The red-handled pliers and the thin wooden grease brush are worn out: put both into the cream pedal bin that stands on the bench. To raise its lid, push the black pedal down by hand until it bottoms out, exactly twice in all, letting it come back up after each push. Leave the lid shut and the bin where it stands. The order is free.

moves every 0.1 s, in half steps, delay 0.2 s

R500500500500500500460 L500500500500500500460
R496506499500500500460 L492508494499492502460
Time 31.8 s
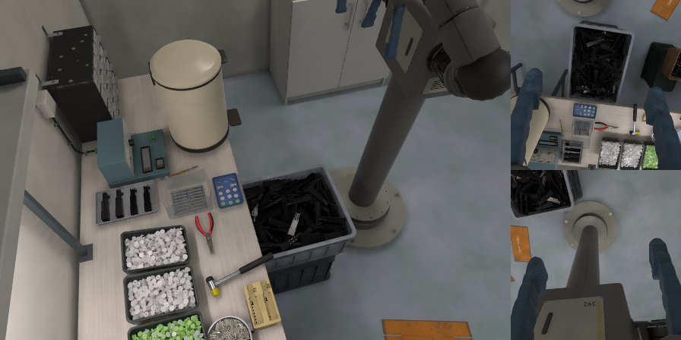C555 R557655518500600500478500597124e550621596 L577648454500600500523500403124e606616383

R487518498499500502460 L479520488498482503460
R475532498499500504500 L461538479496466507500
R467544499498500506460 L446554473494454508460
R458554498498500506460 L433568464492442512460
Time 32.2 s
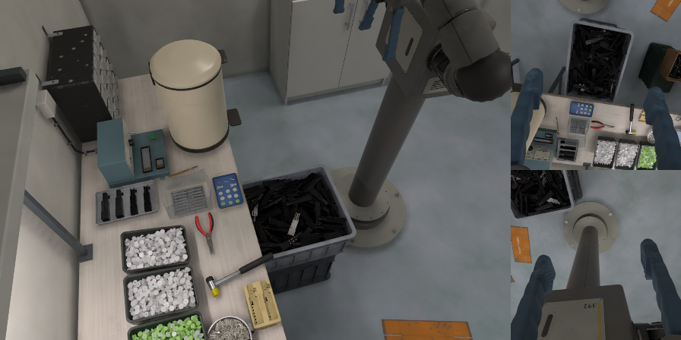C555 R555658518499600500477500597084e549622596 L575650452499600499531500405103e606618382

R449566497497500508460 L423576460493434514466
R443574498499500509460 L418582457493430517500
R442578497498500511472 L417584455494428520500
R439580497498498511500 L417584455495428521500
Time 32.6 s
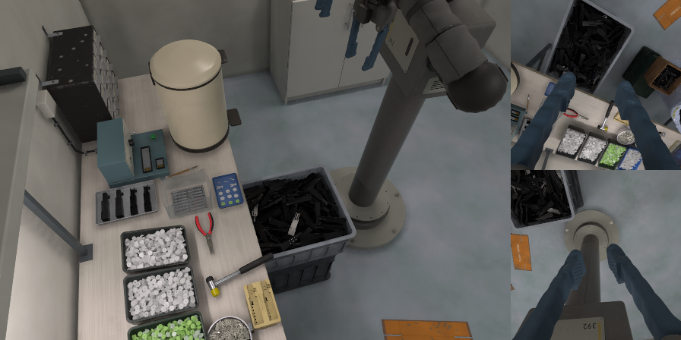C555 R548668518495600499477500597009e546628598 L563662446493600493562499422050e603624380

R437580496498498511500 L417582455495428521500
R437580496498500511500 L417582455497428522500
R439580497498500511500 L417582455498428525500
R439580497495500511500e482556512 L417584455501430527500
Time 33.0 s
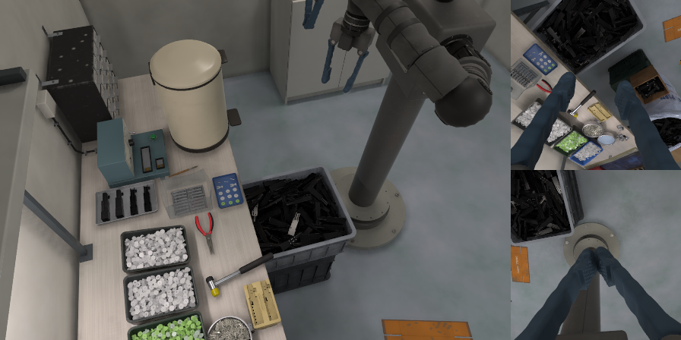C555 R537681517489599498477500597000e543635600 L549676439486598486588506454050e599631378

R439580497495498511500 L417584455503430528500
R440580496497498512500 L415584454503430528500
R440580496498500511500 L415584454503430531500
R439580497498500511500 L415584454505430532500
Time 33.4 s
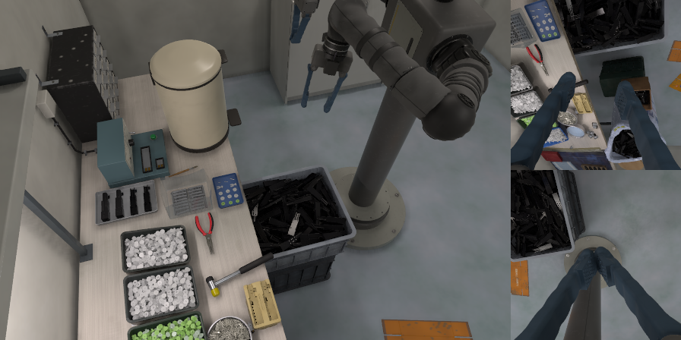C555 R527694517484599496476500597000e540644602 L535690432479596480598520492050e594640376

R439580497498500511500 L417582455506432533500
R439580497498500511500 L417582455508434534500e475572498
R439580497498500511500 L417582455508434534500e474576499
R439580497498500511500 L415584454510434536500e476572503
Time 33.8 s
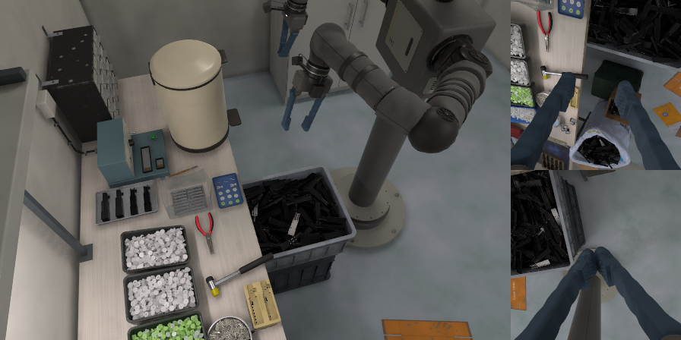C555 R517707516478597495476500597000e539652602 L521704424472592473588536531050e590651376

R439580497497500512500 L415584454511434537500e478558507
R440580496497498512500 L415584454513436538500e479544510
R439580497497498512500 L415582457514436541500e478530514
R437578496496500509500 L415582457515438542500e476522518
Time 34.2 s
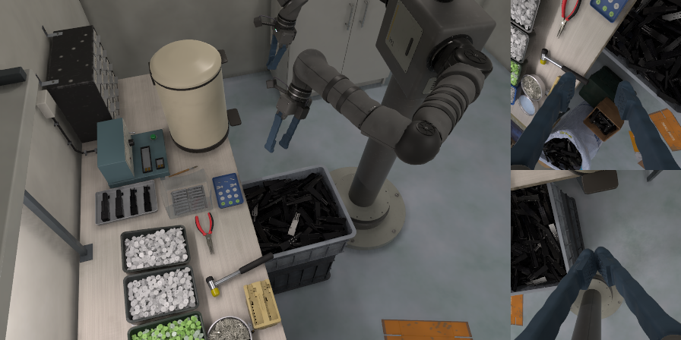C555 R507721516473596494476500597000e537660603 L507718417466588467562548562050e586661377

R439580497496500509500 L415582457515438542500e474518521
R439580497498500511500 L415582454517440543500e470516526
R439580497497500512500 L415582454518440544500e466518528
R440580496497498512500 L415582454520442545500e465528530
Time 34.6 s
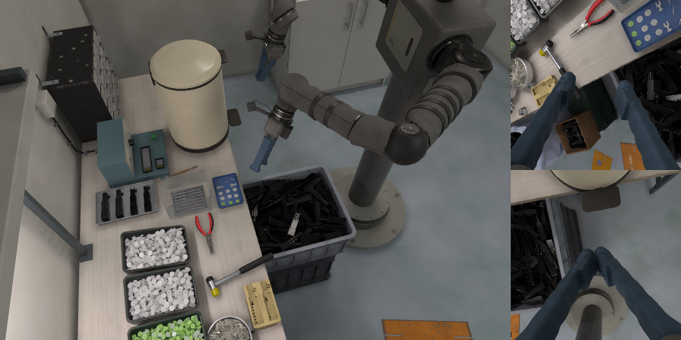C555 R497734515468594492476500597000e536668602 L493731410460583461524551583050e581664380

R439580497497498512500 L417582455522444546500e464534536
R437580496498500511500 L417582455521444548500e460534541
R437578496498500511500 L417582455522446549500e459538547
R440576496498500511500 L414582456522448549500e458546551
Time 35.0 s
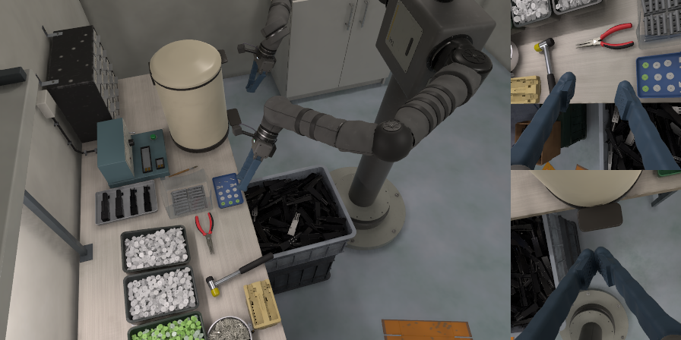C555 R487747515462592491475500597000e536677600 L480745402454577455483542589050e575669386

R445572496498500511500 L415580457524448550500e460558555
R453564497496500509500 L420574461523452547500e462560556
R461554497496500509500 L430566464521458543500e467558555
R468542498 L443554471519468537500e472550551
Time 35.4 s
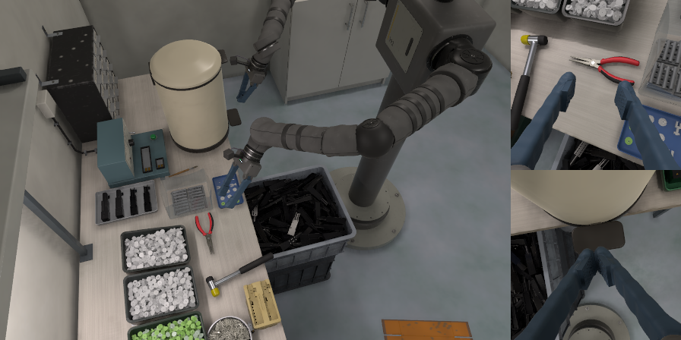C555 R477759514458590490476500597000e536685597 L466759395449570450448521583050e568677395

R472534498498498506500 L452544477516474530500e479544546
R479524498 L465530484511482522500
hold
hold
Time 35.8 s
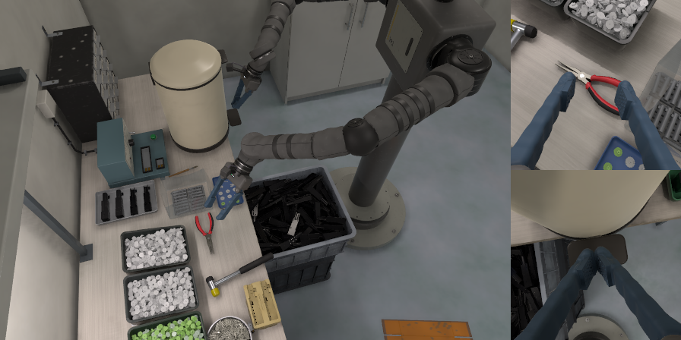C555 R472766514455589488475500597000e536689595 L457767391445565448432502574050e564685403

hold
hold
L496514495
L491528489
L485552483500498500500
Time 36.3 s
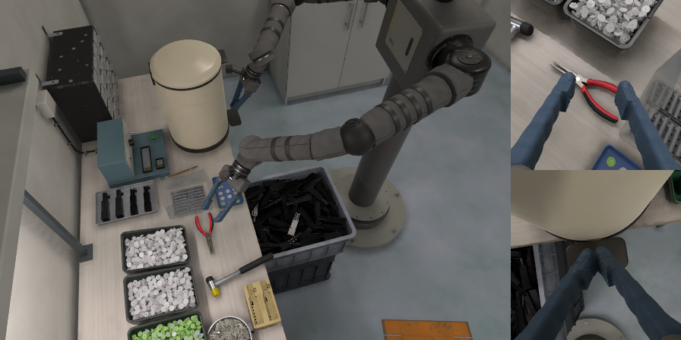C555 R472766514455588488475500597000e536690595 L456768391444564447431500573050e563687404

L480566479e487558554
L484574482e487562566
L486568485e490560568
L490556490
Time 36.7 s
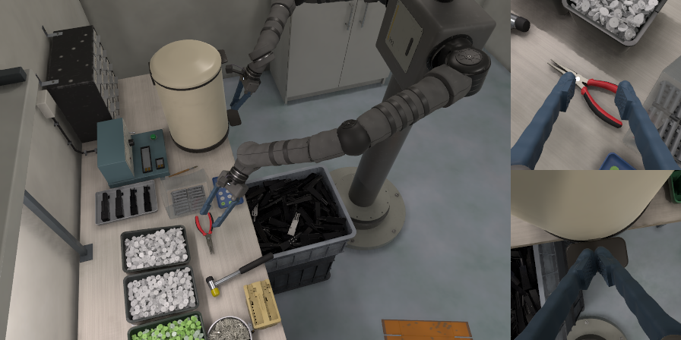C555 R472766514455588488475500597000e536690595 L454776388445565447431500572050e562695412

L493542493
L498526496
hold
hold
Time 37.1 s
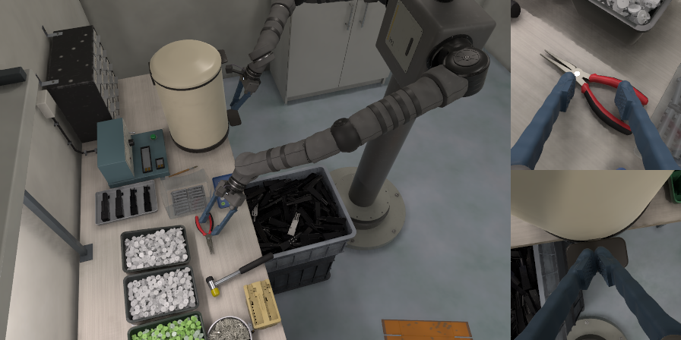C555 R472766514455588488475500597000e536690595 L452785386445565447431500572050e561703421

hold
hold
L500506500500500500460
L500510500500500500460
L500510500500500500460
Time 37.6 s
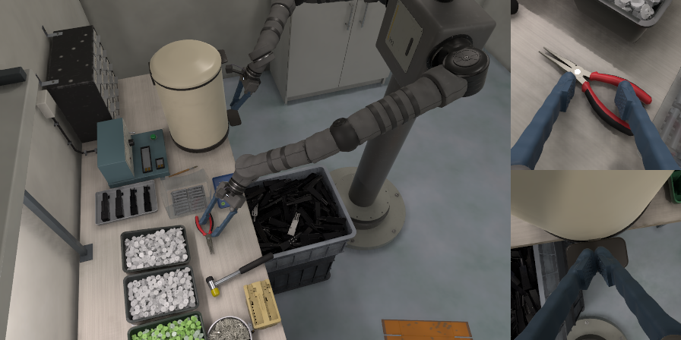C555 R472766514455588488475500597000e536690595 L452786386445564447431500572050e561703421

hold
L500510500500500500490
L501508498500500500478
hold
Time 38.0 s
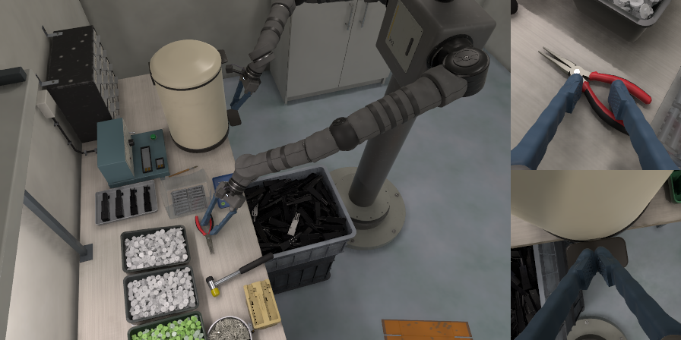C555 R472766514455588488475500597000e536690595 L452786386445564447431500572025e561704423

hold
R500500500 L504508493
L501508498
hold
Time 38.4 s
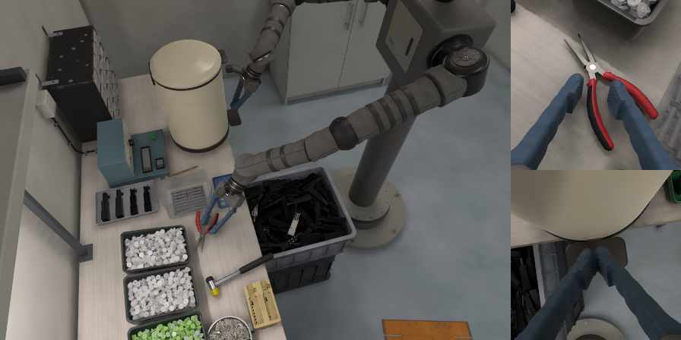C555 R472766514455588488475500597000e536690595 L452786386445564447431500572012e561704422

R500500500
hold
hold
hold
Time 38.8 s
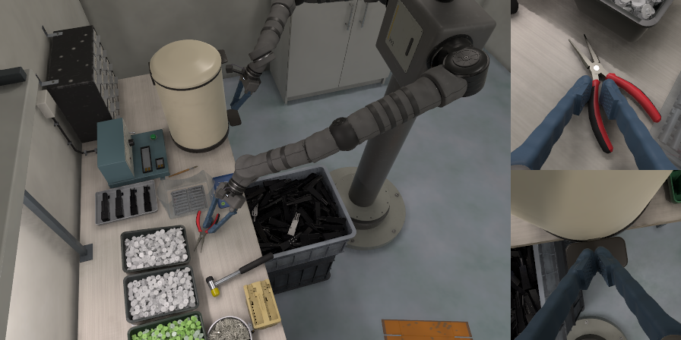C555 R472766514455588488475500597000e536690595 L452786386445564447430500572011e561704423

hold
hold
hold
hold
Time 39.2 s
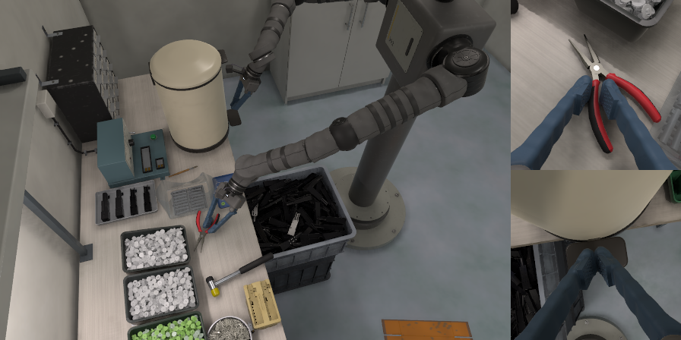C555 R472766514455588488475500597000e536690595 L452786386445564447430500572011e561704423

hold
hold
hold
hold
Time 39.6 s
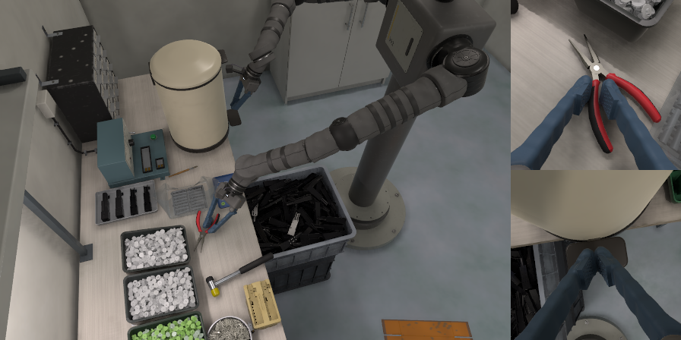C555 R472766514455588488475500597000e536690595 L452786386445564447430500572011e561704423

hold
hold
hold
hold
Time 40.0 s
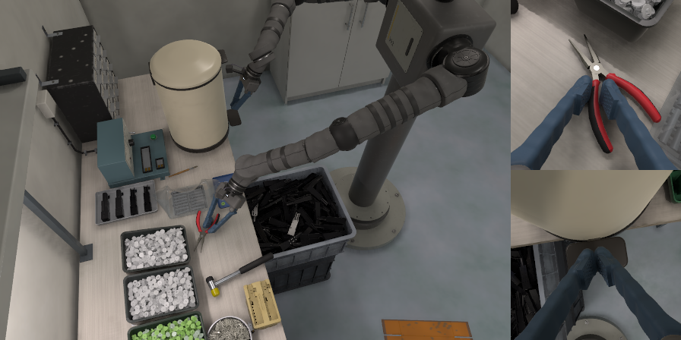C555 R472766514455588488475500597000e536690595 L452786386445564446430500572011e561704423

hold
hold
L504496498
L509482494
L512460489
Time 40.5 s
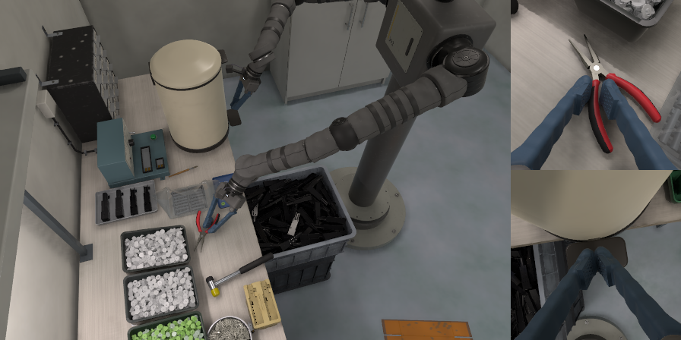C555 R472766514455588488475500597000e536690595 L452786386445564447430500572011e561704422

R500500500 L515440486
L521422487
L523414491
L523410494
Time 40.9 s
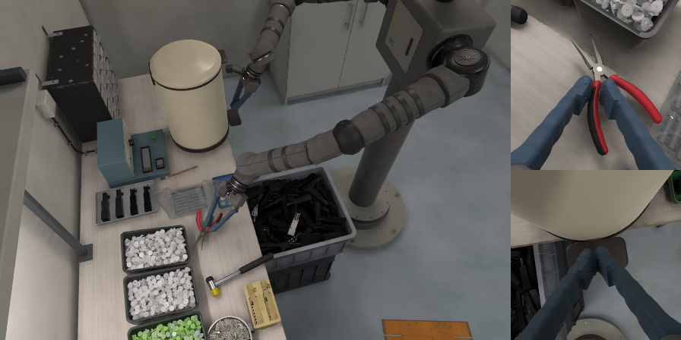C555 R472766514455588488475500597000e536690595 L454779384445564447431500572010e562695411

L522414496
L519430496
L516446498
L510468500
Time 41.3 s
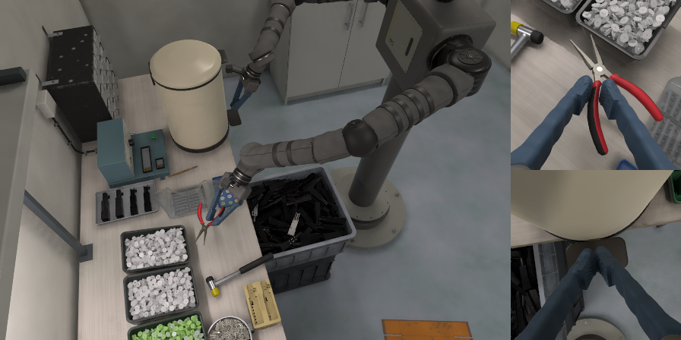C555 R472766514455588488475500597000e536690595 L458765383445564447431500572010e565683400

hold
L500494500
hold
hold
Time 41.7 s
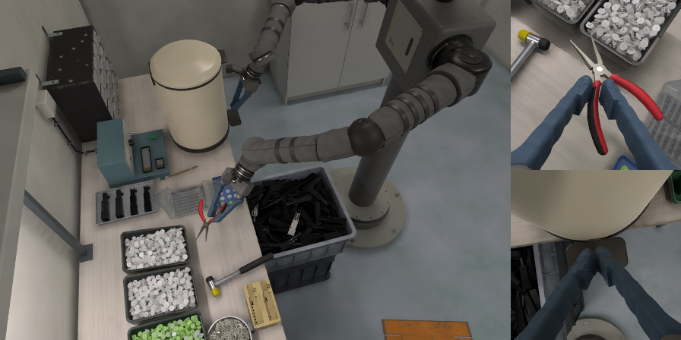C555 R472766514455588488475500597000e536690595 L459761383445564447430500572010e566680398

hold
L502488511500502500500
L507476522501504498500
L513458538499508497500
L516444552501510496500e506444487
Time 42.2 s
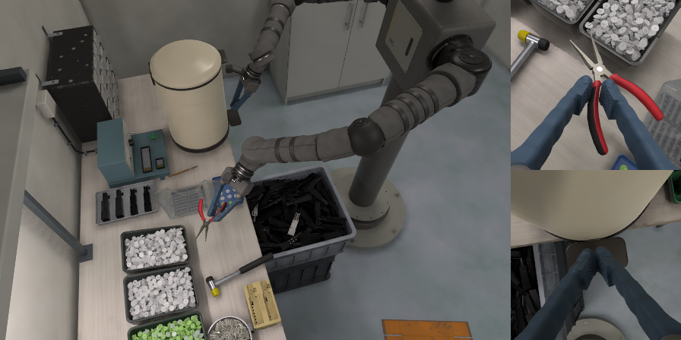C555 R472766514455588488475500597000e536690595 L460759385445564447431500572010e566678398

L520428567500514493500e506430487
L524416579500516493500e508422488
L528406587501516491500
L530402591501516491500
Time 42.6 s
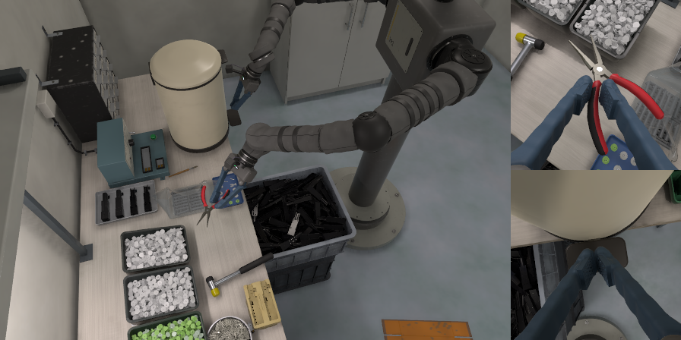C555 R472766514455588488475500597000e536690595 L463749395443566451437502577010e568668395

L529400592501518491500
L530402595498518492500
L528400594498520492500
L529400597500520493500
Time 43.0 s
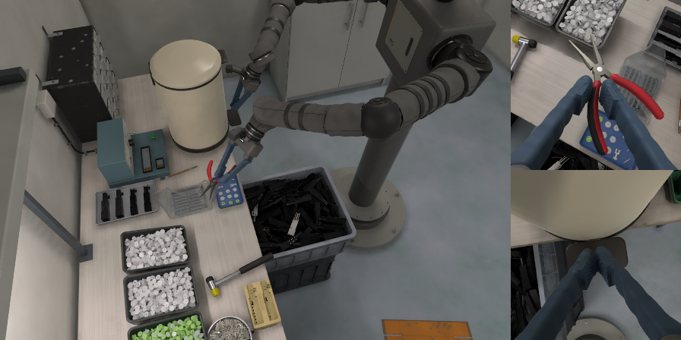C555 R472766514455588488475500597000e536690595 L468733409441568457445505583010e570655394

L527400596500520493500
L526402597500520493500e508428524
L522402599500520493500
R498502499 L519404600500520493500
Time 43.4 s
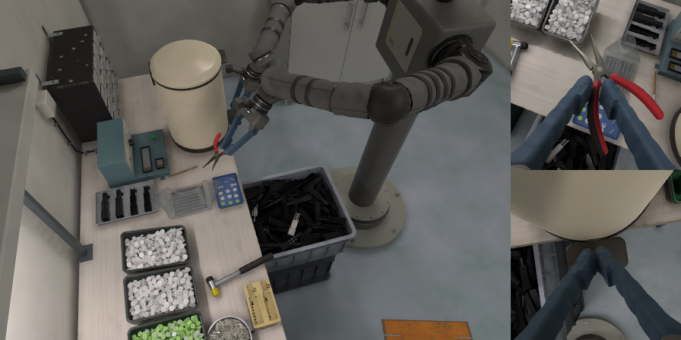C555 R472766514455588488475500597000e536690595 L472717425439570464455507589010e571644396

R495518497 L516406601500520493500
R492536494 L512408603500522493500
R491552496 L507410604499522494500
R492556497 L501410605499524494500
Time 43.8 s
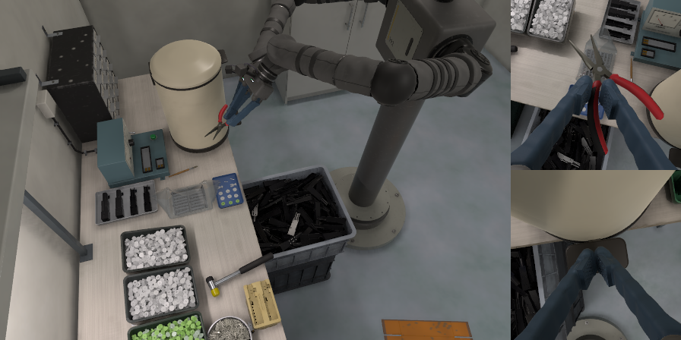C555 R471768513455588488475500597000e536691594 L475701441438573470466509594010e572634402

R494554498 L493414606498524496500
R497548498 L487420608498524496500
R500546500 L479432602499522497500
R500548500 L473444593499520497500
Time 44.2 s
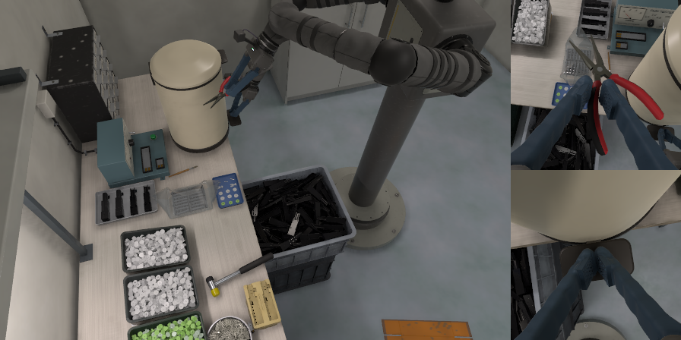C555 R470777513455588488475500597000e537695592 L475687459437574478479511597010e570627411

R500558500e510538490 L471462572499518497500
R500560500 L473474554
R500552500 L481486531500508500500
hold
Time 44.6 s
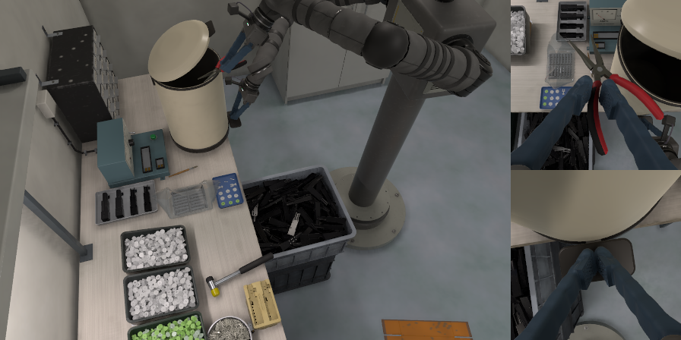C555 R470781513454588488475500597000e537699591 L471679472436575484489512599010e567625420

hold
hold
hold
hold
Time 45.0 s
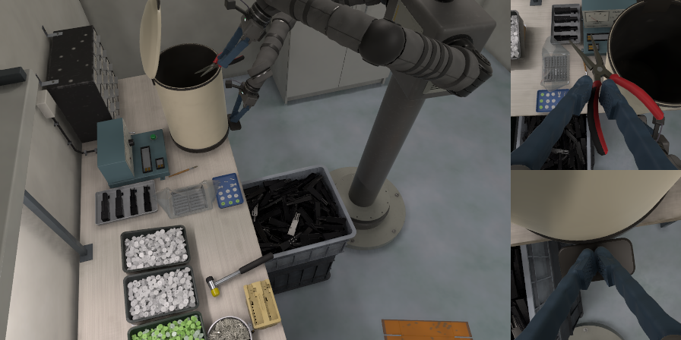C555 R470784513454588488475500597000e538700590 L470678474436575485491512599010e567625422

hold
hold
L497502501
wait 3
L487496515501504498500
L473492533501508498500
L449494554499514497500
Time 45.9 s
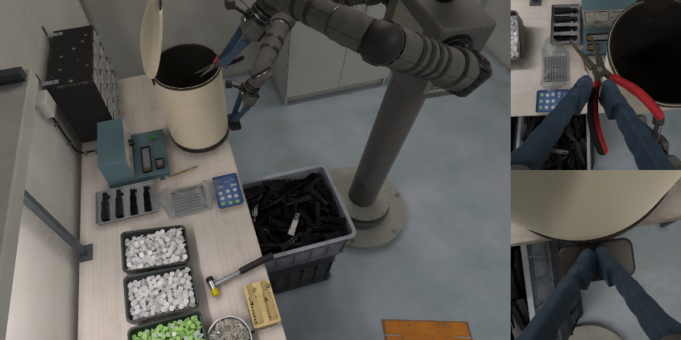C555 R470784513454588488475500597000e538700590 L470678474436575485491512599010e567626422

L428498567498516499500
L412508573498520499500
L403520575499520502500
L402536569499522502500
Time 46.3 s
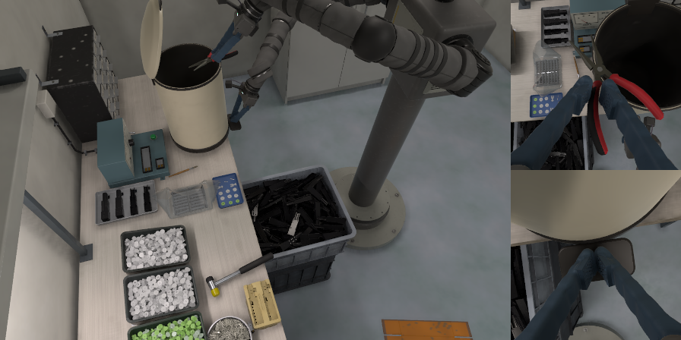C555 R470784513454588488475500597000e538700590 L461678483437577489499513599010e561630434

L407552562499522502500
L418570553499520502500
L431584545501516503500
L447596532
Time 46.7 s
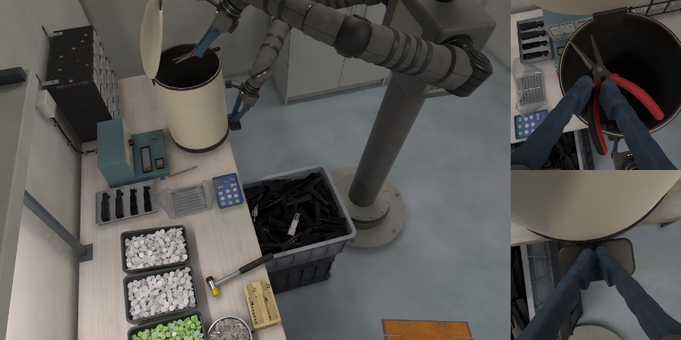C555 R470784513454588488475500597000e538700590 L446684494437577497511513599010e555642451

L462600520
L478602507
L490596500499500502500
L498582496
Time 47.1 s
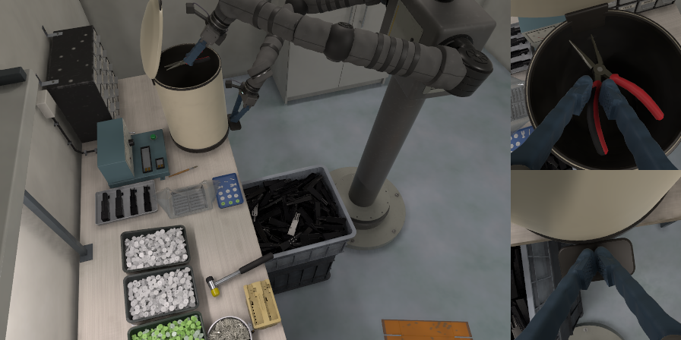C555 R470784513454588488475500597000e538700590 L438699500436577500516513598010e553655460

L501562496
L502538497
L501518498
hold
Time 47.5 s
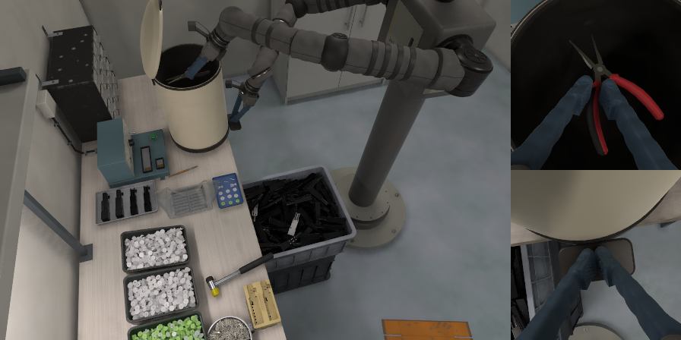C555 R470784513454588488475500597000e538700590 L437712499435576500516514598010e552660457

hold
hold
L498502499500500500522
hold
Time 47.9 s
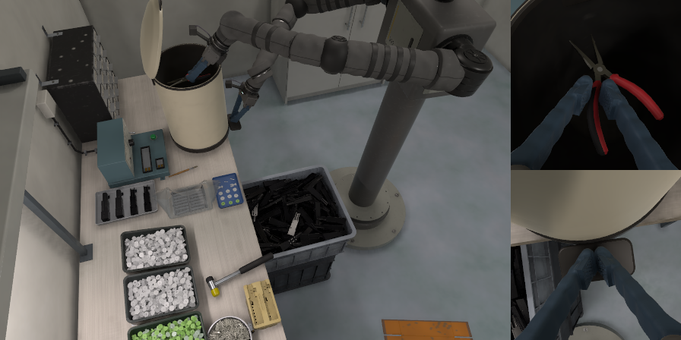C555 R470784513454588488475500597000e538700590 L438713499436576500516514598010e552660457

hold
hold
hold
hold
hold
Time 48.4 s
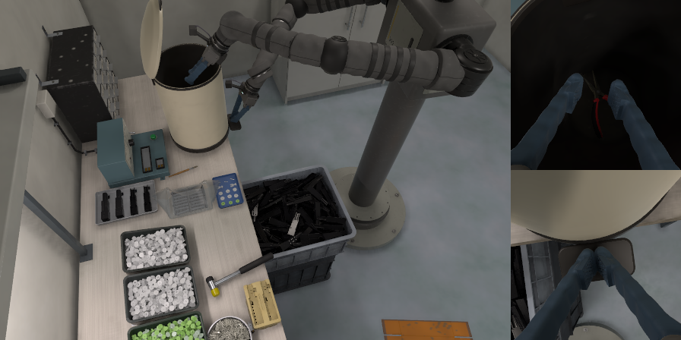C555 R470784513454588488475500597000e538700590 L438713499435576500516514598032e552660457

hold
L508482498
L519462496
L532434488
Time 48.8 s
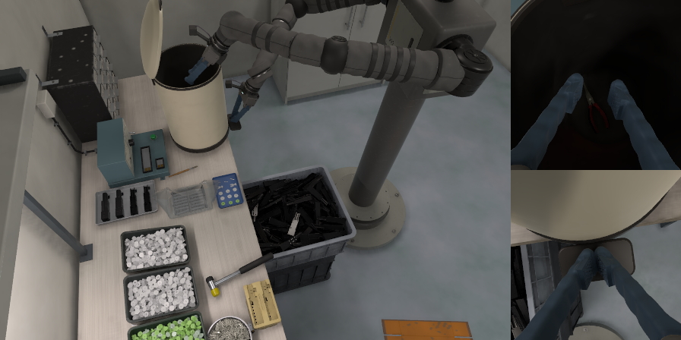C555 R470784513454588488475500597000e538700590 L438713499436576500516514598032e552660456

L541418475
L548414455
L548422433503498499500
L543440411504496501500
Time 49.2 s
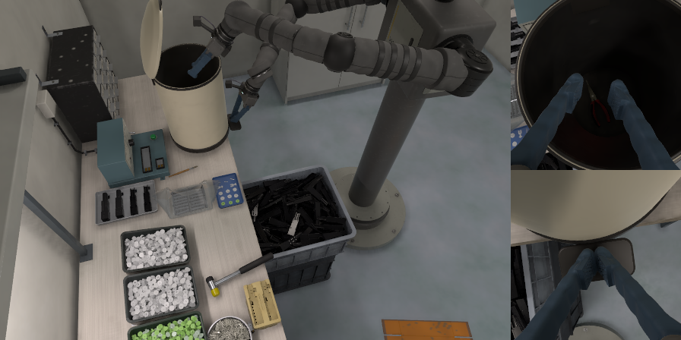C555 R470784513454588488475500597000e538700590 L444701496435576500516514598032e553649446

L535460395503494502500
L526482383505494503500
R502516501 L518506377505494503500
R502502501 L509536380505494503500
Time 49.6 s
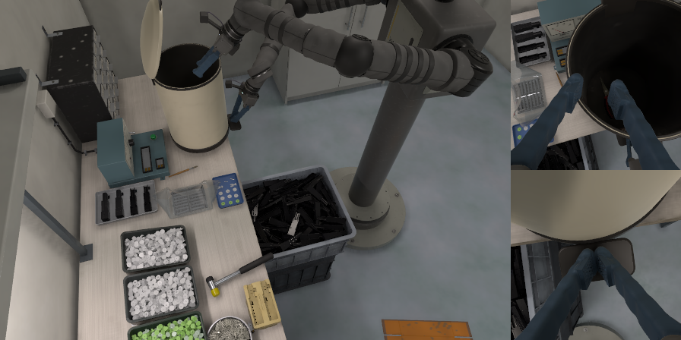C555 R470784513454588488475500597000e538700590 L450693480434575499513512598032e558641427

R502486501 L501564392505492503500
R502468501 L492590412505492503500
R500450500 L487606431507492504500
R500446500 L482618449505492506500
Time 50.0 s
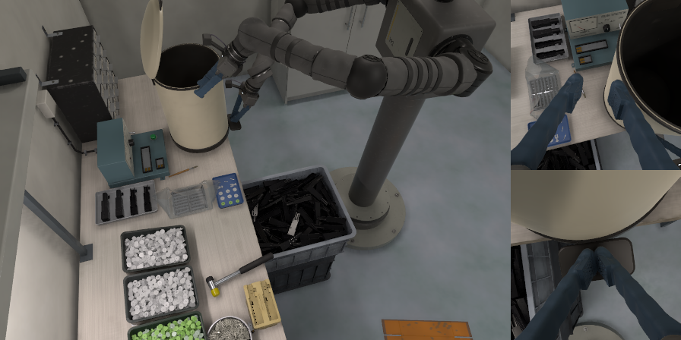C555 R470782513455588488475500597000e537699591 L451701462432573499509510599032e562646412

R500454500 L479626464505492506500e492574487
R500468500 L475630476505492506500e487576501
L474634485505494506500
L472636491505494506500
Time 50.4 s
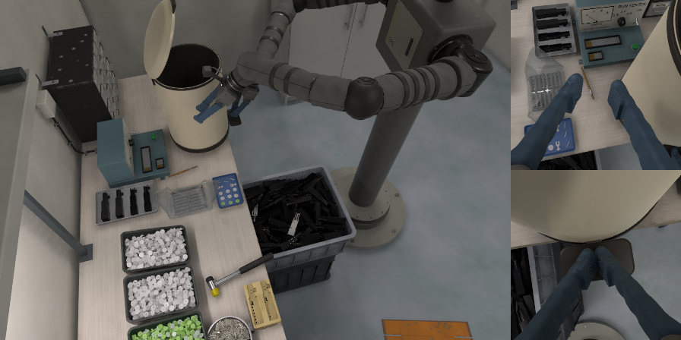C555 R470774513454588488475500597000e537695592 L447721454430571498504506600032e560658409

L473636496505494506500
L473638501505494506500
L473636504505494506500
L474630506504494505500
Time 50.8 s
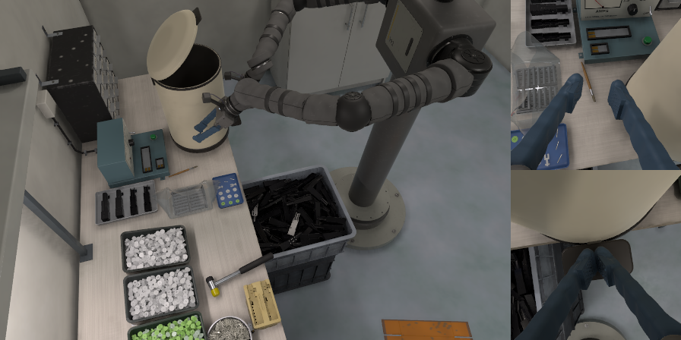C555 R470774513455588488475500597000e536694593 L443743453428569498500503600032e558674413

L476616508504494505500
L480594508
L486568507502496504500
L489538505
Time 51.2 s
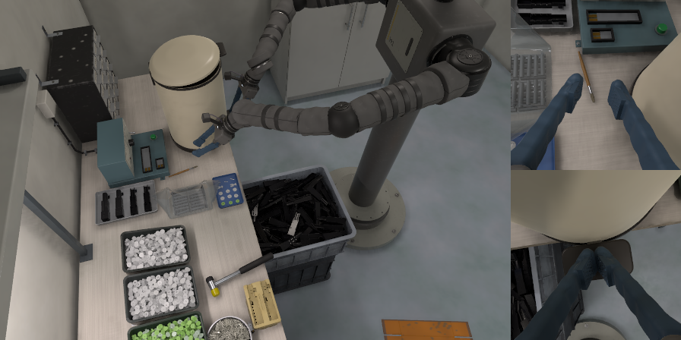C555 R470774513455588488475500597000e536694592 L439763454427568498497501600032e557689422

L495518504
hold
hold
hold
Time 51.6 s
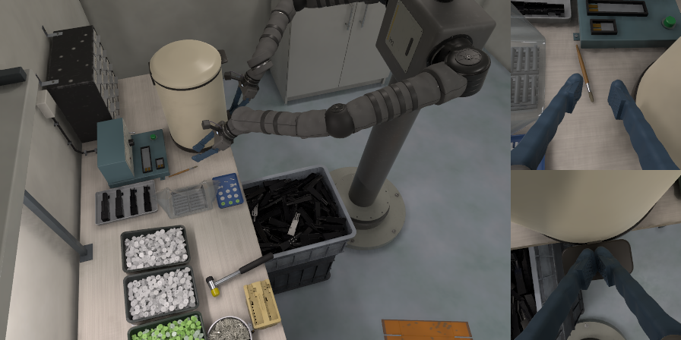C555 R470774513455588488475500597000e536694592 L438768455426567497496500600032e557693425

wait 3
L501498498
hold
hold
L500500500
hold
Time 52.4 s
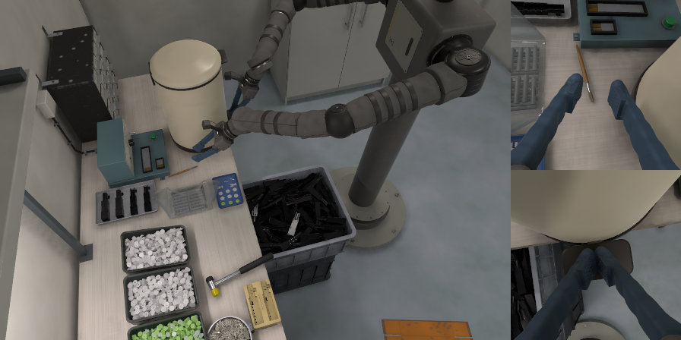C555 R470774513455588488475500597000e536694593 L438768455426567497496500600032e557693425

hold
L497512501501500506500
L490526500499500512500
L483546500498502521500
L478562500499502526500e512568542
L480570501499502523500e512570564
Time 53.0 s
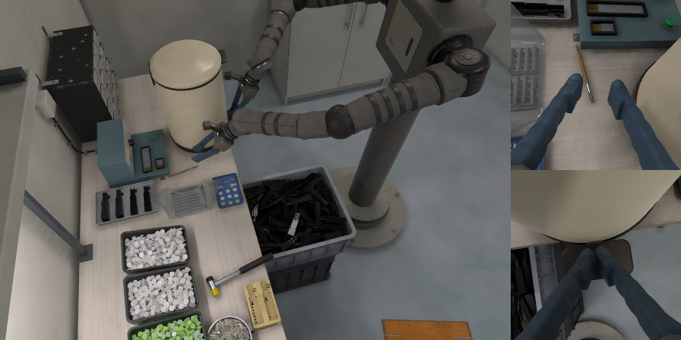C555 R470774513455588488475500597000e536694593 L437770455423564497496500600032e557697427

L483572500
L486562503
L492546502499500504500
L496526499
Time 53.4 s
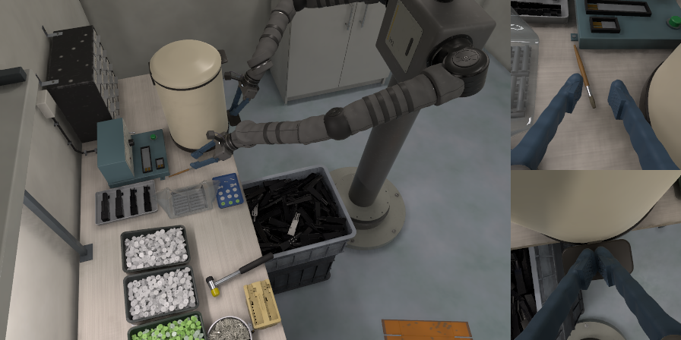C555 R470774513455588488475500597000e536694592 L433781455417556498497500600032e559708439

L498512499
hold
hold
hold
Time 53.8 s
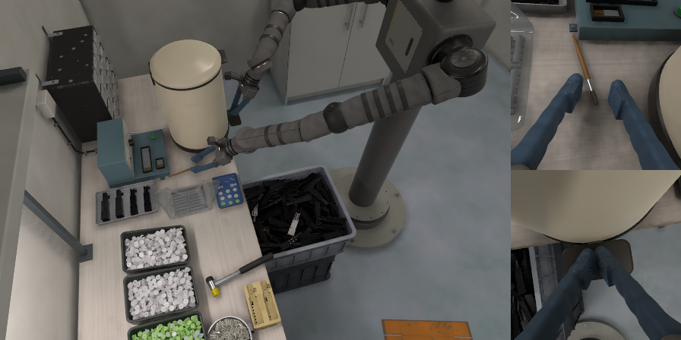C555 R470774513455588488475500597000e536694592 L433786455416554498497500600032e560711446

hold
L500504500500500500490
L500504500500500500490
L500506500500500500468
hold
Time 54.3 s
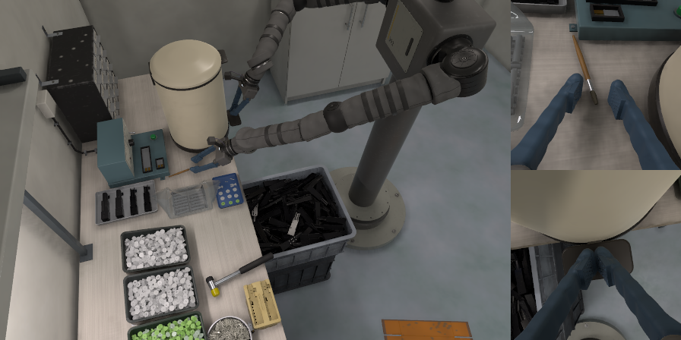C555 R470773513455588488475500597000e536694593 L432786455416554498497500600032e560711447

hold
hold
hold
hold
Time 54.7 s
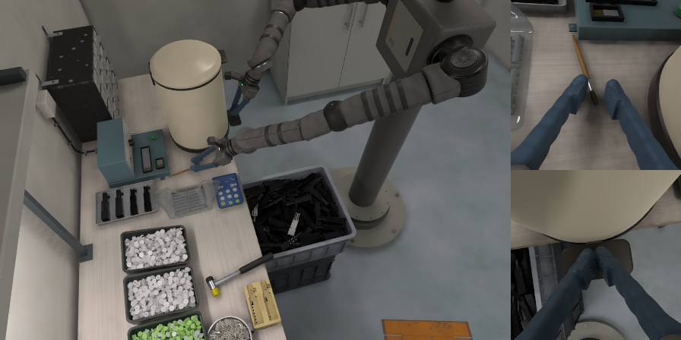C555 R470774513455588488475500597000e536694593 L432786455416554498497500600006e560712448

hold
hold
L498484525502504501500e488474475
L509484526e477448453
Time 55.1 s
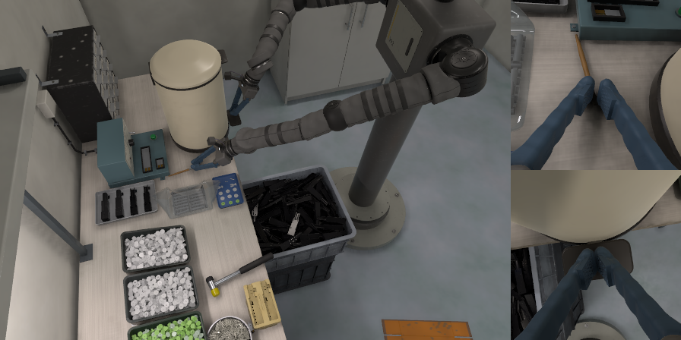C555 R470774513455588488475500597000e536694593 L432786455416554497497500600005e561712448

L524486511499502497500e471424432
L538490497
L538470480500498490500e481416417
L529440486502498487500e483408421
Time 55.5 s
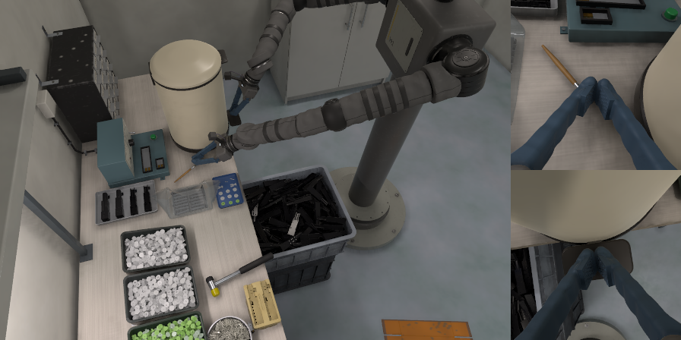C555 R470774513455588488475500597000e536694593 L435784458416554498497500600000e557703440

R500500500 L521434490501498484500e488414439
L513452495e493442464
Le497470483
L503492499
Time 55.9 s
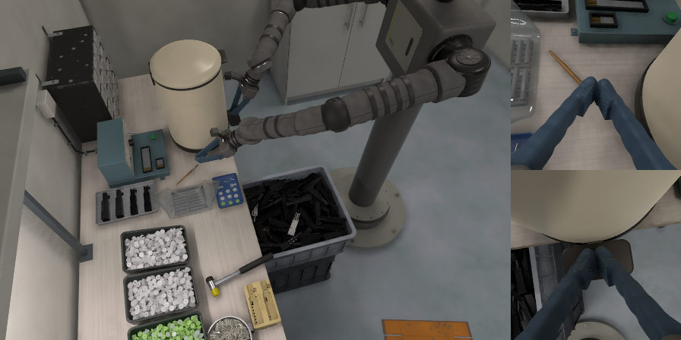C555 R470774513455588488475500597000e536694593 L439775456420560497496500600000e555690430

hold
hold
L500500500
hold
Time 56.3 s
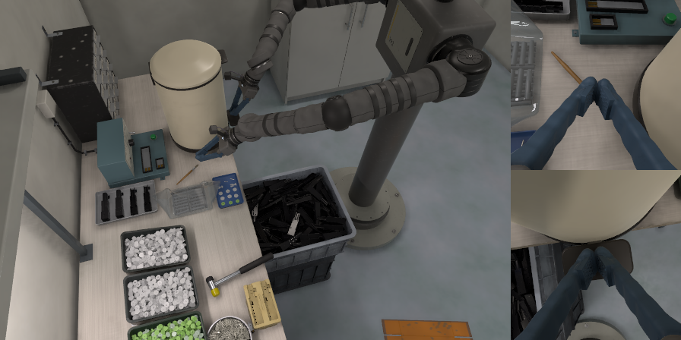C555 R470774513455588488475500597000e536694593 L439774456420561497496500600000e555689429

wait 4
L493514500499502502530
L483526500501504503500
L477536501501506503500
L477534501499506504500
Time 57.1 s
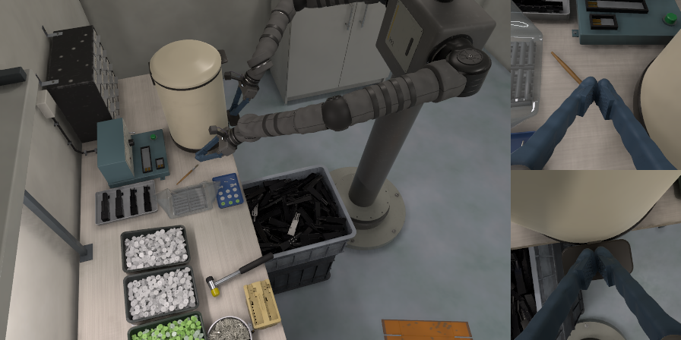C555 R470774513455588488475500597000e536694593 L438776456420560498497500600000e555691430

L486524500
hold
hold
hold
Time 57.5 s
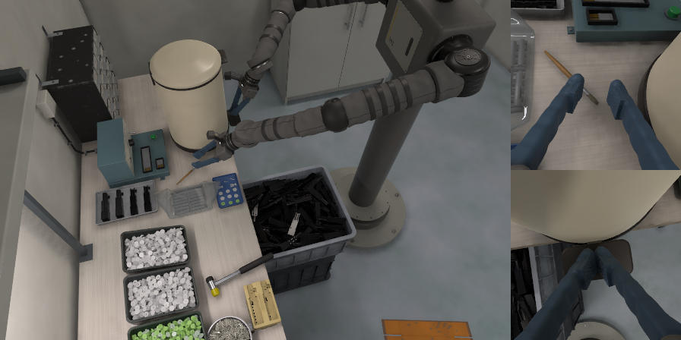C555 R470774513455588488475500597000e536694593 L435780456419559500500500600030e556697435

hold
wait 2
L497512501
L496526499
L496534499
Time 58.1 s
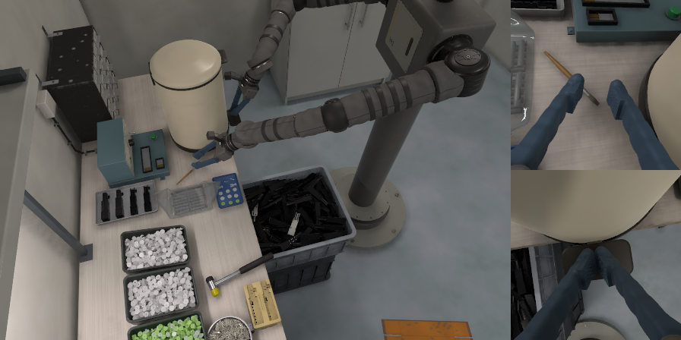C555 R470774513455588488475500597000e536694593 L435780456419559500500500600030e556698436

L496530499
L496520499
L498510499
L501502496
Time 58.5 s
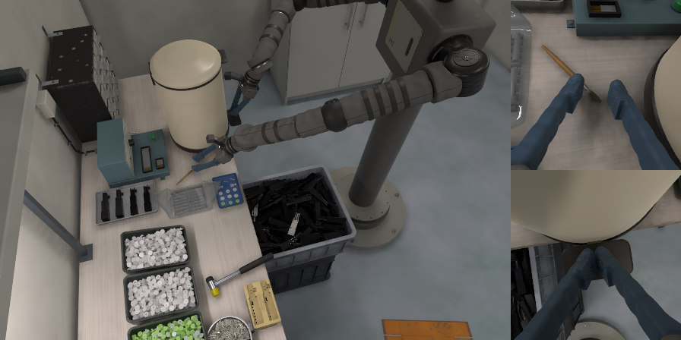C555 R470774513455588488475500597000e536694593 L434785456419559500500500600030e557704442

L504502491
L507502486500496500500
L512500482500490500500
L515500478500486500500
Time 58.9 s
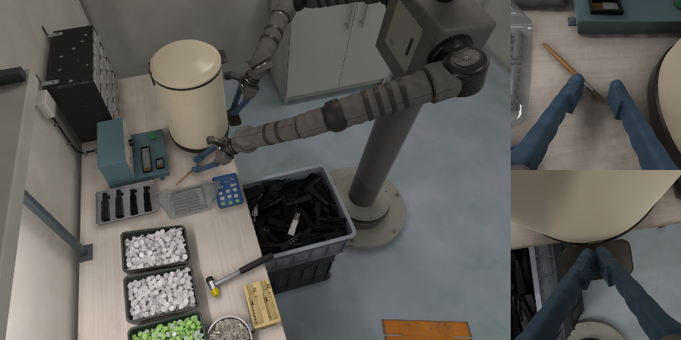C555 R470774513455588488475500597000e536694593 L435786454419559499499500600030e558704441

L517500478500486500500
L516500477500486500500
L515500474500484500500
L514500476500484500500
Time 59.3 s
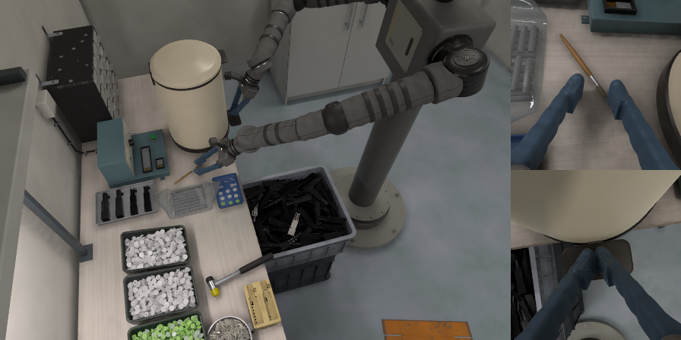C555 R470774513455588488475500597000e536694593 L437786451419559493491500600030e557702436

L514498476500486500500
L510498482500490500500
hold
hold
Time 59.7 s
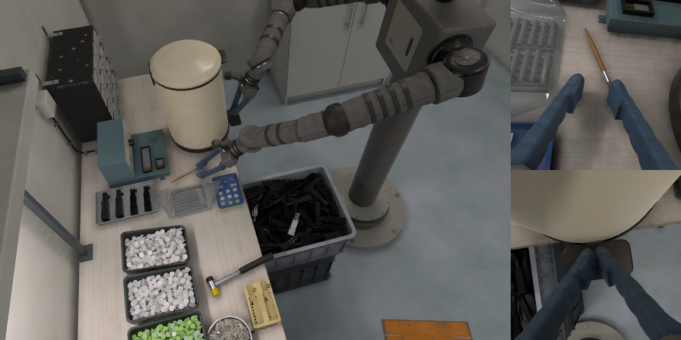C555 R470774513455588488475500597000e536694593 L439786447420559487484500599030e557701433

hold
L500500500
hold
L500494500500502500500
L501480503500508500500
L493470507500514500500
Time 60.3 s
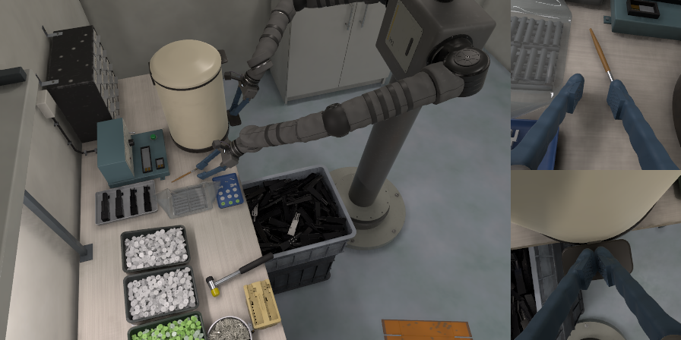C555 R470774513455588488475500597000e536694593 L439786447420559486483500599030e557701433

L479468513500520500500
L469476517500520500500
L464480517501518503500
L471488514501514503500
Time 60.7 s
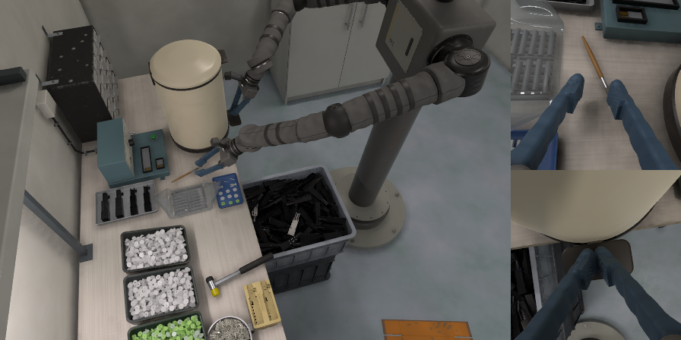C555 R470774513455588488475500597000e536694593 L437781448419559493492500600030e557698431

L481492507
hold
hold
hold
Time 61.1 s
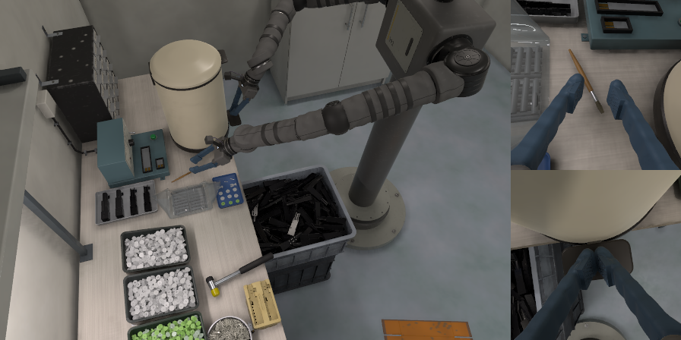C555 R470774513455588488475500597000e536694593 L433779450418558498498500600030e556699435

hold
L500508500499498502514
L498518499501496503500
L498524499499496504500
L498526499499496504500
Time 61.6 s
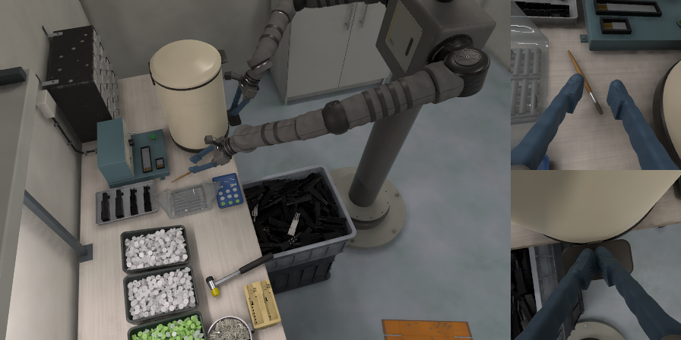C555 R470774513455588488475500597000e536694593 L433780450418557498497500600030e557701436

L498524499499496504500
L498522499499494504500
L498520499
L500516500499496504500
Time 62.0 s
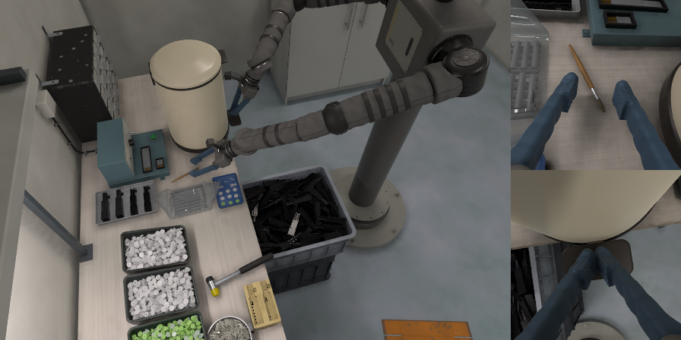C555 R470774513455588488475500597000e536694593 L433784450417555495495500600044e558706441

hold
hold
hold
hold
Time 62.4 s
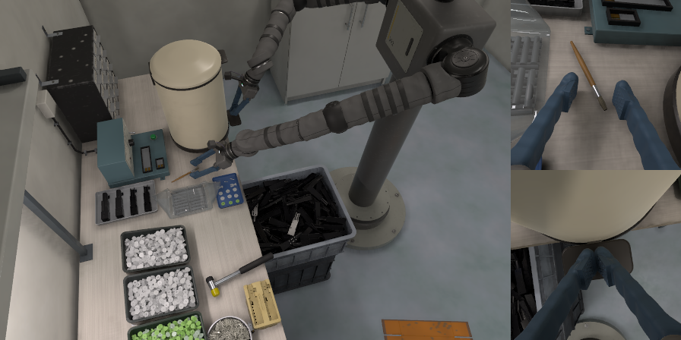C555 R470773513455588488475500597000e536694592 L433786450416554494493500600044e559709445

hold
L500506500500500500490
L500508500500500500490
L500508500500500500490
hold
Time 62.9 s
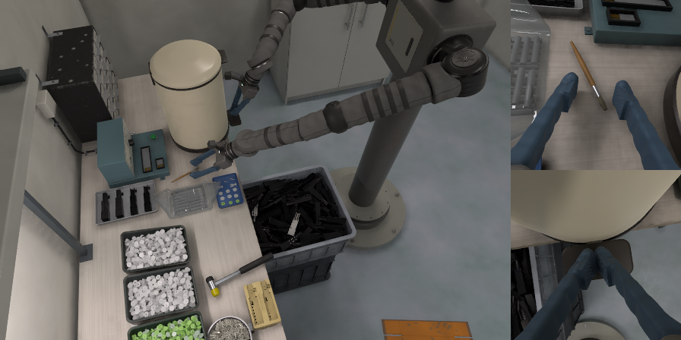C555 R470773513455588488475500597000e536694593 L433786450416554494493500600044e560710445

hold
L502508501500500500466
hold
hold
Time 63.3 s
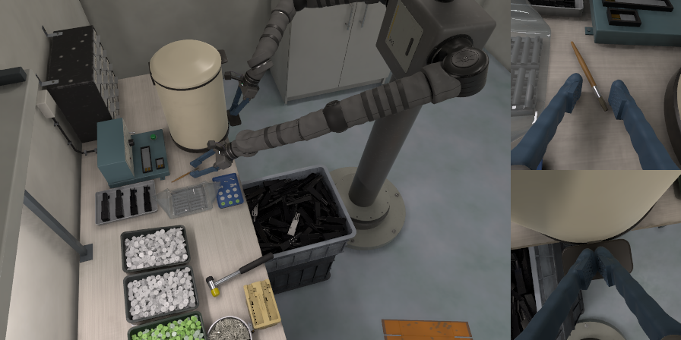C555 R470773513455588488475500597000e536694593 L432786450416553494493500600034e560710446

hold
hold
hold
hold
hold
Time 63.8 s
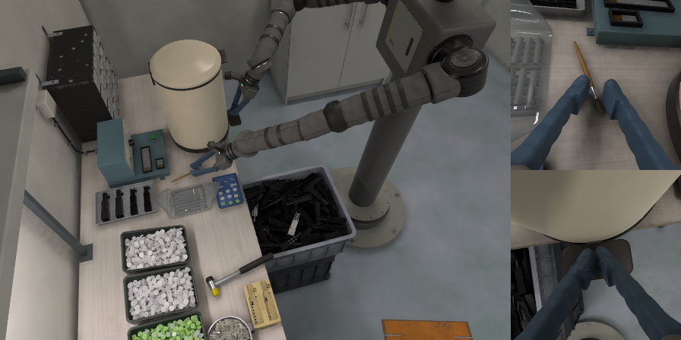C555 R470774513455588488475500597000e536694593 L432786449416553494493500600006e560711446

L502490511
L510482507e478444447
L516468501501500498500e476424425
L522458493501500496500e478418418
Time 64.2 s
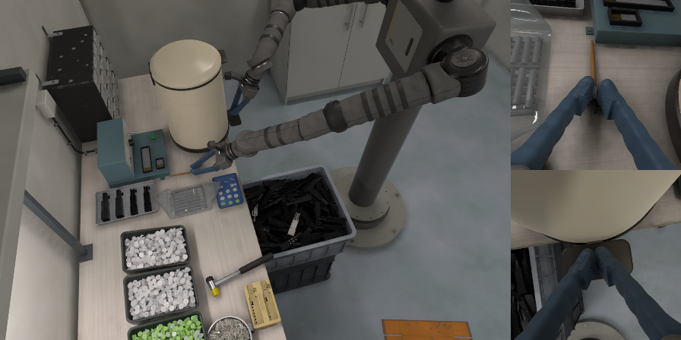C555 R470774513455588488475500597000e536694593 L433786450416554494493500600006e559708443

L526446491502500489500e483412418
L527432496501500484500e487406423
L530424499502500479500
L529426500502502479500
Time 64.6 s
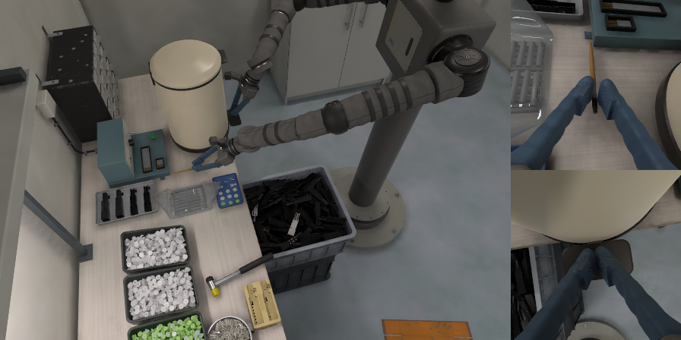C555 R470774513455588488475500597000e536694593 L436779450417555494492500600006e556694430

L524438500502502482500
L519454501502502487500
L512472501501500491500
hold
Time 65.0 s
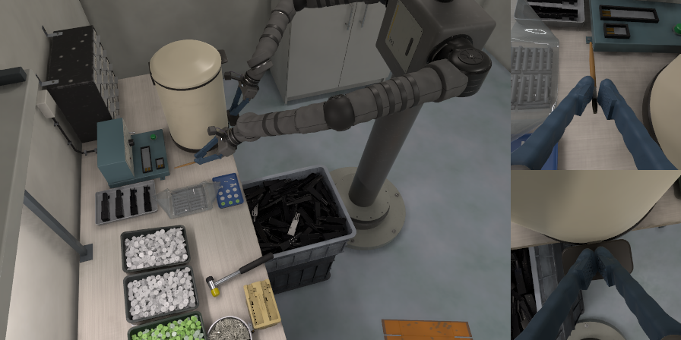C555 R470774513455588488475500597000e536694593 L440767450423563495493500600006e555680423

hold
hold
hold
L500484500
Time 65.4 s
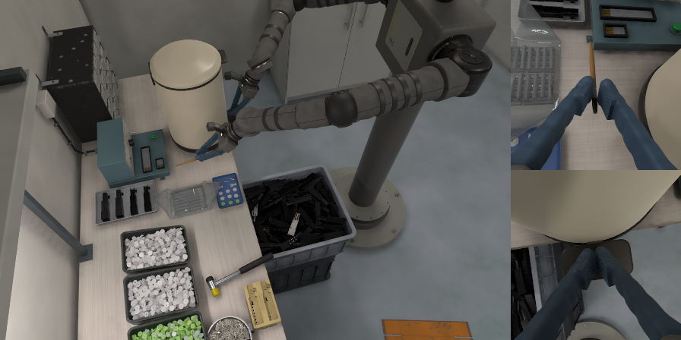C555 R470774513455588488475500597000e536694593 L441765450425566495493500600006e555678423

L502468501
L503446502499500497500
L505428503
L507406504501502496500e510442471
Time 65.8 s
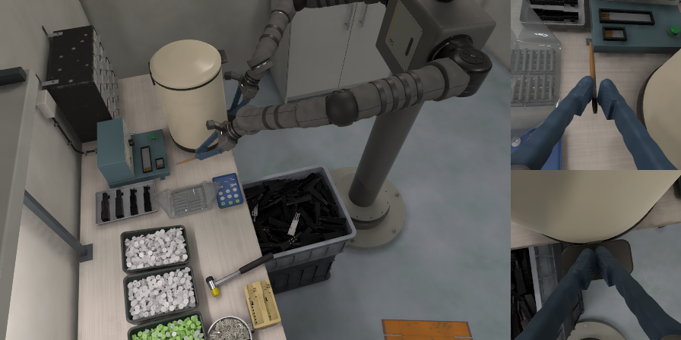C555 R470774513455588488475500597000e536694593 L441761450425566495493500600006e555675422

L507392507502502494500e512434467
L509380508e514424473
L510374514502502494500
L512370515502502494500
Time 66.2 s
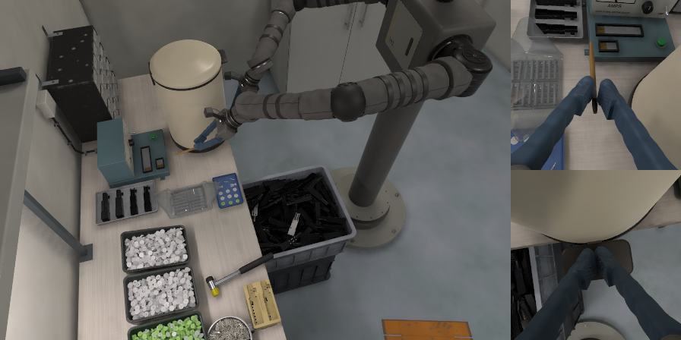C555 R470774513455588488475500597000e536694593 L442744451426567496493499600006e556664417

R500502500 L510370517502502494500
R500512500 L510370521502502494500
R500524500 L509372523502500494500
R500534500 L510374528502500494500
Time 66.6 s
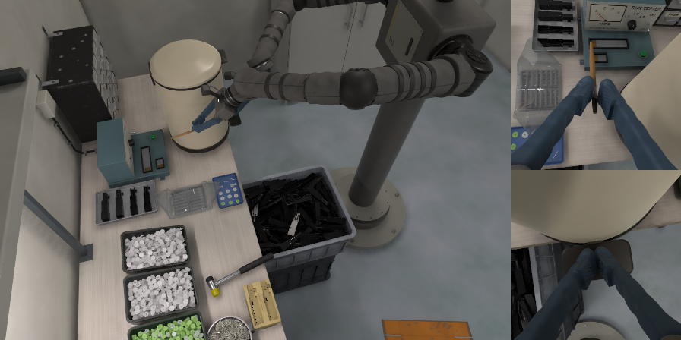C555 R470774513455588488475500597000e536694592 L444723453428570497494499600006e559650415

R500538500 L509378533500502493500
R500540500 L509390537500502493500
R500552500 L506406538
R502558501 L504430534501500496500
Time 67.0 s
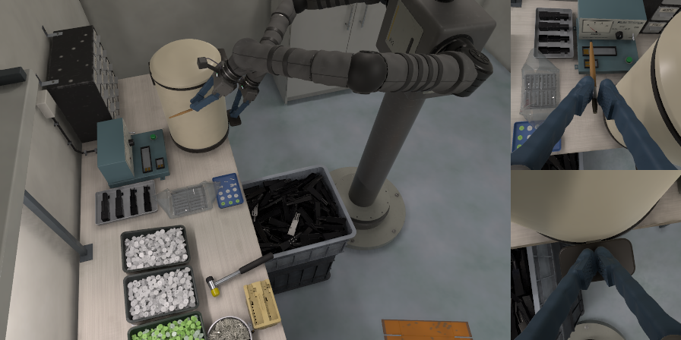C555 R470777513454588488475500597000e537696592 L446702458431572497495499600006e561640418

R502558501 L501450527502500497500
R502550501 L499472516
hold
hold
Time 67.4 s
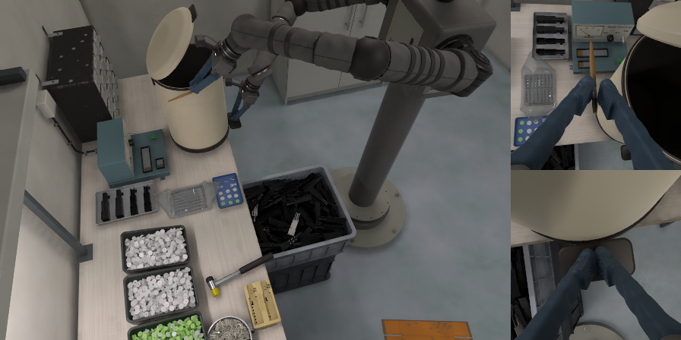C555 R470783513454588488475500597000e537699591 L447692463432574498495498600006e562635422

R502518501
hold
hold
hold
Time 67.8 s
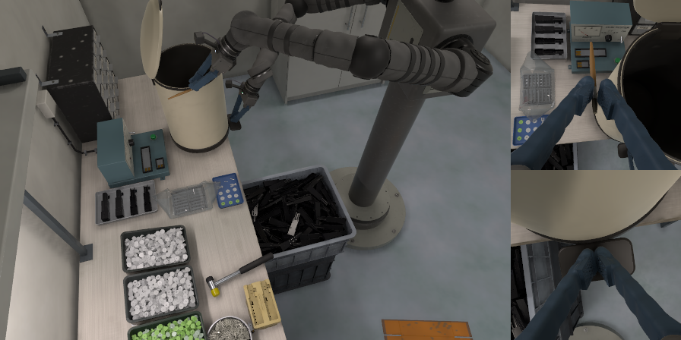C555 R470784513454588488475500597000e538700590 L447692464432574498495498600006e562635422

hold
L498502499
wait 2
L499488512
L499476526
L500462553499500497500
L502460576501500496500
L500474597499502494500
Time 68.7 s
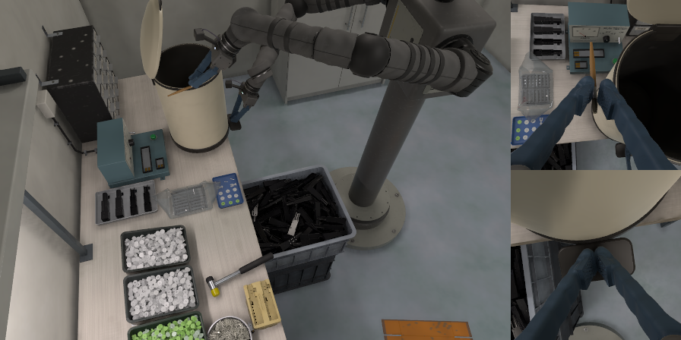C555 R470784513454588488475500597000e538700590 L447688467433574499495498600006e562634425

L496494609502502494500
L490520607
L485542601
L480562586501500498500
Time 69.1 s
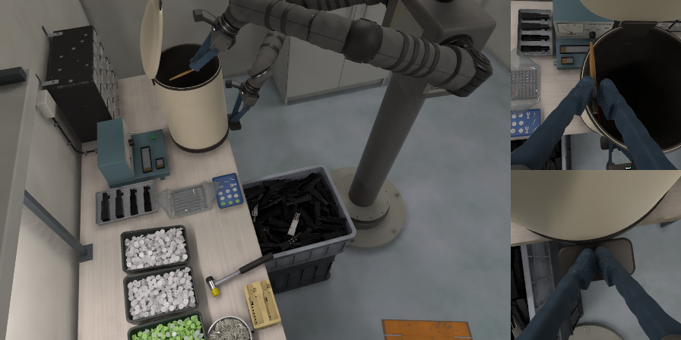C555 R470784513454588488475500597000e538700590 L446686484435576499496497600006e559634438

L477574574
L476582561
L475584551
L476582542
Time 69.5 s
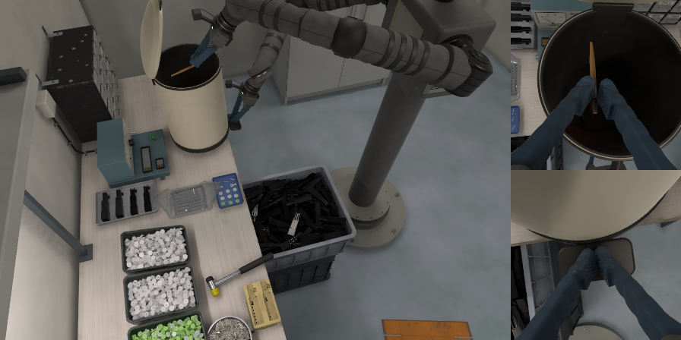C555 R470784513454588488475500597000e538700590 L443697497436577500496497600006e555643451

L478578533
L481566524
L485552519
L490532510
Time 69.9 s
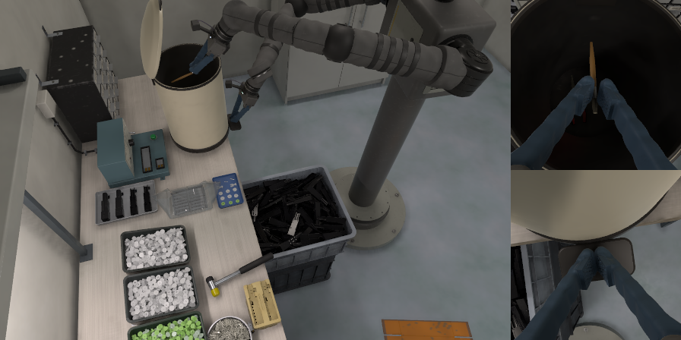C555 R470784513454588488475500597000e538700590 L440710503436577500496497600006e553654460

hold
hold
hold
L499502502
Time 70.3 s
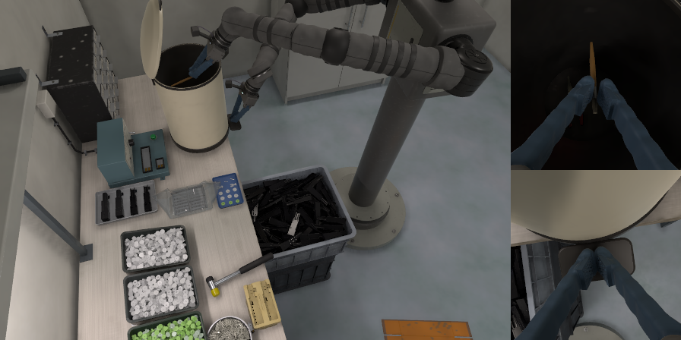C555 R470784513454588488475500597000e538700590 L439713504436576500496497600006e553657462

hold
L499502502500500500526
hold
hold
L498500499
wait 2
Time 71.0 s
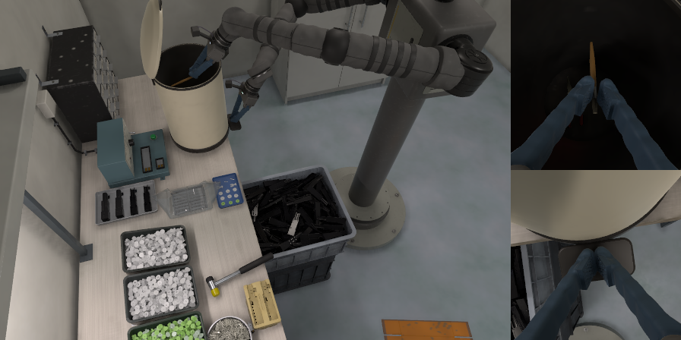C555 R470784513454588488475500597000e538700590 L439714504436576500496497600011e553657462

hold
hold
hold
hold
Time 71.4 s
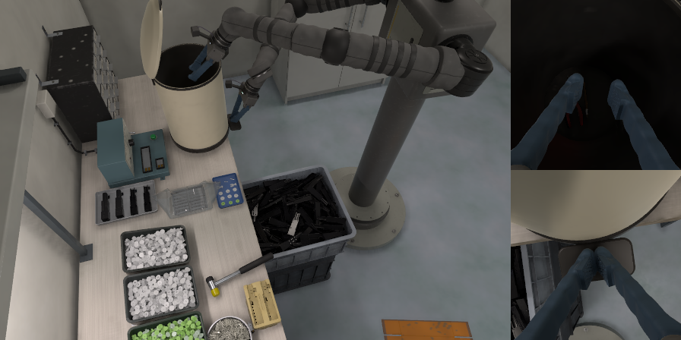C555 R470784513454588488475500597000e538700590 L439713504436576500496497600032e553657462

L504484498
L512464496
L527438492
L543424486e516412448
L561420481
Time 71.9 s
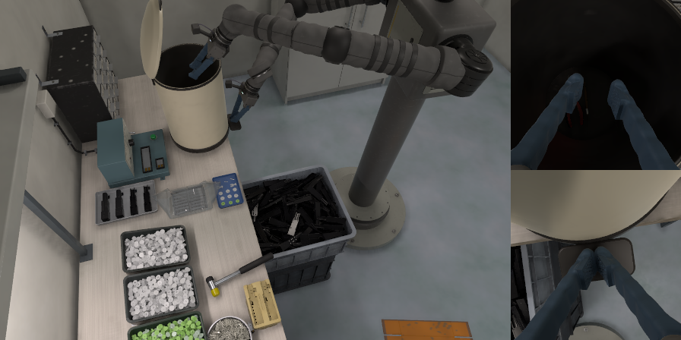C555 R470784513454588488475500597000e538700590 L441709504435576500496497600032e553652459

L575424476
L588434473
L596442469
L605452467
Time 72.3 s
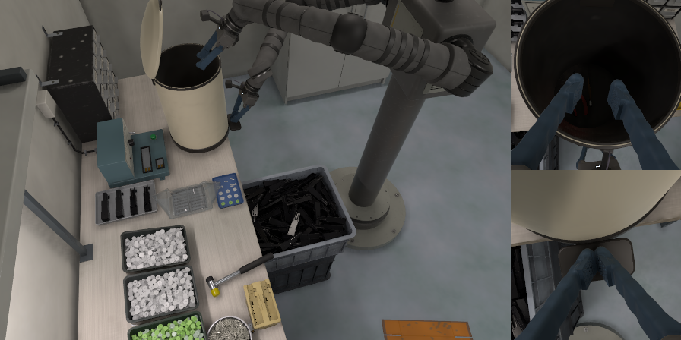C555 R470784513454588488475500597000e538700590 L452696500435576500496497600032e558635447

R502516501 L608458465
R502504501 L614466464
R502492501 L617472463
R502476501 L613478465
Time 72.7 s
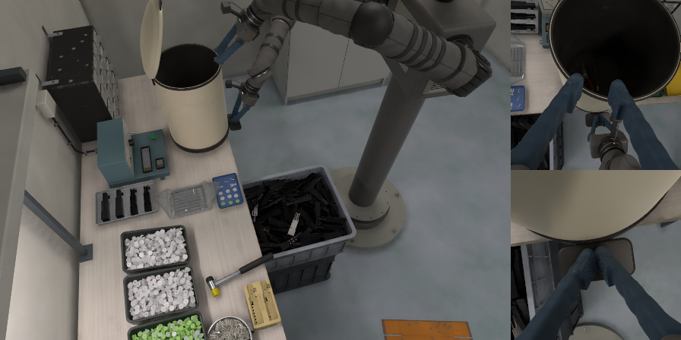C555 R470784513454588488475500597000e538700590 L469688495435576500496497600032e566621433

R502460501 L603482469
R500452500 L582488476
R500452500 L560494483
R500456500 L537498489499500497500
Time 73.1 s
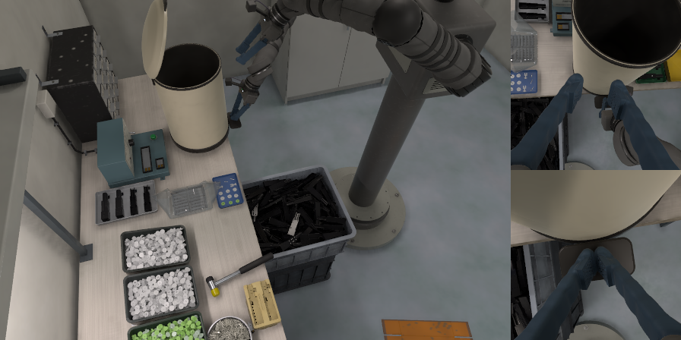C555 R470779513455588488475500597000e537697592 L487685489435576500496497600032e575613423

R500462500
R498474499
hold
hold
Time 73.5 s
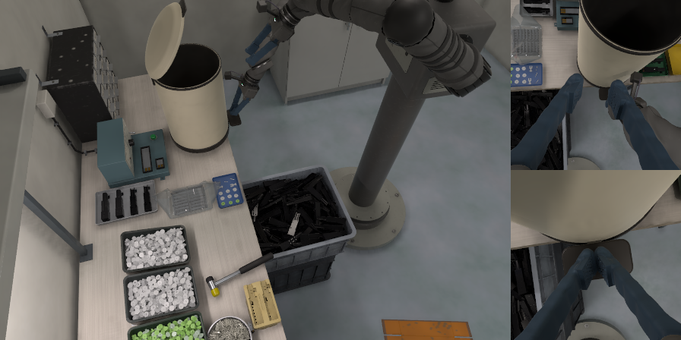C555 R470772513455588488475500597000e536693593 L491684488435576500496497600032e577612420

hold
hold
hold
hold
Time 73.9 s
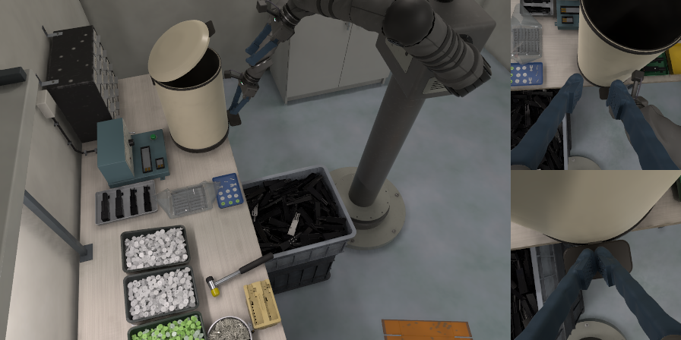C555 R470772513455588488475500597000e536692593 L491684488436577500496497600032e577612421

L500498500
hold
hold
R517492507500500500540 L500500500500500500540
R537480513500500500540 L500500500500500500540
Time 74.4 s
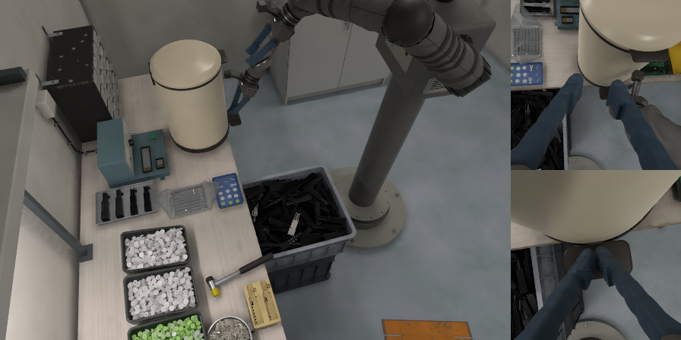C555 R470772513455588488475500597000e536692593 L491684488436577500496497600032e577612421

R564466524500500500540e512484549 L502500501500500500540
R584454530500500500540 L502500501500500500540
R594450532500500500540 L500500500500500500540
R592452531500500500540 L500500500500500500540
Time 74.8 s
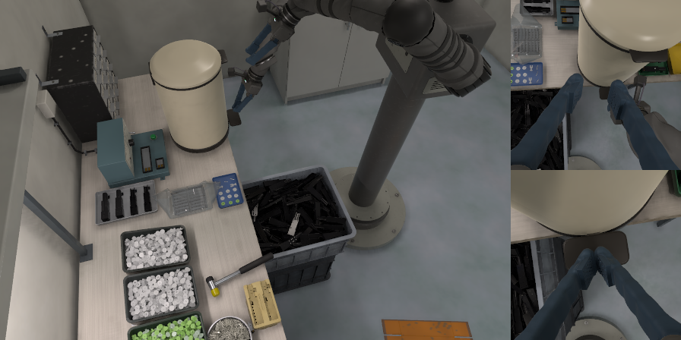C555 R477768515454588488475500597003e538690599 L491684488436577500496497600043e577612421

R575462524501500498540 L500500500500500500540
R555472518501500498540 L500500500500500500534
R534484511501500498540
R517492507501500498531
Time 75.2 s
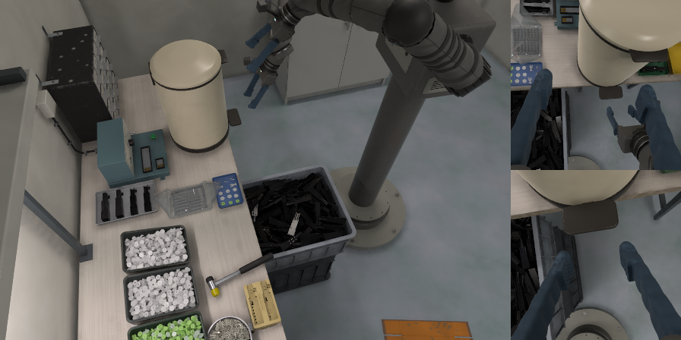C555 R491761520454588488474500597082e540686608 L491684488436577500496497600121e577612420

R506498502
hold
hold
hold
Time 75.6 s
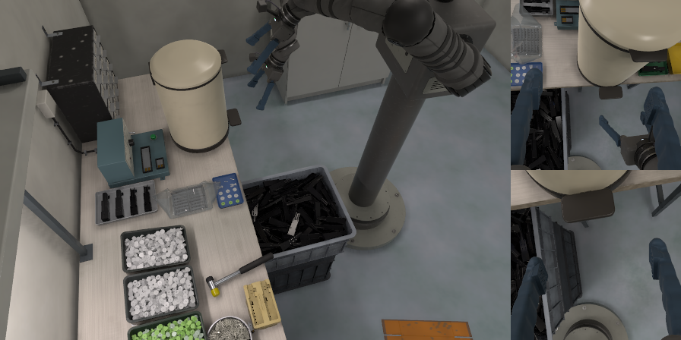C555 R494759521454588488474500597124e541685609 L491684488436577500496497600124e577612420

hold
hold
hold
hold
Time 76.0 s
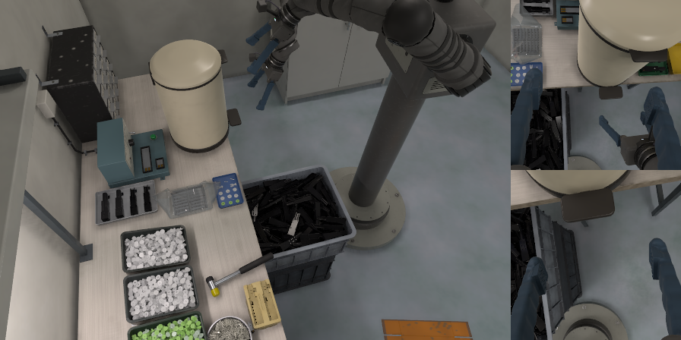C555 R494759521455588488474500597124e541685608 L491684488436577500496497600124e577612420

hold
hold
hold
hold
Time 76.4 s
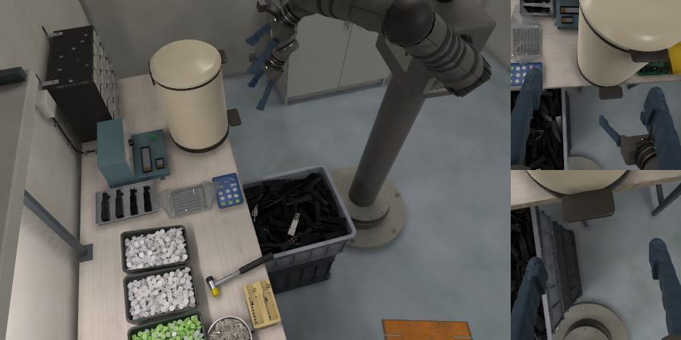C555 R494759521455588488474500597124e541685608 L491684488436577500496497600124e577612420

done
